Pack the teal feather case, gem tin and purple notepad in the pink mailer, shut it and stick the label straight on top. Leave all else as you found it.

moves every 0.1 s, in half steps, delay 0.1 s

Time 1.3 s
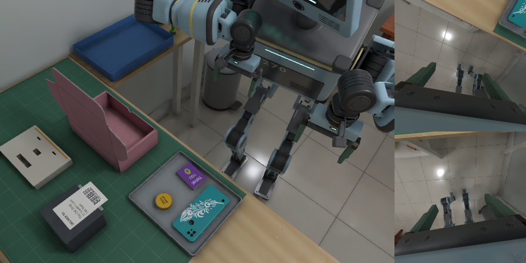C552 R543676433500600500415500552110e477633471 L593670370500600500415501552110e670628365

hold
R500496500e499508496 L500496500e498506497
R500486500e501518487 L500484500e493516490
R500472500e502516482 L500470500e489514488
R500460500e503504483 L500458500498500501500e489504491
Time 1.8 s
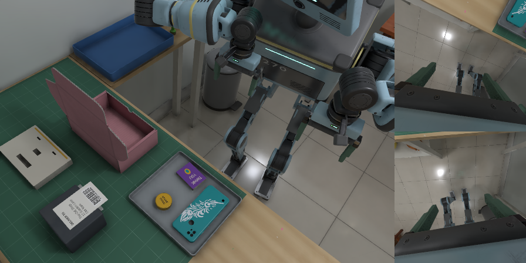C552 R543673433500600500414500552110e477635468 L593666370500600500415500552110e668631363

R500450500498500501500e507494486 L500450500e486494493
R501446502e508486487 L502446499e485488496
R500450500e509480492 L502450499e487480499
R500460500e507480496 L500462500e493480500
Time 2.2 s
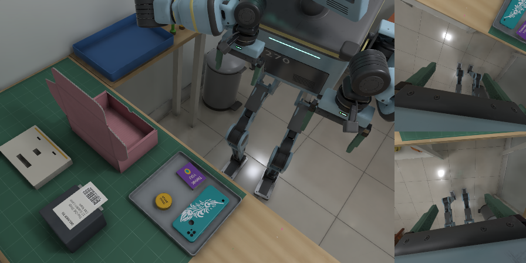C552 R543661433500600499414500552110e478632466 L594655370500600499414500552110e666628362

R500462500e507480496 L500462500e492478498
R500456500e508474497 L500454500e491472501
R500456500e508472497 L500454500e492470503
R500464500e506476498 L500464500e494474502
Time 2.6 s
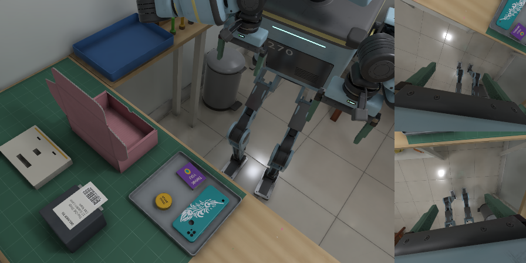C552 R543652433500600499414500552110e480627465 L593645370500600499414500552110e664622363

R500470500e506480501 L500472500e495480503
R500464500e506476501 L500464500e494476506
R500460500e508474502 L500460500e493472504
R500466500e508478502 L500464500e497472507
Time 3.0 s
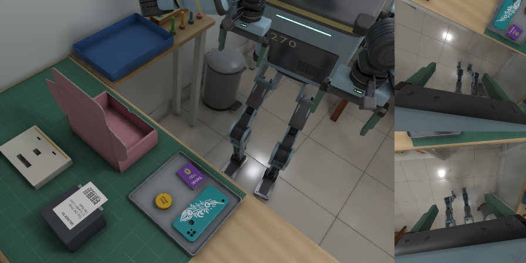C552 R543644433500600499414500552110e481622465 L594638370500600499415500552110e663617364

R500474500e508484504 L499474498e500470507
R499490498502500499500e505494504 Le502480506
Re502502503 L500502500
L500504500
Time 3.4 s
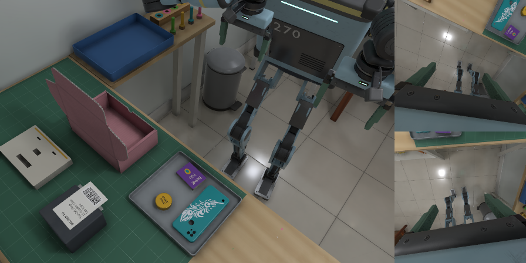C552 R543641433501600500414500552110e482621466 L593635370500600500414500552110e664613365

L500498500500500500500
hold
hold
B503499500
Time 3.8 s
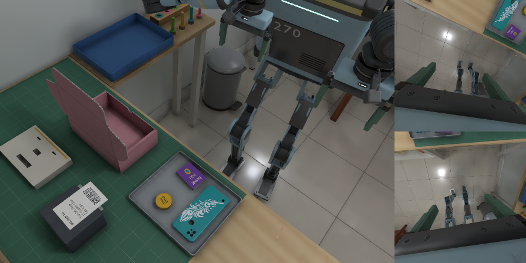C552 R543641433500600500414500552110e482620466 L593635370500600500414500552110e664613365

B514495498
R497500499 B528489496
B541483494
B550480493
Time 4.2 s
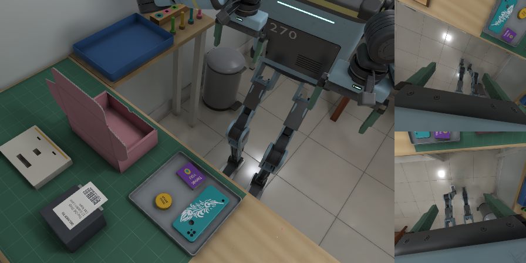C552 R534641427500600500415500553110e473620461 L584635364500600499415500553110e653613358

B553479493
B552479493
B547481494
B537485495
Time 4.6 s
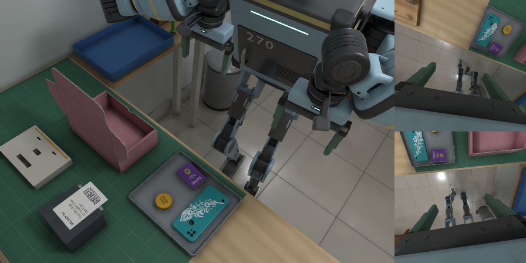C552 R512641414501600500416500554110e453620450 L561635350500600500416500554110e631613342

B524490497
hold
hold
hold
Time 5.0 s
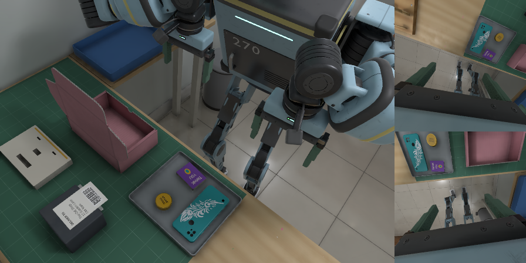C552 R507641411501600500416500555110e447621447 L554635346500600500416500555110e625613338

hold
hold
hold
hold
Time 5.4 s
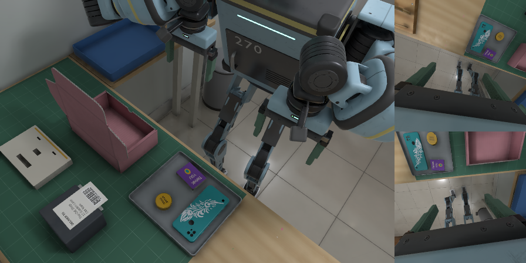C552 R507641411500600500416500555110e447620447 L555635346500600500416500555110e625613339

hold
hold
hold
R505530468500502500500e502490496 L521524481493500504500e547494505
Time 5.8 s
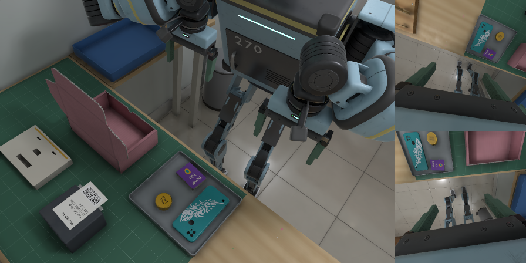C552 R507641411500600500416500555110e447620447 L555635346500600500416500555110e625613339

R511558437500504500495e506478491 L545548463487500509500e590486512
R517570424500504500500e512470485 L557558455485500510500e602490516
R516570422500504500500e518472476 L555556453486500512500e591508521
R511570423498504501500e526496466 L552556456486500512500e584526521
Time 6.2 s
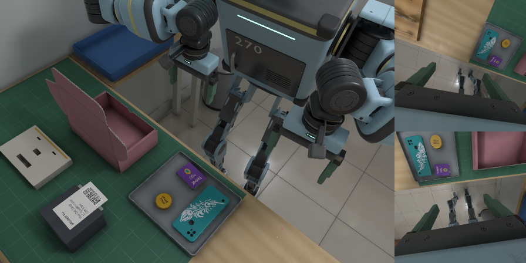C552 R510655396500600501418500557105e450615443 L566646337493599489417500555110e644612342

R509570424497504499496e529520461 L550556457485500510500e579532524
R513572422499504498500 L552556456485500510500
R514572423500504500497 L552554456485500510500
R514572423498504501500 L552554456485500510500
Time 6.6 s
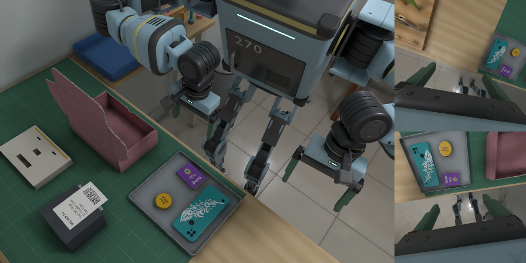C552 R512670380500600501420500560098e457621434 L577658328485597478417500555110e661618348

R514572423498506501500 L550550460485500510500
R514570423 L531530474
R514570423497504499495 L511510491497500502500
R512572425497504499500 L499500498
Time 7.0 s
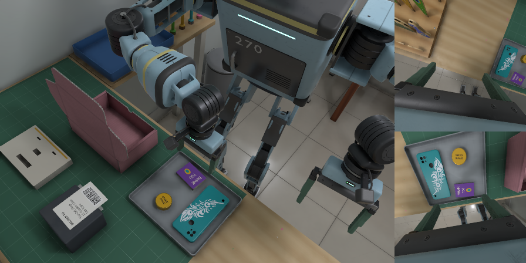C552 R515686364500600501422500563093e468629425 L584665322481594472417500556110e670621353

R512572425498504501500
R514570423500504500500
R514566428500504500500
R509542456
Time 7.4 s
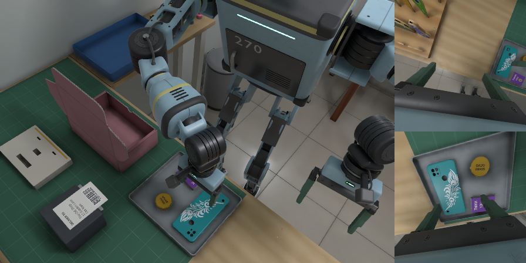C552 R518701348500600501424499565093e484636416 L584665322481594472417500555110e670621353

R504516485497502499497
R500502500497500499497
hold
hold
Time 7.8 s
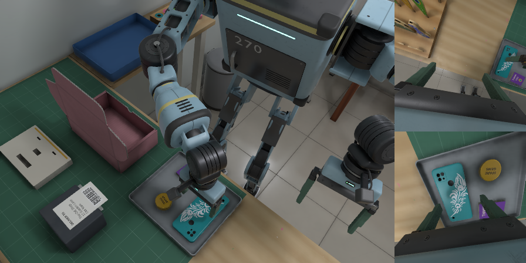C552 R518703346500600500424500565090e486637416 L584665322481594472417500556110e670621353

hold
hold
R506520494
R511540491
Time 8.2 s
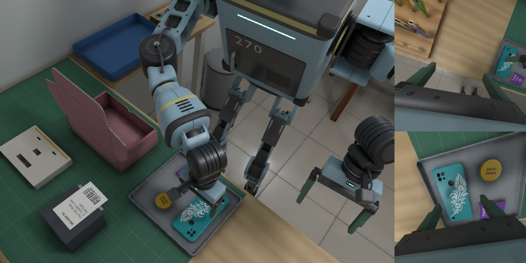C552 R518704345500600500424500565090e488638416 L584665322481594472417500555110e670621353

R512548492
R508542494
R503538498
R502532499
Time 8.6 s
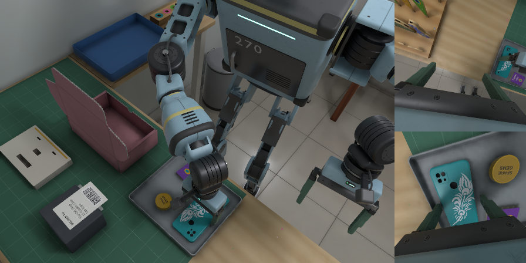C552 R520714344500600500424500565090e493642415 L584665322481594472417500555110e670621353

R500518500
hold
hold
hold
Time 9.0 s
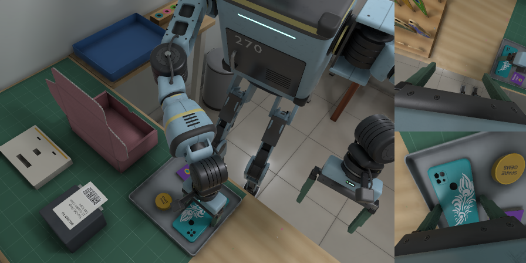C552 R520714344500600500424500565090e493643415 L584665322481594472417500555110e670621353

R500506500
R500498500
R500496500
R500498500
hold
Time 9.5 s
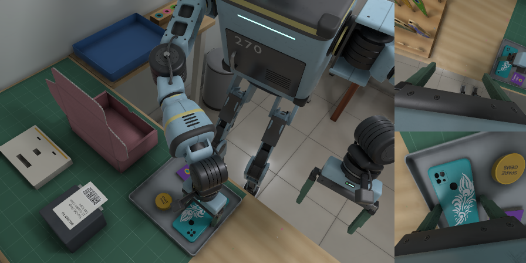C552 R521714344500600500424500565090e493643415 L584665322481594472417500555110e670622353

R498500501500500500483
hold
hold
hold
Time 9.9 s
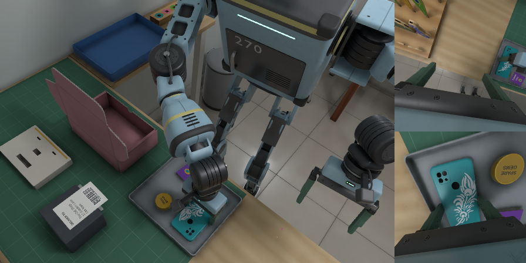C552 R520714344500600500424500565078e493643415 L584665322481594472417500555110e670621353

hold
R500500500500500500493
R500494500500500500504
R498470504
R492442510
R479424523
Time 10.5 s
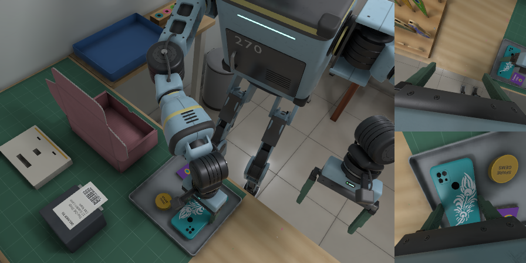C552 R520708345500600500424500565079e489639415 L584665322481594472417500555110e670621353

R472424533
R479452526
hold
hold
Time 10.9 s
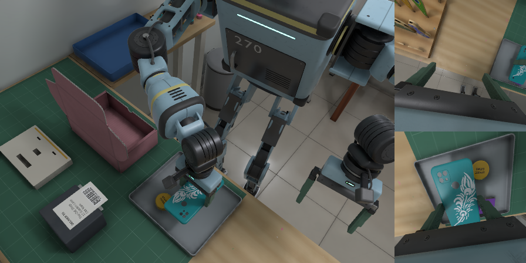C552 R515697350500600500424500565078e480634419 L584665322481594472417500555110e670621353

hold
hold
hold
R483498518500520500500
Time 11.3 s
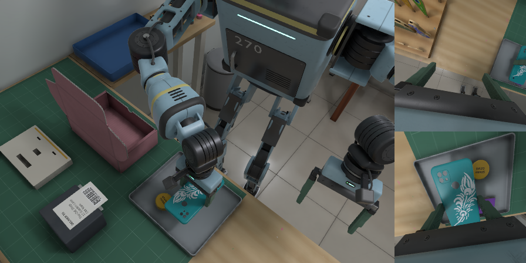C552 R516697350500600500424500565078e480634418 L584665322481594472417500555110e670621353

R468494536500540500500
R460492544500548500500
R461492543500548500500
R463492542500548500500
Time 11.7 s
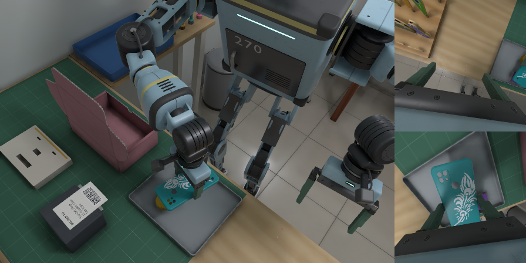C552 R508696358500600500449500586078e469634425 L583665322481594472417500556110e670621353

R461492543500548500500
R461492543500548500500
R462494544500546500500
R462494544502546499500
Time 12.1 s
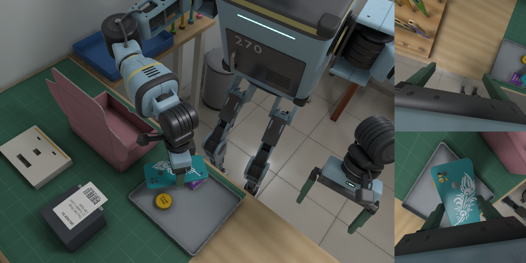C552 R500694368500600499483501599078e459634434 L584665322481594472417500556110e670621353

R461492543502546499500
R458492545500546500500
R455494547500544500500
R450496550500540500500
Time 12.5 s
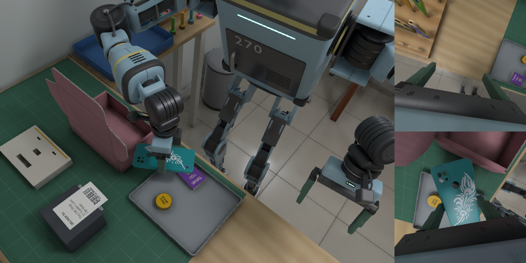C552 R491692377500600499517501599078e450634444 L584665322481594472417500556110e670621353

R445496551500538500500
R438496555502534499500
R431498558502530499500
R424498563500526500500
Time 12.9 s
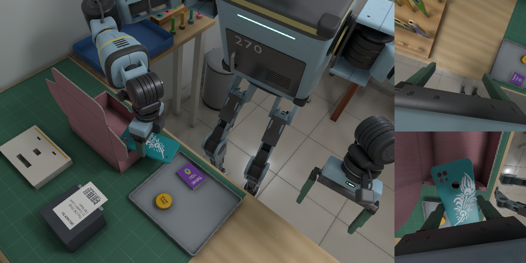C552 R477692389500600500542500591078e442633459 L584665322481594472417500556110e670621353

R421500565501524502500
R421500565501524502500
R420502563500524500500
R423504561500522500500e484488578
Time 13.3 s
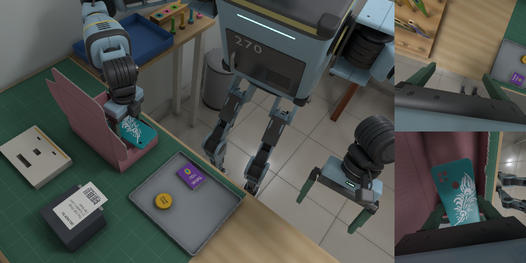C552 R460692403500600500558500582078e436632477 L584665322481594472417500556110e670621353

R432514553500518500500
R453536534500512500500
R472562516503506501500
R487574502
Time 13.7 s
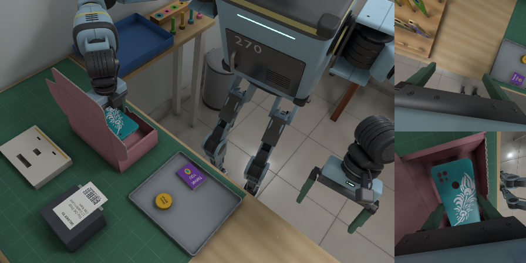C552 R449699411500600500566500576078e435634487 L584665322481594472417500555110e670622353

R494572494
R498560497498500501500
R500544500498500501511
R500522500
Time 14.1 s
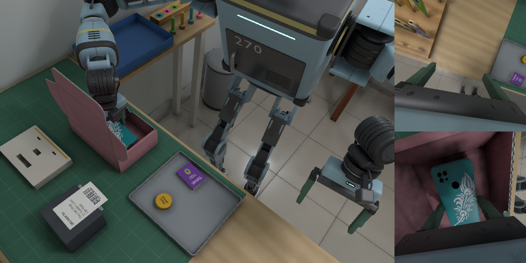C552 R448713411500600500566500575078e436639485 L584665322481594472417500555110e670622353

hold
hold
R500502500
hold
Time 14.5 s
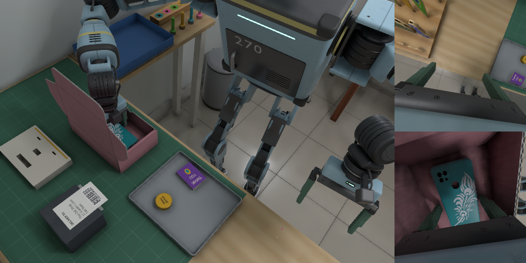C552 R448713411500600500566500575089e436639485 L584665322481594472417500555110e670622353

R500500500
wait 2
R501456502
R504412502e492460510
R511398498500498500500
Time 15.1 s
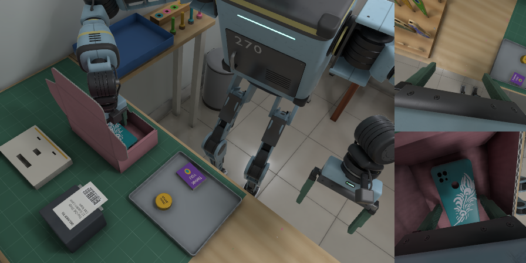C552 R448707411499600500566500575089e436635486 L584665322481594472417500556110e670621353

R522416490502494499493
R540446471502484499500
R562472452500474500493
R577490439500468500500
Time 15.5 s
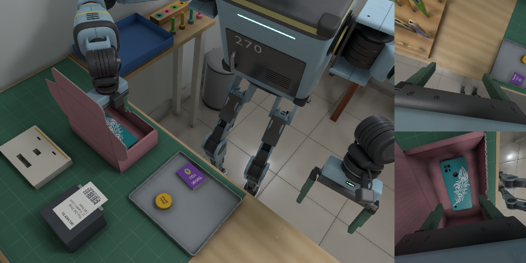C552 R455692407500600500559500581076e436631479 L584665322481594472417500555110e670621353

R582498436500466500493
R585502433500464500500e525502411
R583504433500464500495e529500411
R578506429500464500500
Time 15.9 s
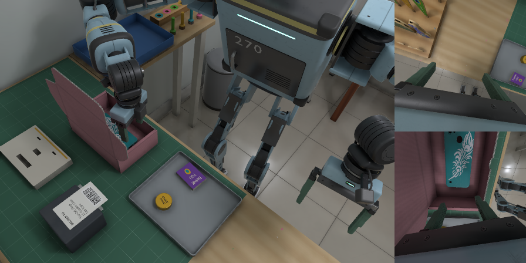C552 R473691393500600500536500593063e441632460 L584665322481594472417500555110e670622353

R572508428500464500497
R559512422499462498500
R547520416499460498500
R534526410500456500500
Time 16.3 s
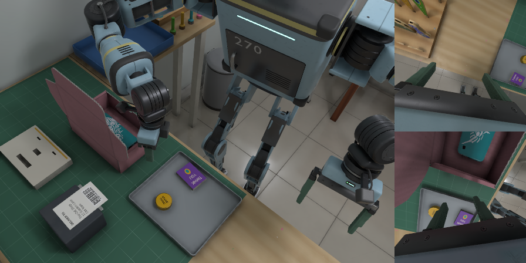C552 R487694376500600500509500600060e452634442 L584665322481594472417500555110e670622353

R525528404500456500500
R520532400500456500500
R514530406498458501500
R507518442498472501500
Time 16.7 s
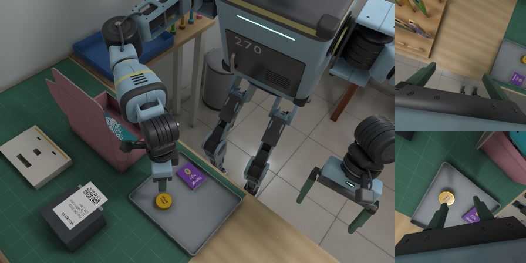C552 R493700356500600501476499597060e468637426 L584665322481594472417500555110e670622353

R501506480
hold
hold
hold
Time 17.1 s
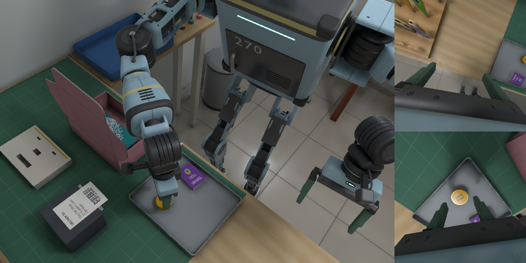C552 R493701351500600500468499595060e471637424 L584665322481594472417500556110e670622353

hold
R500528500
R502554499
R503562501
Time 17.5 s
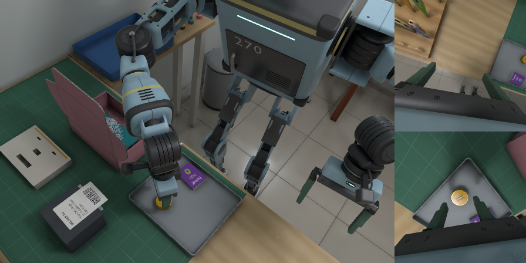C552 R493705351500600500468499595060e472640424 L584665322481594472417500555110e670622353

R502546499
R500526500
R500508500
hold
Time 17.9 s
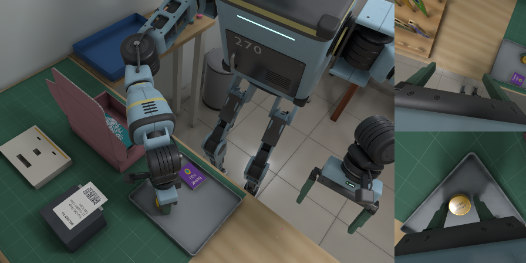C552 R494714351500600500468500595060e474643424 L584665322481594472417500555110e670622353

R500500500500500500482
hold
hold
hold
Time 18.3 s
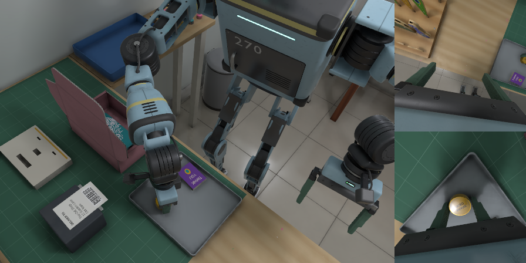C552 R494714351500600500468500595047e474643424 L584665322481594472417500555110e670622353

hold
R500500500500500500494
R500496500
R500470500
R503438501
R511414505
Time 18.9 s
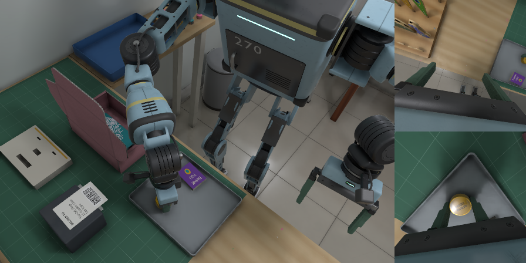C552 R494709351500600500468500595047e472640424 L584665322481594472417500555110e670622353

R519412507
R513444506
R506480501
hold
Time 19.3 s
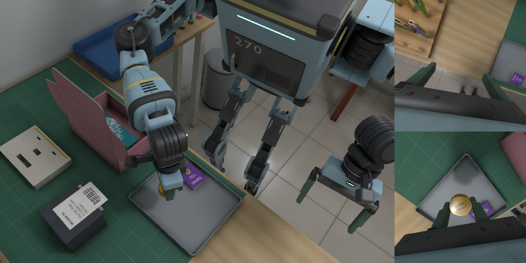C552 R496695352499600500468500595047e470634424 L584665322481594472417500555110e670622353

hold
R490496543
R479490584
R471488601499500498500
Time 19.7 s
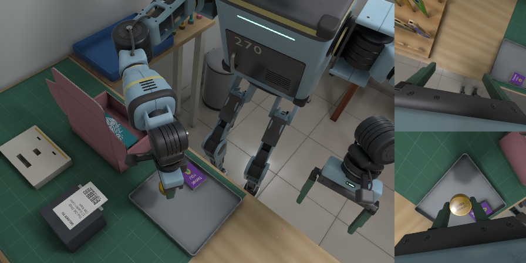C552 R495694358499600500468500595047e462633431 L584665322481594472417500555110e670622353

R470490599
R464494594
R455494588
R441496580
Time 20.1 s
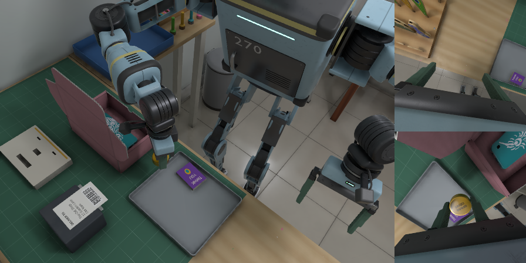C552 R488692378500600499468501595047e447633448 L584665322481594472417500556110e670622353

R432498574
R423500568e462488583
R421500565
R421502562
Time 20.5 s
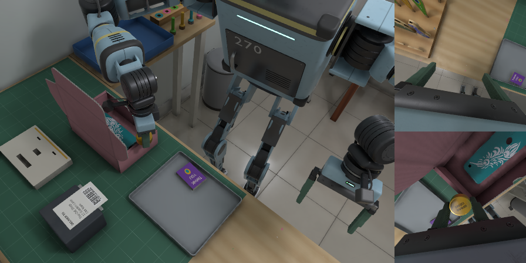C552 R473692394500600500468500595047e439631466 L584665322481594472417500556110e670621353

R425510557
R442528539
R465552519
R483568504
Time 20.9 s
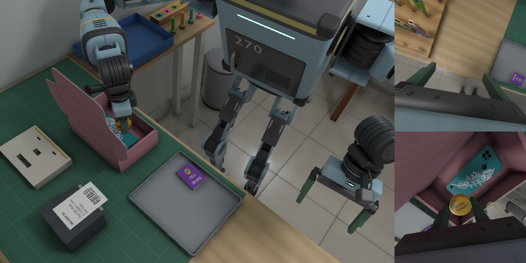C552 R459696404501600500468500595047e436633478 L584665322481594472417500556110e670622353

R492570498
R496560498
R499544498498500501511
R502524499
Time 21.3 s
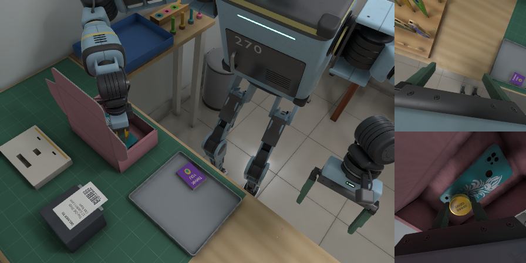C552 R457710404500600500468500595047e437638477 L584665322481594472417500555110e670622353

hold
hold
hold
hold
R501456502e494476502
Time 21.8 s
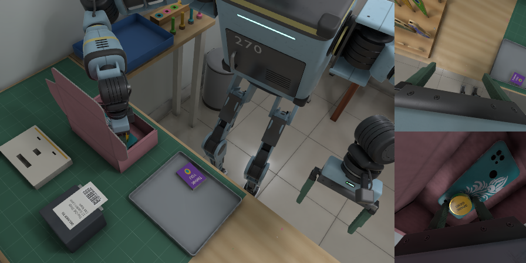C552 R457712404500600500468500595058e437639477 L584665322481594472417500555110e670622353

R504416502500500500503e492458506
R513408498500498500500
R526424495502496499509
R548452482502492499500
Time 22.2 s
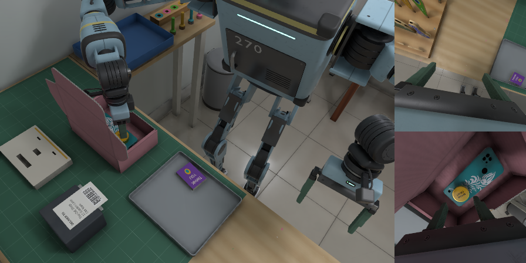C552 R460694404500600500466500594067e436631477 L584665322481594472417500555110e670621353

R568474469500488500508
R584492463500486500500
R590500459500484500507
R592504458500484500500
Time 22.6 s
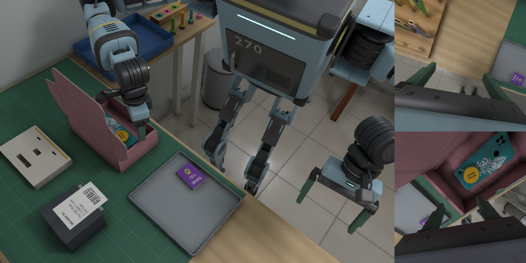C552 R477691396500600500457500590082e440631464 L584665322481594472417500555110e670622353

R589506457500484500505e534504422
R588512456500482500500e539504421
R585516451500482500500
R580524447500480500500
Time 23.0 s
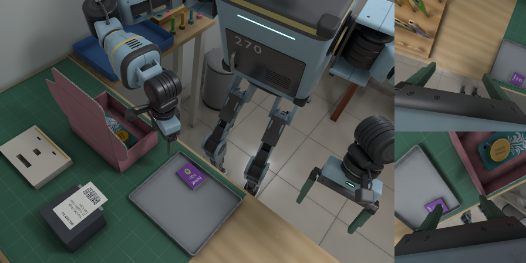C552 R496694386500600500446500584087e448633447 L584665322481594472417500555110e670622353

R573530444500480500500
R572536442500480500500
R566536444500480500500
R542522465499486498500
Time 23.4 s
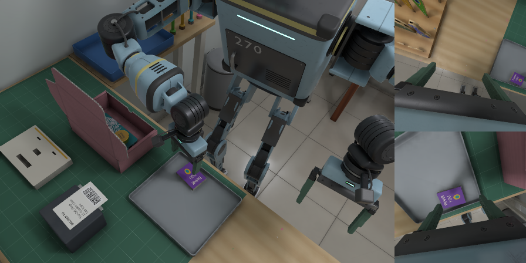C552 R512701374499600501433499575087e461637432 L584665322481594472417500555110e670622353

R514508488
hold
hold
R500528500
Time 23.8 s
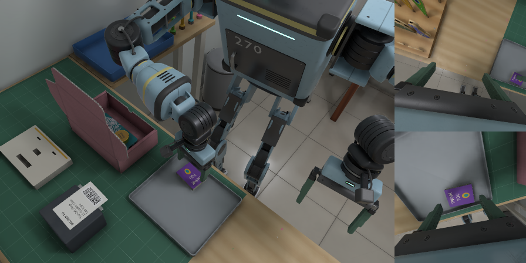C552 R513702373500600500432500573087e463638431 L583665322481594472417500556110e670622353

R501554502
R499560503
R498546501
R498526501
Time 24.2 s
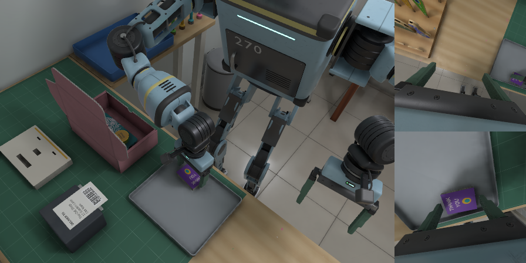C552 R513713373500600500432500573087e464644431 L584665322481594472417500555110e670622353

R500510500
hold
R500500500501500502484
hold
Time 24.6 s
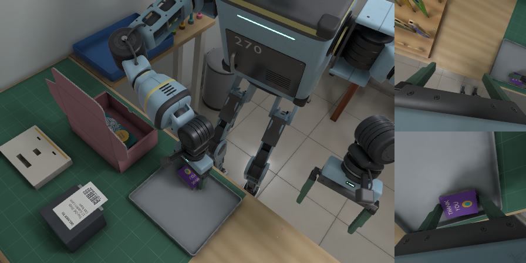C552 R513714373500600500432500573081e464644431 L584665322481594472417500555110e670622353

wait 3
R500500500500500500493
R500496500500500500504
R500474500
R496448501
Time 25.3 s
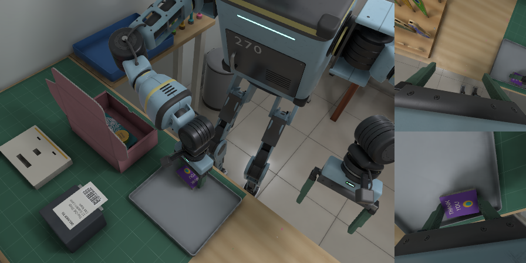C552 R513713373500600501432499573075e464643431 L584665322481594472417500555110e670622353

R484434506
R473430511
R469426511500500500500
R472426509
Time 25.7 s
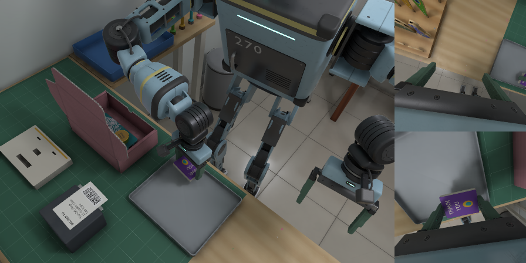C552 R509699374500600500432500573075e459635434 L584665322481594472417500556110e670622353

R483454507
hold
R500500500
hold
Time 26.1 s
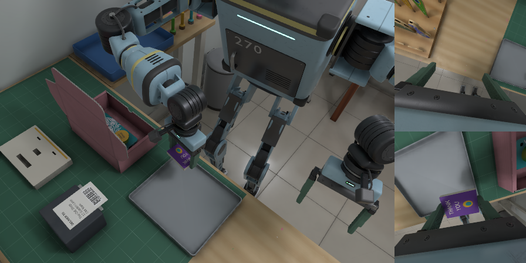C552 R506691375500600500432500573075e457632435 L584665322481594472417500555110e670622353

B500500499
B500500490
B499501474
B499501456
B499501444
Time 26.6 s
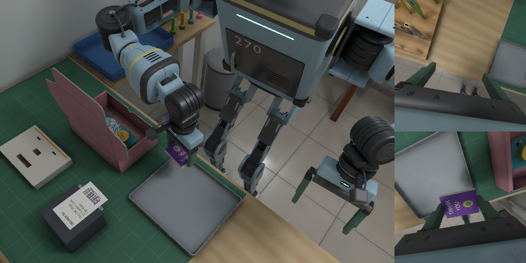C552 R502691379499600500436499577075e455632444 L576665322479594473420500560110e662622347

B499501438
B499501439
B500501447
B500501461
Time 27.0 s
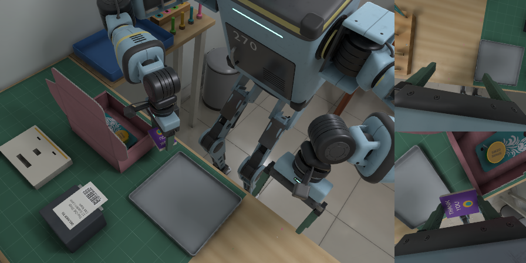C552 R488691394500600500450500587075e454632466 L551665325475594477432500573110e639622334

B500500480
hold
hold
hold
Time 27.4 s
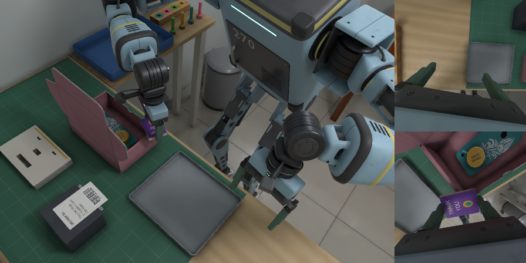C552 R484691399500600500455500589075e454632470 L543665326474594478436500577110e635622332

hold
hold
R532502472500488500500
R558504450500476500500
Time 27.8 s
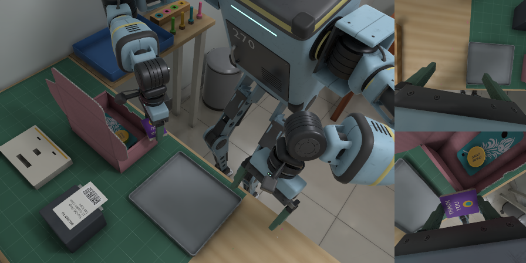C552 R484691399500600500454500589075e455632468 L543665326474594478436500577110e635622332

R545504456500474500500
R508502480500480500500
R468502509499484498500
R439502531499486498500
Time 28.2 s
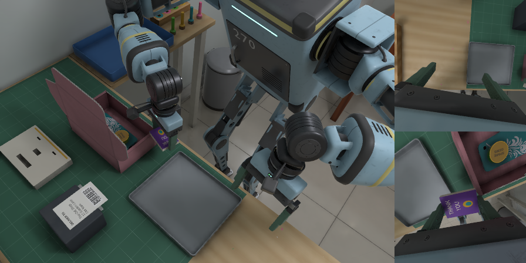C552 R491692391500600501440499580075e458632463 L543665326474594478436500577110e635622332

R422500545500488500500
R415498549500490500500
R409498551500490500500
R409500551500490500500
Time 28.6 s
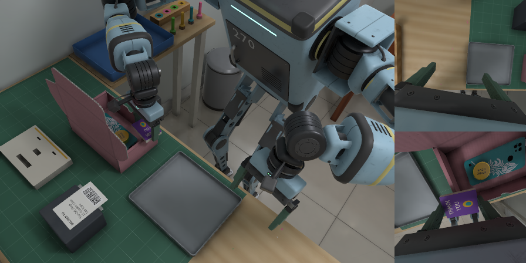C552 R474692401500600500433500574075e450632477 L543665326474594478436500577110e635622332

R412500552500490500500
R412500552500490500500
R411502550501490502500
R417508545501492502500
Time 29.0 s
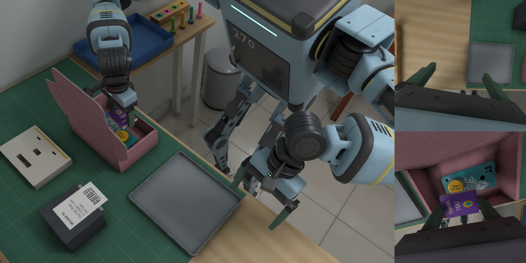C552 R454692412500600500427501569075e446631491 L543665326474594478436500577110e635622332

R439530531500494500500
R462552516500496500500
R481568503
R492570496
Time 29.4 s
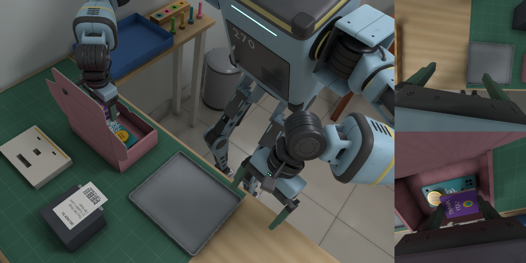C552 R442700418500600500424500566075e446635494 L543665326474594478436500577110e635622332

R498560497
R499544498500500500511
R500524500
hold
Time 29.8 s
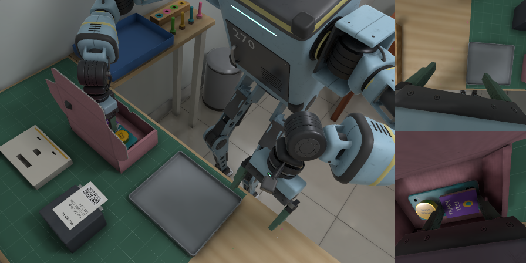C552 R442711417500600500424500565086e447640492 L543665326474594478436500577110e635622332

hold
hold
hold
R503454501 L469494516509480499492
R504410502500502500497e489452512 L440488533516460499483
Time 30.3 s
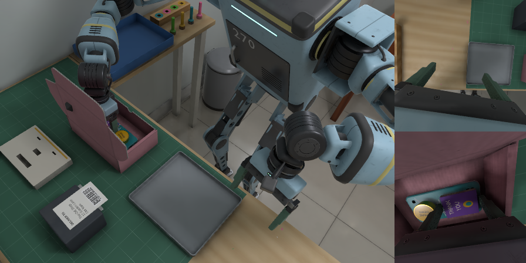C552 R442711417500600500424500565086e447639493 L543665326474594478434499575109e632622331

R497396507498508501500 L424484541519452499500
R493408514499518498493 L424484541520452501492
R486420522501534497500 L426482540520452501500
R478434529501548497492 L428484540521452498491
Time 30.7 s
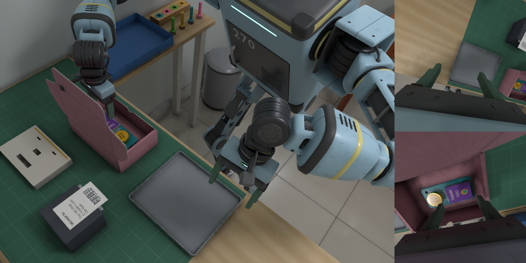C552 R441690419500600499431501573076e445629498 L527662335481597485412490547085e610621327

R473442532501558497500 L426486540521452498500
R470446534501562497492 L424484541520452501492e413488510
R470446534501562497500 L424484541520454501500e422486513
R471448536501562497492 L426484540520454501491
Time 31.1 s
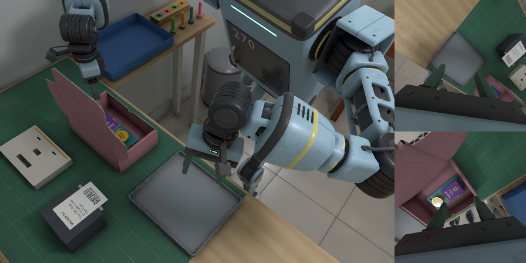C552 R435677426502600499468501595060e444624504 L511658344485599494402486511068e590619329

R470448534501564497500 L426484540519452499500
R469448533501564497493 L424484541519452499492
R467450527501560497500 L424484541520452501500
R465456519501556497496e501476509 L424484541520452501493
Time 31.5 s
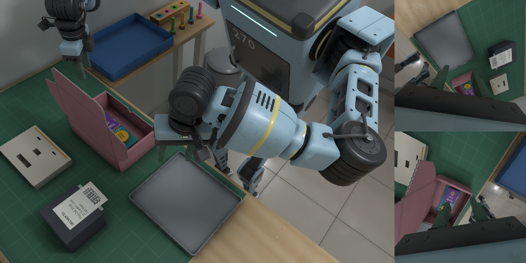C552 R428666434503600498515501599045e444619510 L494655353487599503404488474051e574617335

R461466502499552498500 L426486540520454501500
R457476486499546498500 L426492537517456501496
R452486467502538499500 L430504535516460502500
R446496452502530499500 L436516533516464502500
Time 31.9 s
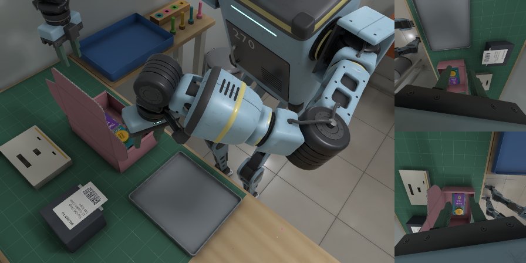C552 R419659433504600497550501586041e444616504 L478653362484598512419494442040e560617343

R445504438500526500500 L442530529513468501500
R446506437500522500500 L451538523510474501500
R466504460500514500500 L471526514506486501500
L490510507
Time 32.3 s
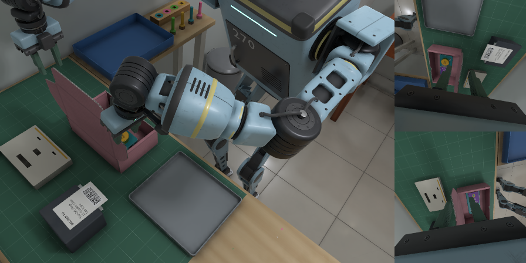C552 R408660421505600497566499575041e447615486 L467659368481597517433500426040e553620349

R499500498
L501500502500500500500
hold
hold
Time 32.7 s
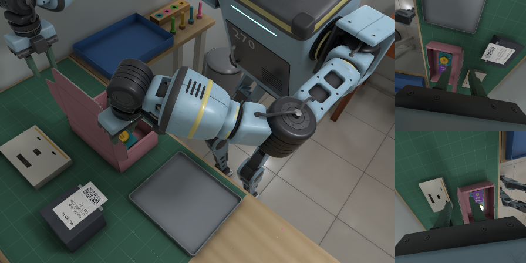C552 R408659420504600497566500575041e447615486 L466660368480597517434500425040e553621349

hold
R501524497498498501495 L498526504500500500496
R503548493500498500485 L493554507500498500486
R503556493 L489560509
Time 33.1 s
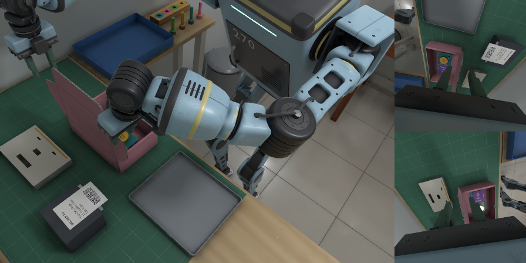C552 R408663420504600496566500575030e447618486 L466664369481597517434500425029e553624349

R501544494500500500474 L490544507500500500474
R502528499 L493526504
R501514502 L498514504
hold
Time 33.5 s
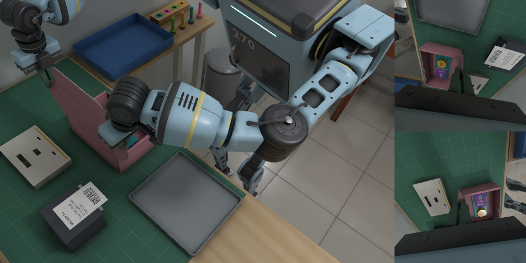C552 R408671419504600496566500575002e447621486 L464672370480597517434500425002e552626350

R503506501500502500500 L499506503500498500500
R505506504500516500500 L502506506502482499500
R510506508502534499500 L505506511502466499500
R516506513500548500500 L507508517500452500500
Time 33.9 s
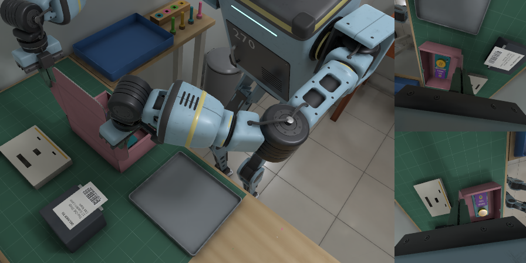C552 R409671420503600495572501570002e446621489 L465672371479597515442499419002e553627349

R522508514498558501500 L509508521499442503500
R524508515498562501500 L508508523499436503500
R527508511497564499500 L506510523499436503500
R528510510496566501500e496498537 L504510524498434504500
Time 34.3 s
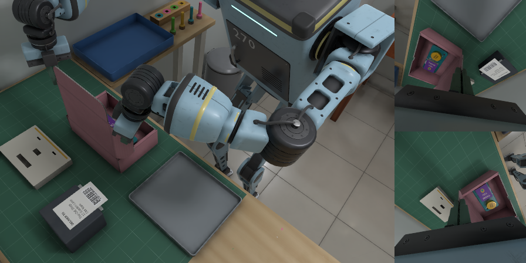C552 R413671423500600492594503534002e445622499 L467672375472596503480497402002e555626347

R530510509494568502500 L502512525499434506500
R531512506491568501500 L501512526497434507500
R531512503491566501500 L498514526498434508500
R530512502488564501500 L497514524498434508500
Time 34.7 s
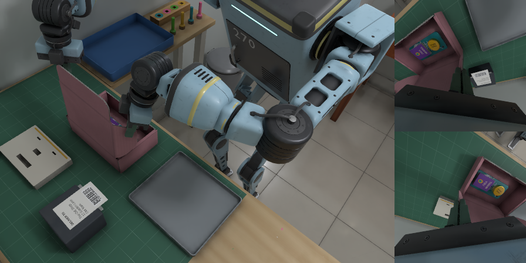C552 R420672424493599487599505485002e444622507 L468672381468594486528495404002e551625350

R529514500487562502500 L497516521498438511500
R525516498484556501500 L496516519497442514500
R522516497481552503500 L497518517496446515500
R518518498479546504500 L497520514493454519500
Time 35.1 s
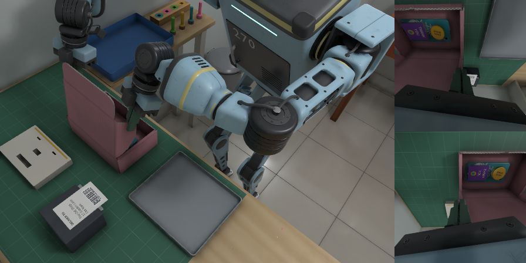C552 R426673424484597480584502445002e444624512 L467674386467589468567498426002e545627356

R513520498477540506500 L498522511492460520500
R510522501477528508500 L499524510490472521500
R507526503476520511500 L502526506487480521500
R504530507477512516500 L506530506482488519500
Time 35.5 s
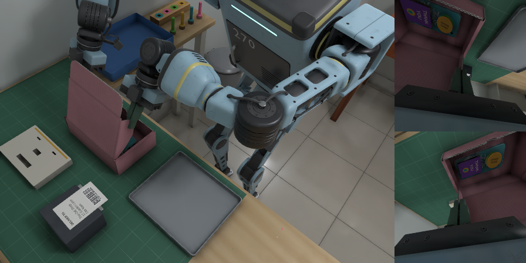C552 R430677424472590468568495427002e445628520 L467677389462579452582505443002e542630361

R501534509474506519500 L508534504477494520500e490500514
R499536510474502522500 L508536502476498521500e487488516
R498536508476502521500 L507536500476498521500e484488523
R496536505477502520500 L506536498477496520500e482492527
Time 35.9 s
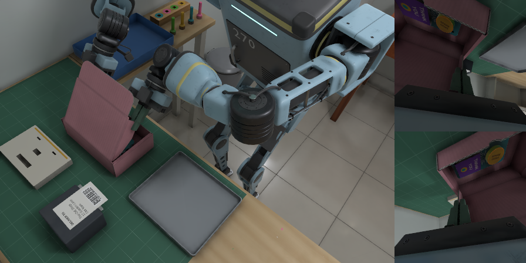C552 R431683425458576451567490427002e448634530 L468682391450561438582509443002e539629365

R495534503479502519500 L504534495479496519500e479496533
R495528503482504517500 L504530495482496517500e483500528
R495522503488504511500 L503524493488498511500e487502523
R494512502493502504500 L503516493494498506500
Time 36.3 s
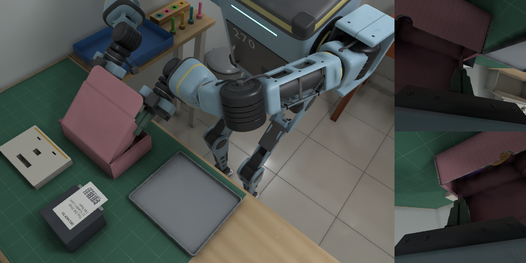C552 R432689425448560439569488429002e451641534 L468688392443543430581512442002e535628372

R494506502
hold
hold
L501506494503496501514
hold
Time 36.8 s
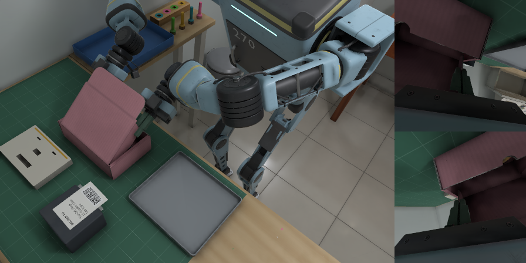C552 R432690425447558438570488429002e451641535 L468688392442540429580512441002e535628373

hold
hold
R498504501502502499500 L511492512502500499500e496484505
L531478535e489464517
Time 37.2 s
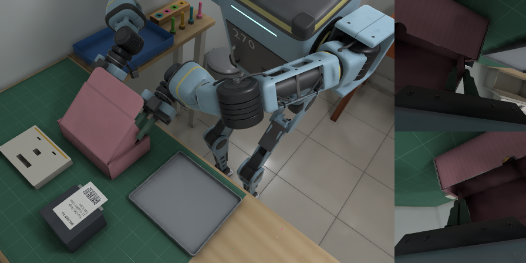C552 R431689425447558438569488429002e451641534 L469689392443541428581513443016e534627373

L546478529514506503500e508462483
L553492496537514504503e546472421
L554502466553520508504e586478373
L553506457562524507500e617484362
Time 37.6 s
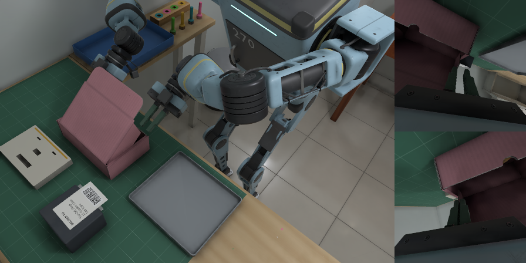C552 R431689426446558439569488428002e451641534 L479686394438551441576524440020e543621359

L544500468565526507503e634488372
L531492484565526504500e634492398
L519484497566524502503e629498419
L512478504566524502500e615496442
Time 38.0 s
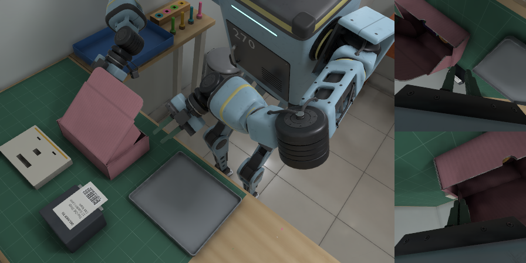C552 R431689425446558439569488428002e451641534 L487685388428567483564555446026e571619337

L510476508566526502503e599492461
L508470509564526503500e579476474
L506474508559522502500e545466489
L500476507550518500500e517448501
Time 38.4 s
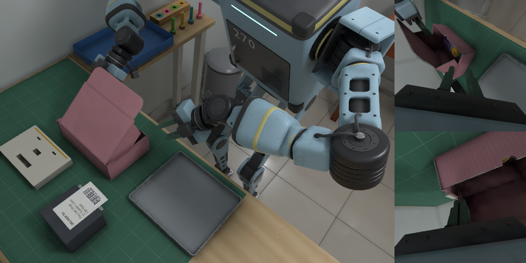C552 R431690426446558439569488428002e451642534 L490680390429564528556576467029e587615330

L497478507543516503500
L493480504542514506503e453410531
L489482502548514507500e450444529
Re499502498 L486480504554518509500e461502514
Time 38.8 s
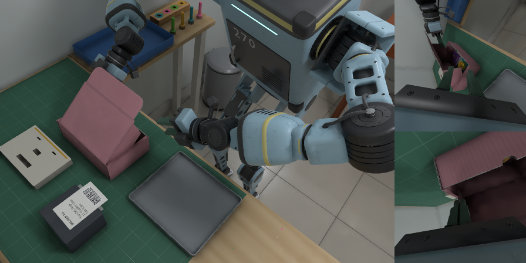C552 R431690425446558439569488428002e451642534 L489676391432549555551585488032e581600335

L480484506559520513500e470554498
L477490506563522516500e463586498
L474488505563520516500e460594505
L475486502560516515500
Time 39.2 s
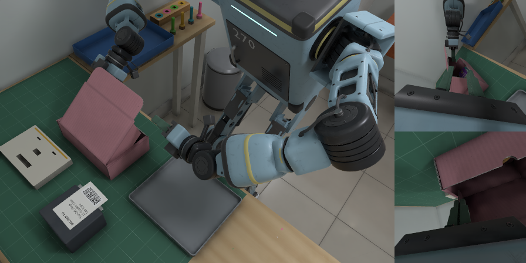C552 R431690425446558439569488428002e451641534 L485673392440512579544587520032e573615336

L482486505547504509500
L487486509530490502500
L492482513505470489500
L499484517486456478500
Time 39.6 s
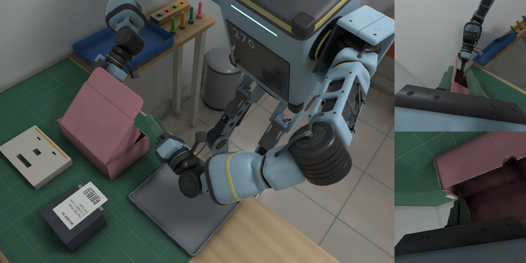C552 R431690425446558439569488428002e451641534 L481670394439487578540580545032e573624335

L507488517483462478500
L508496512487476484500
L502498506491484489500
L501498504493486490500e532524491
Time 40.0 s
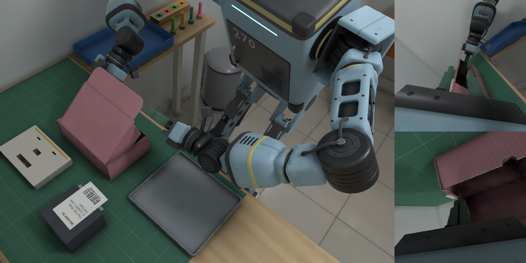C552 R431690425446558439569488428002e451641534 L482667397421504561539579546032e583623331

L501498504493486490500
L503496505493488493500e532534493
L504492507493488493500
L503496505493488493500e497484499
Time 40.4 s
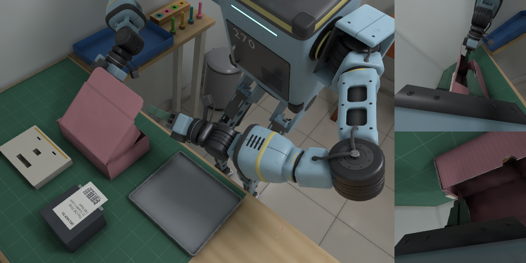C552 R431690426446558439569488428002e451641534 L483667398416512552540579547032e589628330

L501500502494492494500
hold
hold
hold
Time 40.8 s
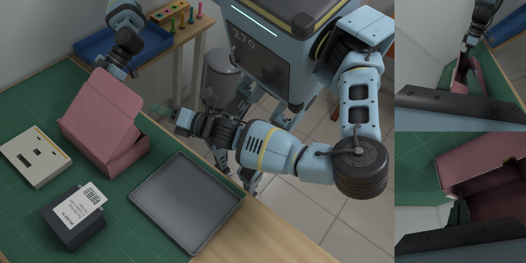C552 R431690426446558439569488428002e451641534 L483666398414516548540579546032e588625330

L477502506501502502497
L456502513499504503494
L453506517
L465506516500500500494
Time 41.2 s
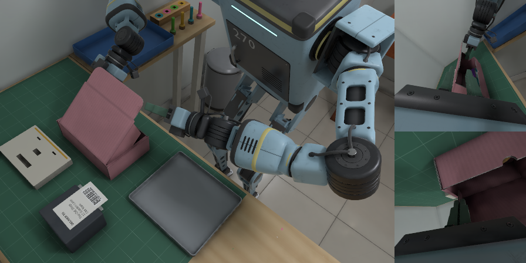C552 R431690426446558439569488428002e451641534 L477666400414515549540580545026e582628332

L479504512
L491502504500500500480
hold
hold
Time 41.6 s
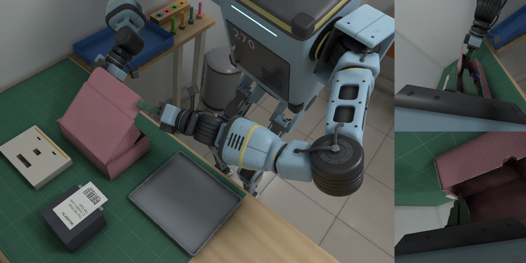C552 R431690426446558439569488428002e451641534 L473667402414515550540580545003e579629333

hold
R500502500501500497514
hold
hold
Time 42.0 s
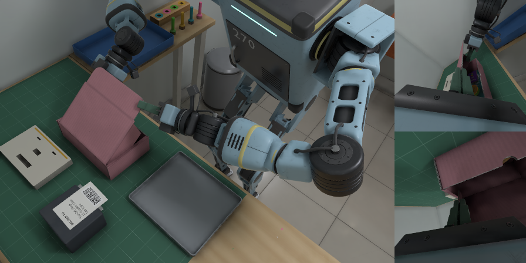C552 R431690426446558439568488428015e451641534 L473667402415515550540580545002e579629333

hold
R502496503
R517478522
R526462543501502497500
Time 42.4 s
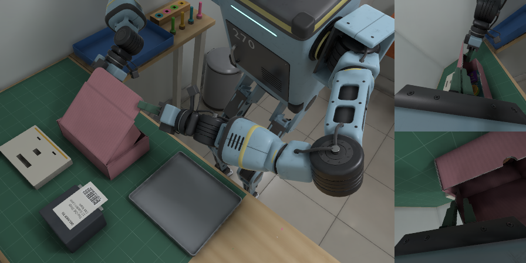C552 R432689426447559439568487428016e451640536 L473667402415515550540580545002e579629333

R490466557499510491500
R440480562496520483500 L498502501
R416486554493526478500
R415484535492530474494e503476512
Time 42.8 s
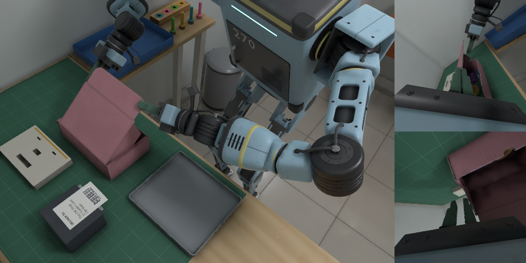C552 R426683439446562443559481422016e455635547 L473667402414515549540580545002e579629333

R431478498492538467500e482484469
R448470462491546461494
R461468442490552456500 L500500500500500500500
R464466432488552457495 L499500498
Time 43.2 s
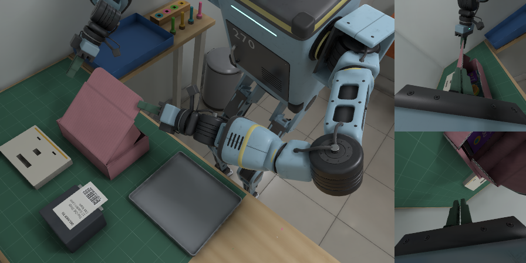C552 R412678436448573455526464411005e449633535 L473667402414515549540580545002e579628333

R477474426489550459500
R490484420491546461500
R509504410491540465500
R528524402493534471500e499508390
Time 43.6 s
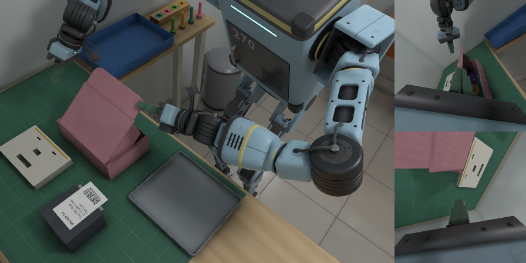C552 R408673419459585466481456412000e445634511 L473667402414515549540580545002e579628333

R539534397493530476500e508510389
R541534396493530476500
R544536396493530476500
R546534400494528477500
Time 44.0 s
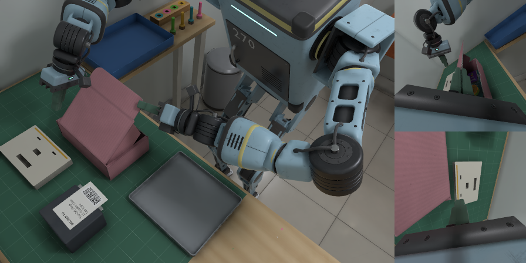C552 R416680397469590471452459422000e448636486 L473667402414515549540580545002e579629333

R551532411494520484500
R558532425496512491500
R565532435
R568530440
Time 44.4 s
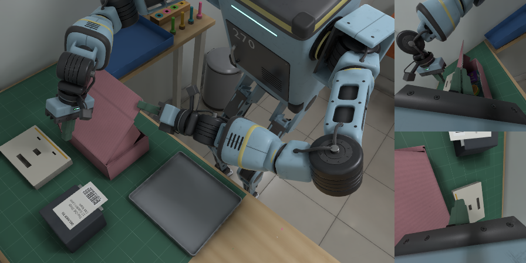C552 R428687379475593472438463431000e456640469 L473667402414515550540580545002e579629333

R570530443
R564528448
R541518468
R514506488
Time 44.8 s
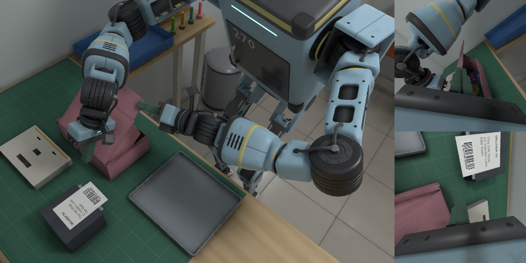C552 R443693367475593472438463431000e462642460 L473667402414515549540580545002e579629333

hold
hold
R498514504 L501504502493498504500
R500526507 L502508506486498512500
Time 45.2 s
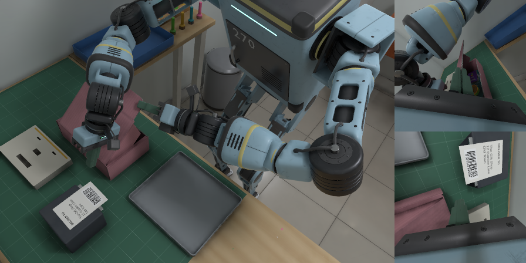C552 R443694367475593472438462431000e462643460 L473667402414515549540580544002e578628333

R505530511 L503514508479500519500
R508522512 L506518508471500524500
R508514509 L506526508462500533500e484512508
R506510508 L504530507455500540500e481518511
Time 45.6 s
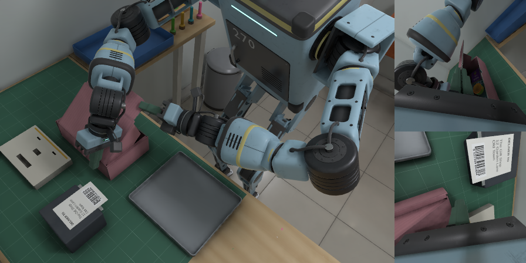C552 R444699369475593472438462431000e462646462 L474670404412510547526592529002e576630335

R503506505 L502530503448498544500e481526511
L500528500446498548500e482530512
L496528493442498550500e483530514
L492528491442498550500e481528515
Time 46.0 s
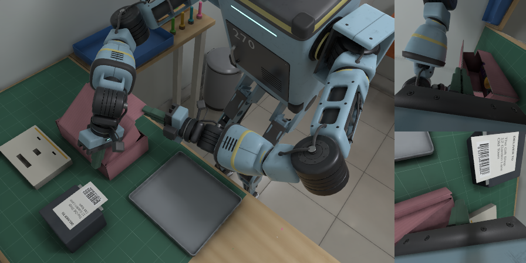C552 R445700370475593472438462431000e462646463 L475677405411497546492599493002e572636337

L489526488446496548500e481528515
L488522486446496545500e492536513
L487518484451496542500e501540512
L487516484458496538500
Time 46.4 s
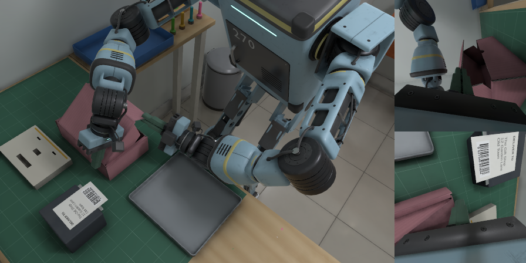C552 R445700370475593472438463431000e462646462 L474683404415485550460580456002e570643340

L488510486467496529500
L491506489476498521512
L493502493489498512500
hold
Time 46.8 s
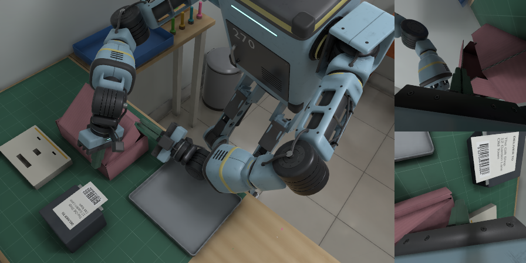C552 R445700370476593472438463431000e462646462 L472685402418479554446559440010e568646342

L498500497500498500500
L497500495499496496500
L496500493499480484500
L497502492497466471500e550518478
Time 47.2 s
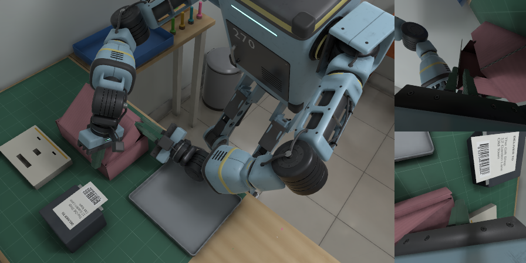C552 R445700370475593472438463431000e462646462 L472685402417481552448559438014e570646341

L501502494492464469500e548520482
L502500496485468474500
L501500497483468478505
L501502497481466479500
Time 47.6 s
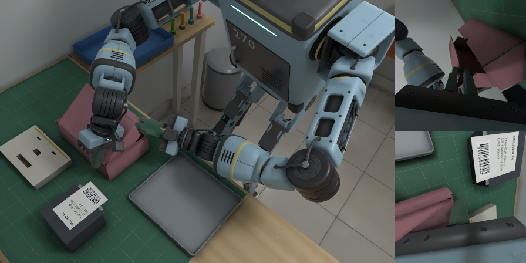C552 R445700370475593472438463431000e462646462 L472685401404501529478561424014e575647339

L502504496479462476500
L502506492475460473506
L499508488469462472500e437460528
L499510484467470476514e442462529
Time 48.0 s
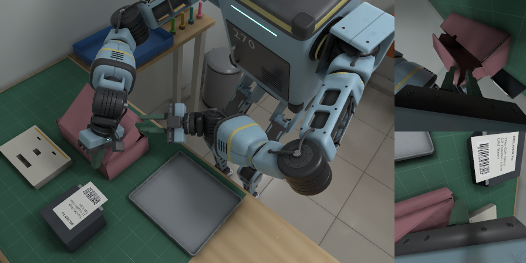C552 R445700370475593472438462431000e462646463 L473685400402520500509547412026e564640342

L496512476468484481500
L493512471468496485512
L489510466470502491500
L487506470472504494504
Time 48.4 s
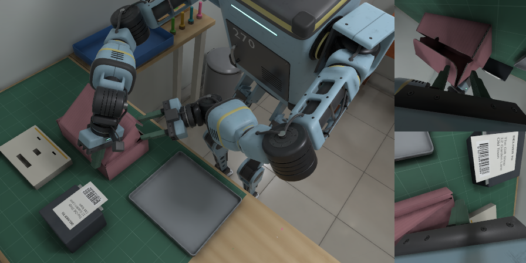C552 R445700370475593472438462431000e462646463 L472687395405529485522523405052e559633345

L491502475479502497500
L492500481486500500500
L496502486493498500500
L496502491497498499500
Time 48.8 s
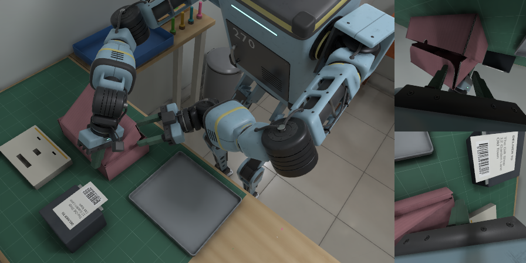C552 R445700370475593472438462431000e462646463 L470688392405528484519509402057e558631345

hold
hold
hold
R500502500496498505500 L499508496
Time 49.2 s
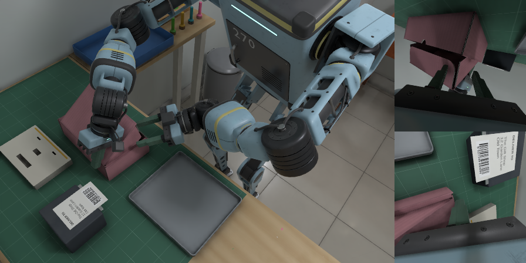C552 R445700370475593472438462431000e462646463 L470688392405528484519508402057e558631345

R499500498491498511500 L501516497
R500500500486498514500 L501520497
R500500500484500516500 L501520497
R500502500482500517500 L501518497
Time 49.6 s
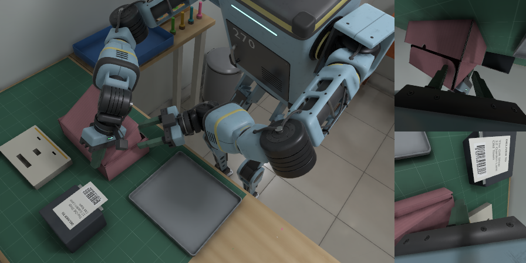C552 R444699369467587463442451435000e460648467 L471691392405528484519508402057e558634345

R500502500483498518500e488510525 L501516497
R500502500483498518500 L498512497
R499504498485498517500 L498508497
R500506500486500514500 L503502501e497498502
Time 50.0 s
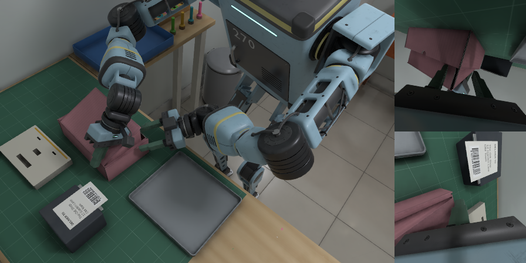C552 R444698369458578454448438441000e458650471 L472695393406529484519508402057e558636346

R500506500487500513500 L511494502
R500506500487500513500 L526484502
R500506500487498513500 L539476498
R499504498491498511500 L553470496
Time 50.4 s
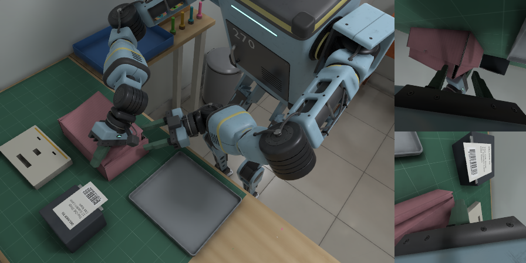C552 R444698369452571448453429447000e457652474 L477692393405528483520508402056e560635344

L555464489
R498506501498500504500 L548466485
L536474486
L519486492e523498487
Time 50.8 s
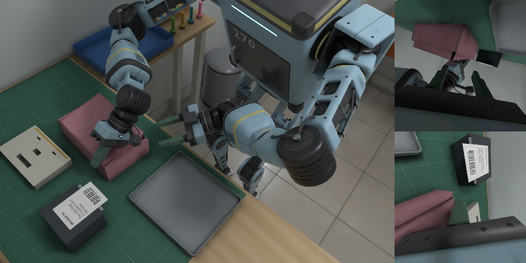C552 R444697369451569446455427448000e457653474 L488685390406528483520508402056e568630339

hold
hold
hold
R496478529509500492500 L487500484520492508505
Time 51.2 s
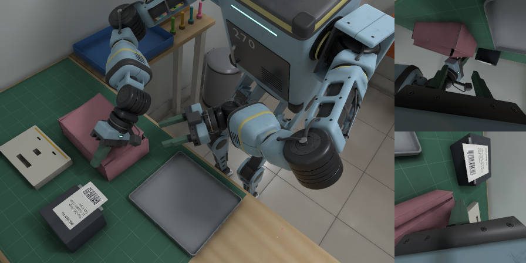C552 R444697369451569446455427448000e457653474 L488685390406528483520508402056e569631338

R496454563521502481500 L476500471539484515510
R502450585528504474500e466450542 L471500464547480519500
R514468597532504469500e469456544 L472498466547480519504
R518474603534504465500 L473500463548480518500
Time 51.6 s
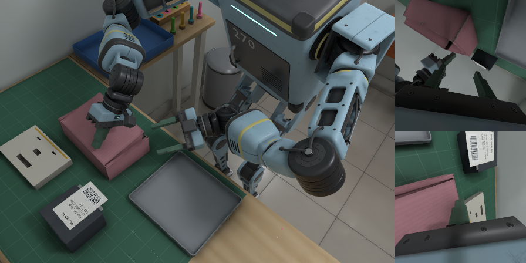C552 R445690386464585462442447438000e451644483 L482685383405522478529541414070e574639337

R522478605536504464500 L473498463548480518505e516532502
R521482599534502465500 L473500463547480519500e512530504
R520492588533502466500 L470500462547480519503e509530506
R514510560527502472500 L469502461545480518500
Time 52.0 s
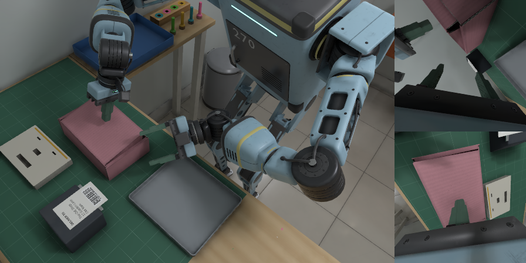C552 R449686407486598485432480430000e448640491 L476684375406518471532573440078e577646337

R512528535522502478500 L467500457545480518500
R509542518516500484500 L467500457547482519500
R506546508514500488500 L464500454547480519500
R502542503509500492500 L463502452548480518500e493520512
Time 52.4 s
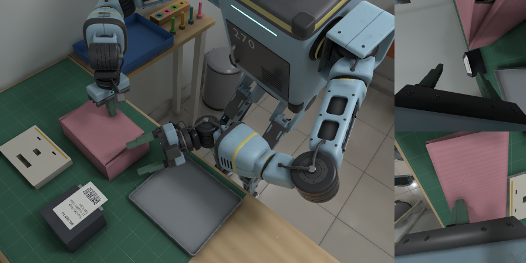C552 R451694412499600498430498429000e449643490 L469685366408517464528592474078e578652339

R501534502 L461502449548480518500e491516511
R500518500 L461502449545480518500e489518512
R498500501500500500510 L462502453543482517500e487518513
R487468502500500500509 L476502471527490511500
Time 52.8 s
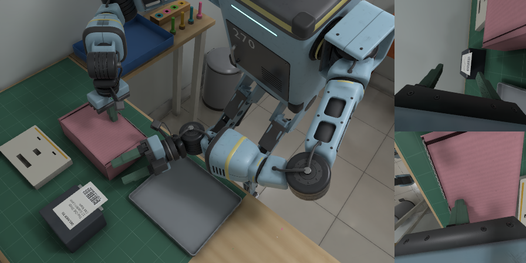C552 R451697412501600500430500429002e449644489 L460685355412519457516598511078e575656342

R470432506500500500540 L491498489509496503500
R446422512498500501537 L500498500
R425438521500500500540
R413450524500500500540
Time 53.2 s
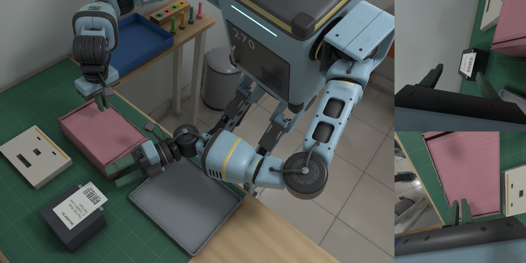C552 R440684414500600500430500429008e447637491 L459685354412520456514598515078e575656343

R416456522500500500540
R448472516500500500540
R484490506500500500540
R500500500501500502540
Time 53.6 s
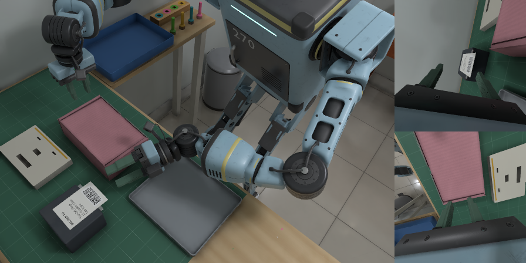C552 R429678418501600500430500429048e446633493 L459685354412520456514598515078e575656343

R502500499501500502538
hold
hold
hold
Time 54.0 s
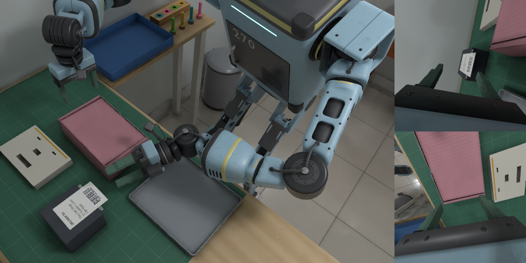C552 R429678418500600500430500429086e446633492 L459685354412520456514598515078e575656343

L489526495500502500460
L476550489500502500460
L469550487500502500460
L467532486500502500461
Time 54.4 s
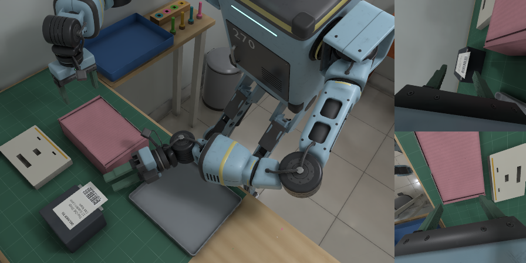C552 R429678418500600500430500429086e446633492 L455693352412520457514598515047e572660346

L468520485
L471512486
L482506491
L493502497
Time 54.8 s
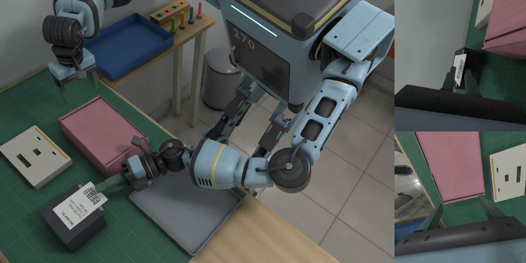C552 R429678418500600500430500429086e446633492 L449696349412520458515598515022e568661349

hold
L500500500501500502478
L500500500
hold
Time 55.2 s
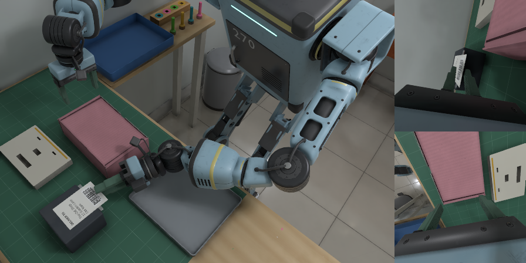C552 R429678418500600500430500429086e446633492 L449696349411520458514598515006e568661349

hold
hold
hold
L501502502
L501488502e497484492
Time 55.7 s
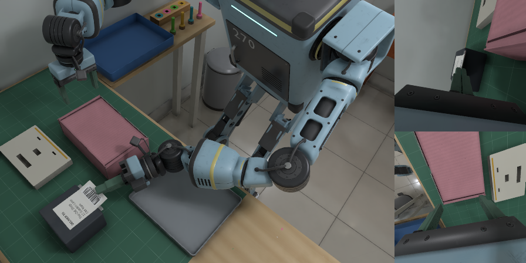C552 R429678418500600500430500429086e446633492 L449695349411519458514598515000e568661349

L501468502
L502452503
L504454502
L504452507
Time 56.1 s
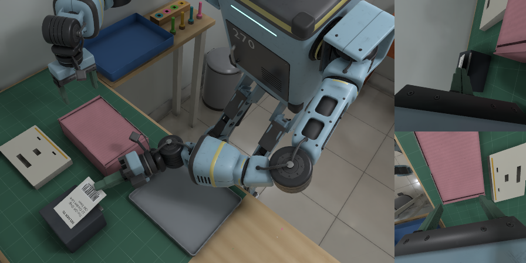C552 R429678418500600500430500429086e446633492 L449688349411519458514598515000e569656346

L507446514
L513442523
L517442525e503470483
L512464518
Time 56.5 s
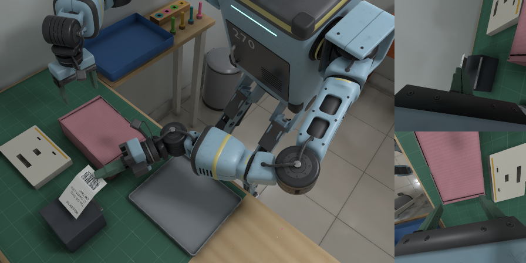C552 R429678418500600500430500429086e446633492 L451676353411519458514598515000e569651343

L504488507499500498500
hold
hold
L497502517500520500500
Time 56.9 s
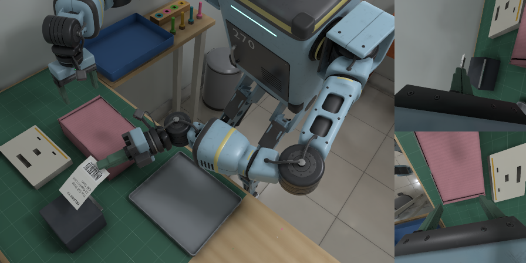C552 R429678418500600500430500429086e446633492 L452673354412520458515598515000e569650342

L493502533501540497500
L496502537499548496500
L495500539499550496500
L496502541501550494500
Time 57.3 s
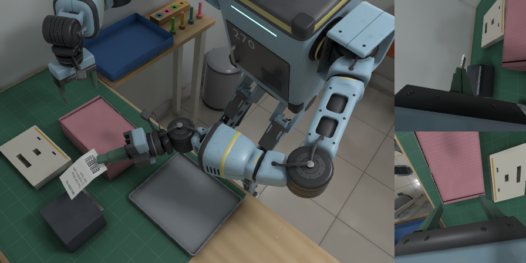C552 R429678418500600500430500429086e446633492 L451674361404522483520597510000e574646338

L498502540499548496500
L499502539499548496500
L501502540501550494500
L501500540501548494500
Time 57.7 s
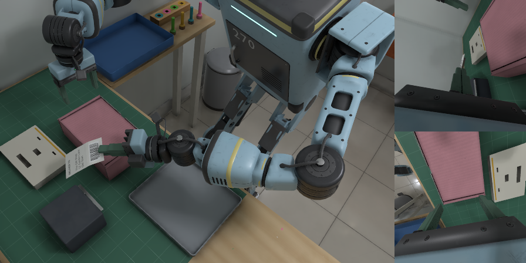C552 R429678418500600500430500429086e446633492 L451674370405525519526597501000e575639336

L502502542501548494500
L502502539499548496500
L502502539501548497500
L503504541499548496500
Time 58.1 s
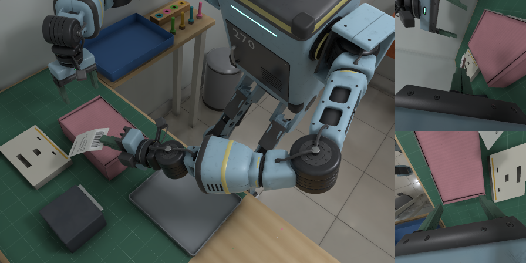C552 R429678418500600500430500429086e446633492 L451675378419529550528596491000e568634339

L504504543499548496500
L502502542501546494500
L499506546501546494500
L494506552501542497500
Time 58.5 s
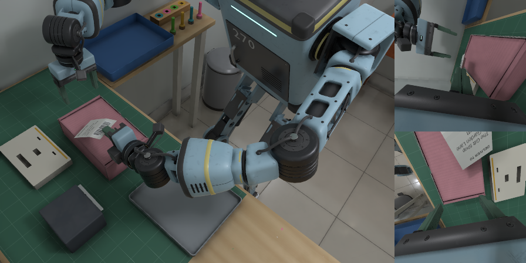C552 R429678418500600500430500429086e446633492 L452676387442531575527594482000e556634347

L488508554501536497500
L492506534499522498500
L497502514
hold
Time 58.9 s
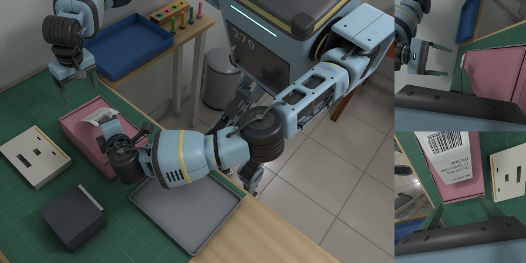C552 R429678418500600500430500429086e446633492 L450677396460532586524594476000e546636357

hold
R506514487500498500460 L501514497502502499500
R514528474500496500460 L501530497500504500500
R523536470500498500460 L501540497
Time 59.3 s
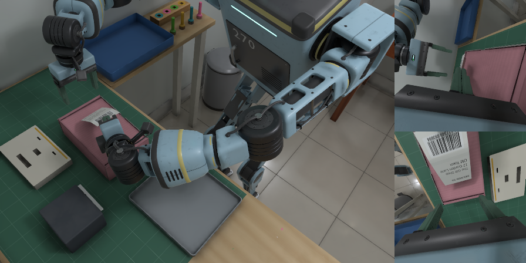C552 R430679416500600500431500428076e447634490 L451679396461532586524594476000e545639359

R526536473500500500460 L503540493
R525538476500500500471 L506538494
R522540478 L506534494
R516538484 L506526494
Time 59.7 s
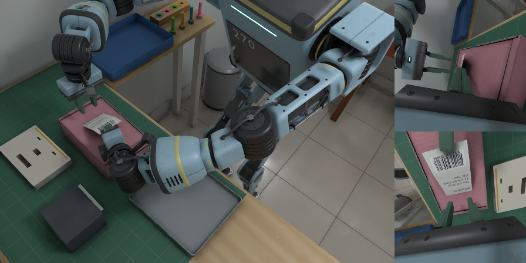C552 R435688410500600500431500427025e449639486 L451687395462532587524594476000e544644363

R511538491 L504520495
R505542497 L503510498
R501542497
R500526500
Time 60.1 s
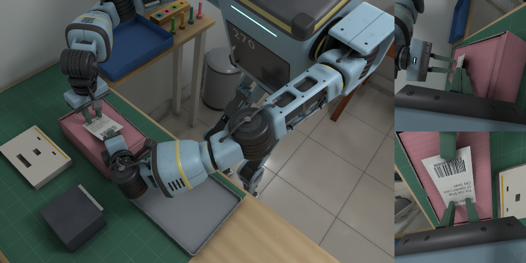C552 R437696408500600500431500428025e450642484 L452691394462532587524594476000e544646363

R498512501 L499500498
hold
hold
L499496498502500499512
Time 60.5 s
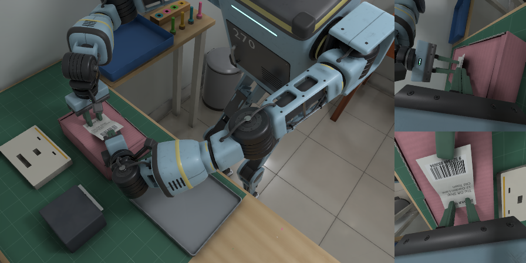C552 R437697408500600499431499427025e450643485 L452691394462532587524594475000e544646364

L499492496
L506488484500500500500
L514484467
L520478451
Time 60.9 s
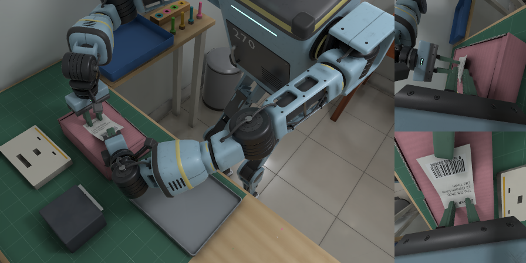C552 R437697408500600499431499427025e450643485 L453689392462532587524594476012e546644361

R500510500 L527470439500500500513
R502494499 L530458430
R509476492 L533446423500502500515
R529474471 L536440421
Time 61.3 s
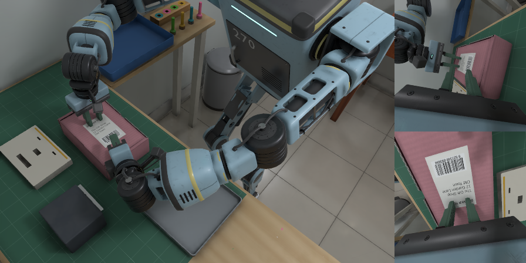C552 R437696408500600500431500428025e450642484 L459681378461532586524594476032e551639352

R548490456 L537438422500500500511
R539518464 L534444429
R518534483 L527454439
R505528497 L514474467
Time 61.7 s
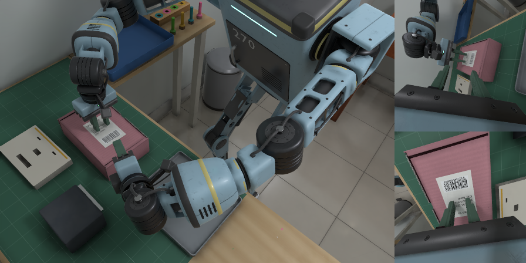C552 R445696401500600500431500428025e452643478 L467669361461532586524594476050e555633347

R500510500
R503494498
R509476492
R525474476
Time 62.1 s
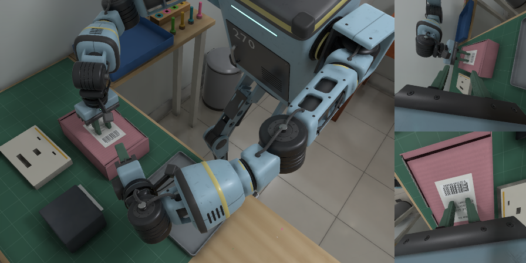C552 R446696400500600500431500428025e453642477 L468667359462532587524594476050e556633347

R539490464
R532518472
R514534486
R502530496
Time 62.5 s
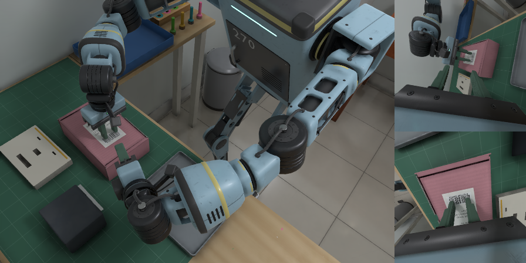C552 R452696394500600500431500428025e455643471 L468666359462532587524594476050e556633347

R500506500500500500503
R494472506e493480507
R486436514500500500521
R466424535
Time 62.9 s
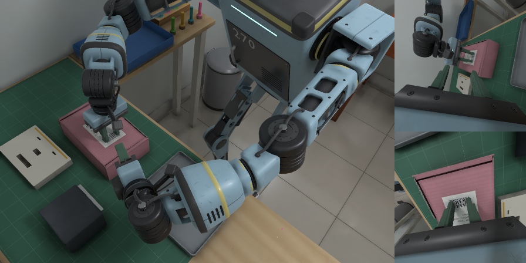C552 R451693395500600500431500428035e454639473 L468667359462532587524594476050e555632347

R448438556499500498527
R438444565
R438448565502500499527
R438450563
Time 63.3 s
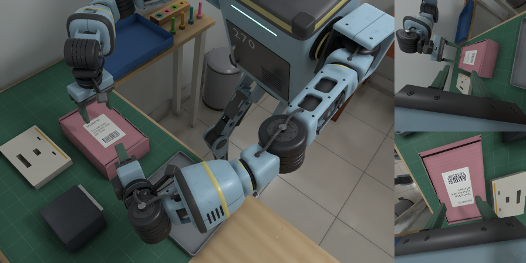C552 R440679407500600499431500428076e448634485 L468667359462532587524594476050e555633347

R443452559
R463470539
hold
hold
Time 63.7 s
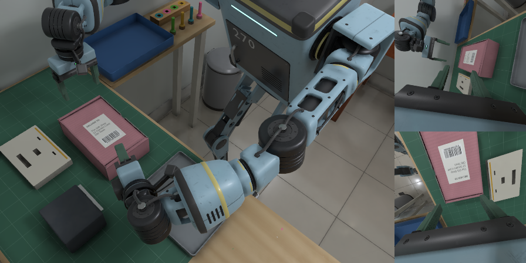C552 R430671417500600500431500428090e446630491 L468666359462532587524594476050e555633347

hold
R500500500
hold
hold
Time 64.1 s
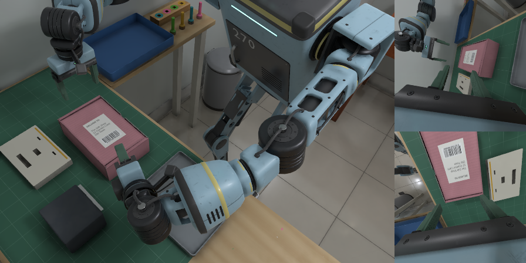C552 R430671416500600500431500428090e446630491 L468667359462532587524594476050e555633347

hold
hold
hold
hold
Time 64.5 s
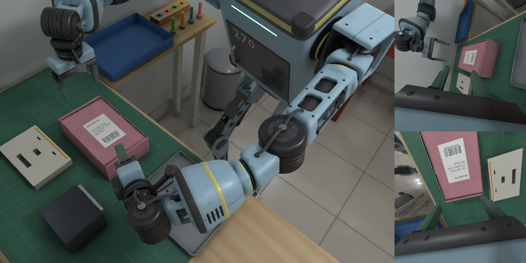C552 R430671416500600500431500428090e446630491 L468667359462532587524594476050e555633347

hold
hold
hold
hold
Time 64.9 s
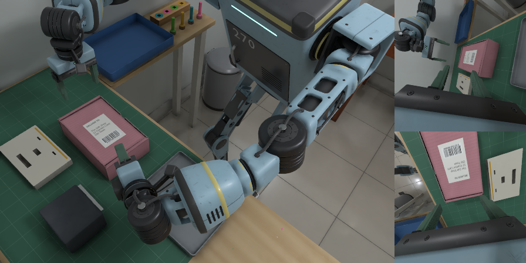C552 R430671416500600500431500428090e446630491 L468667359462532587524594476050e555633347

done
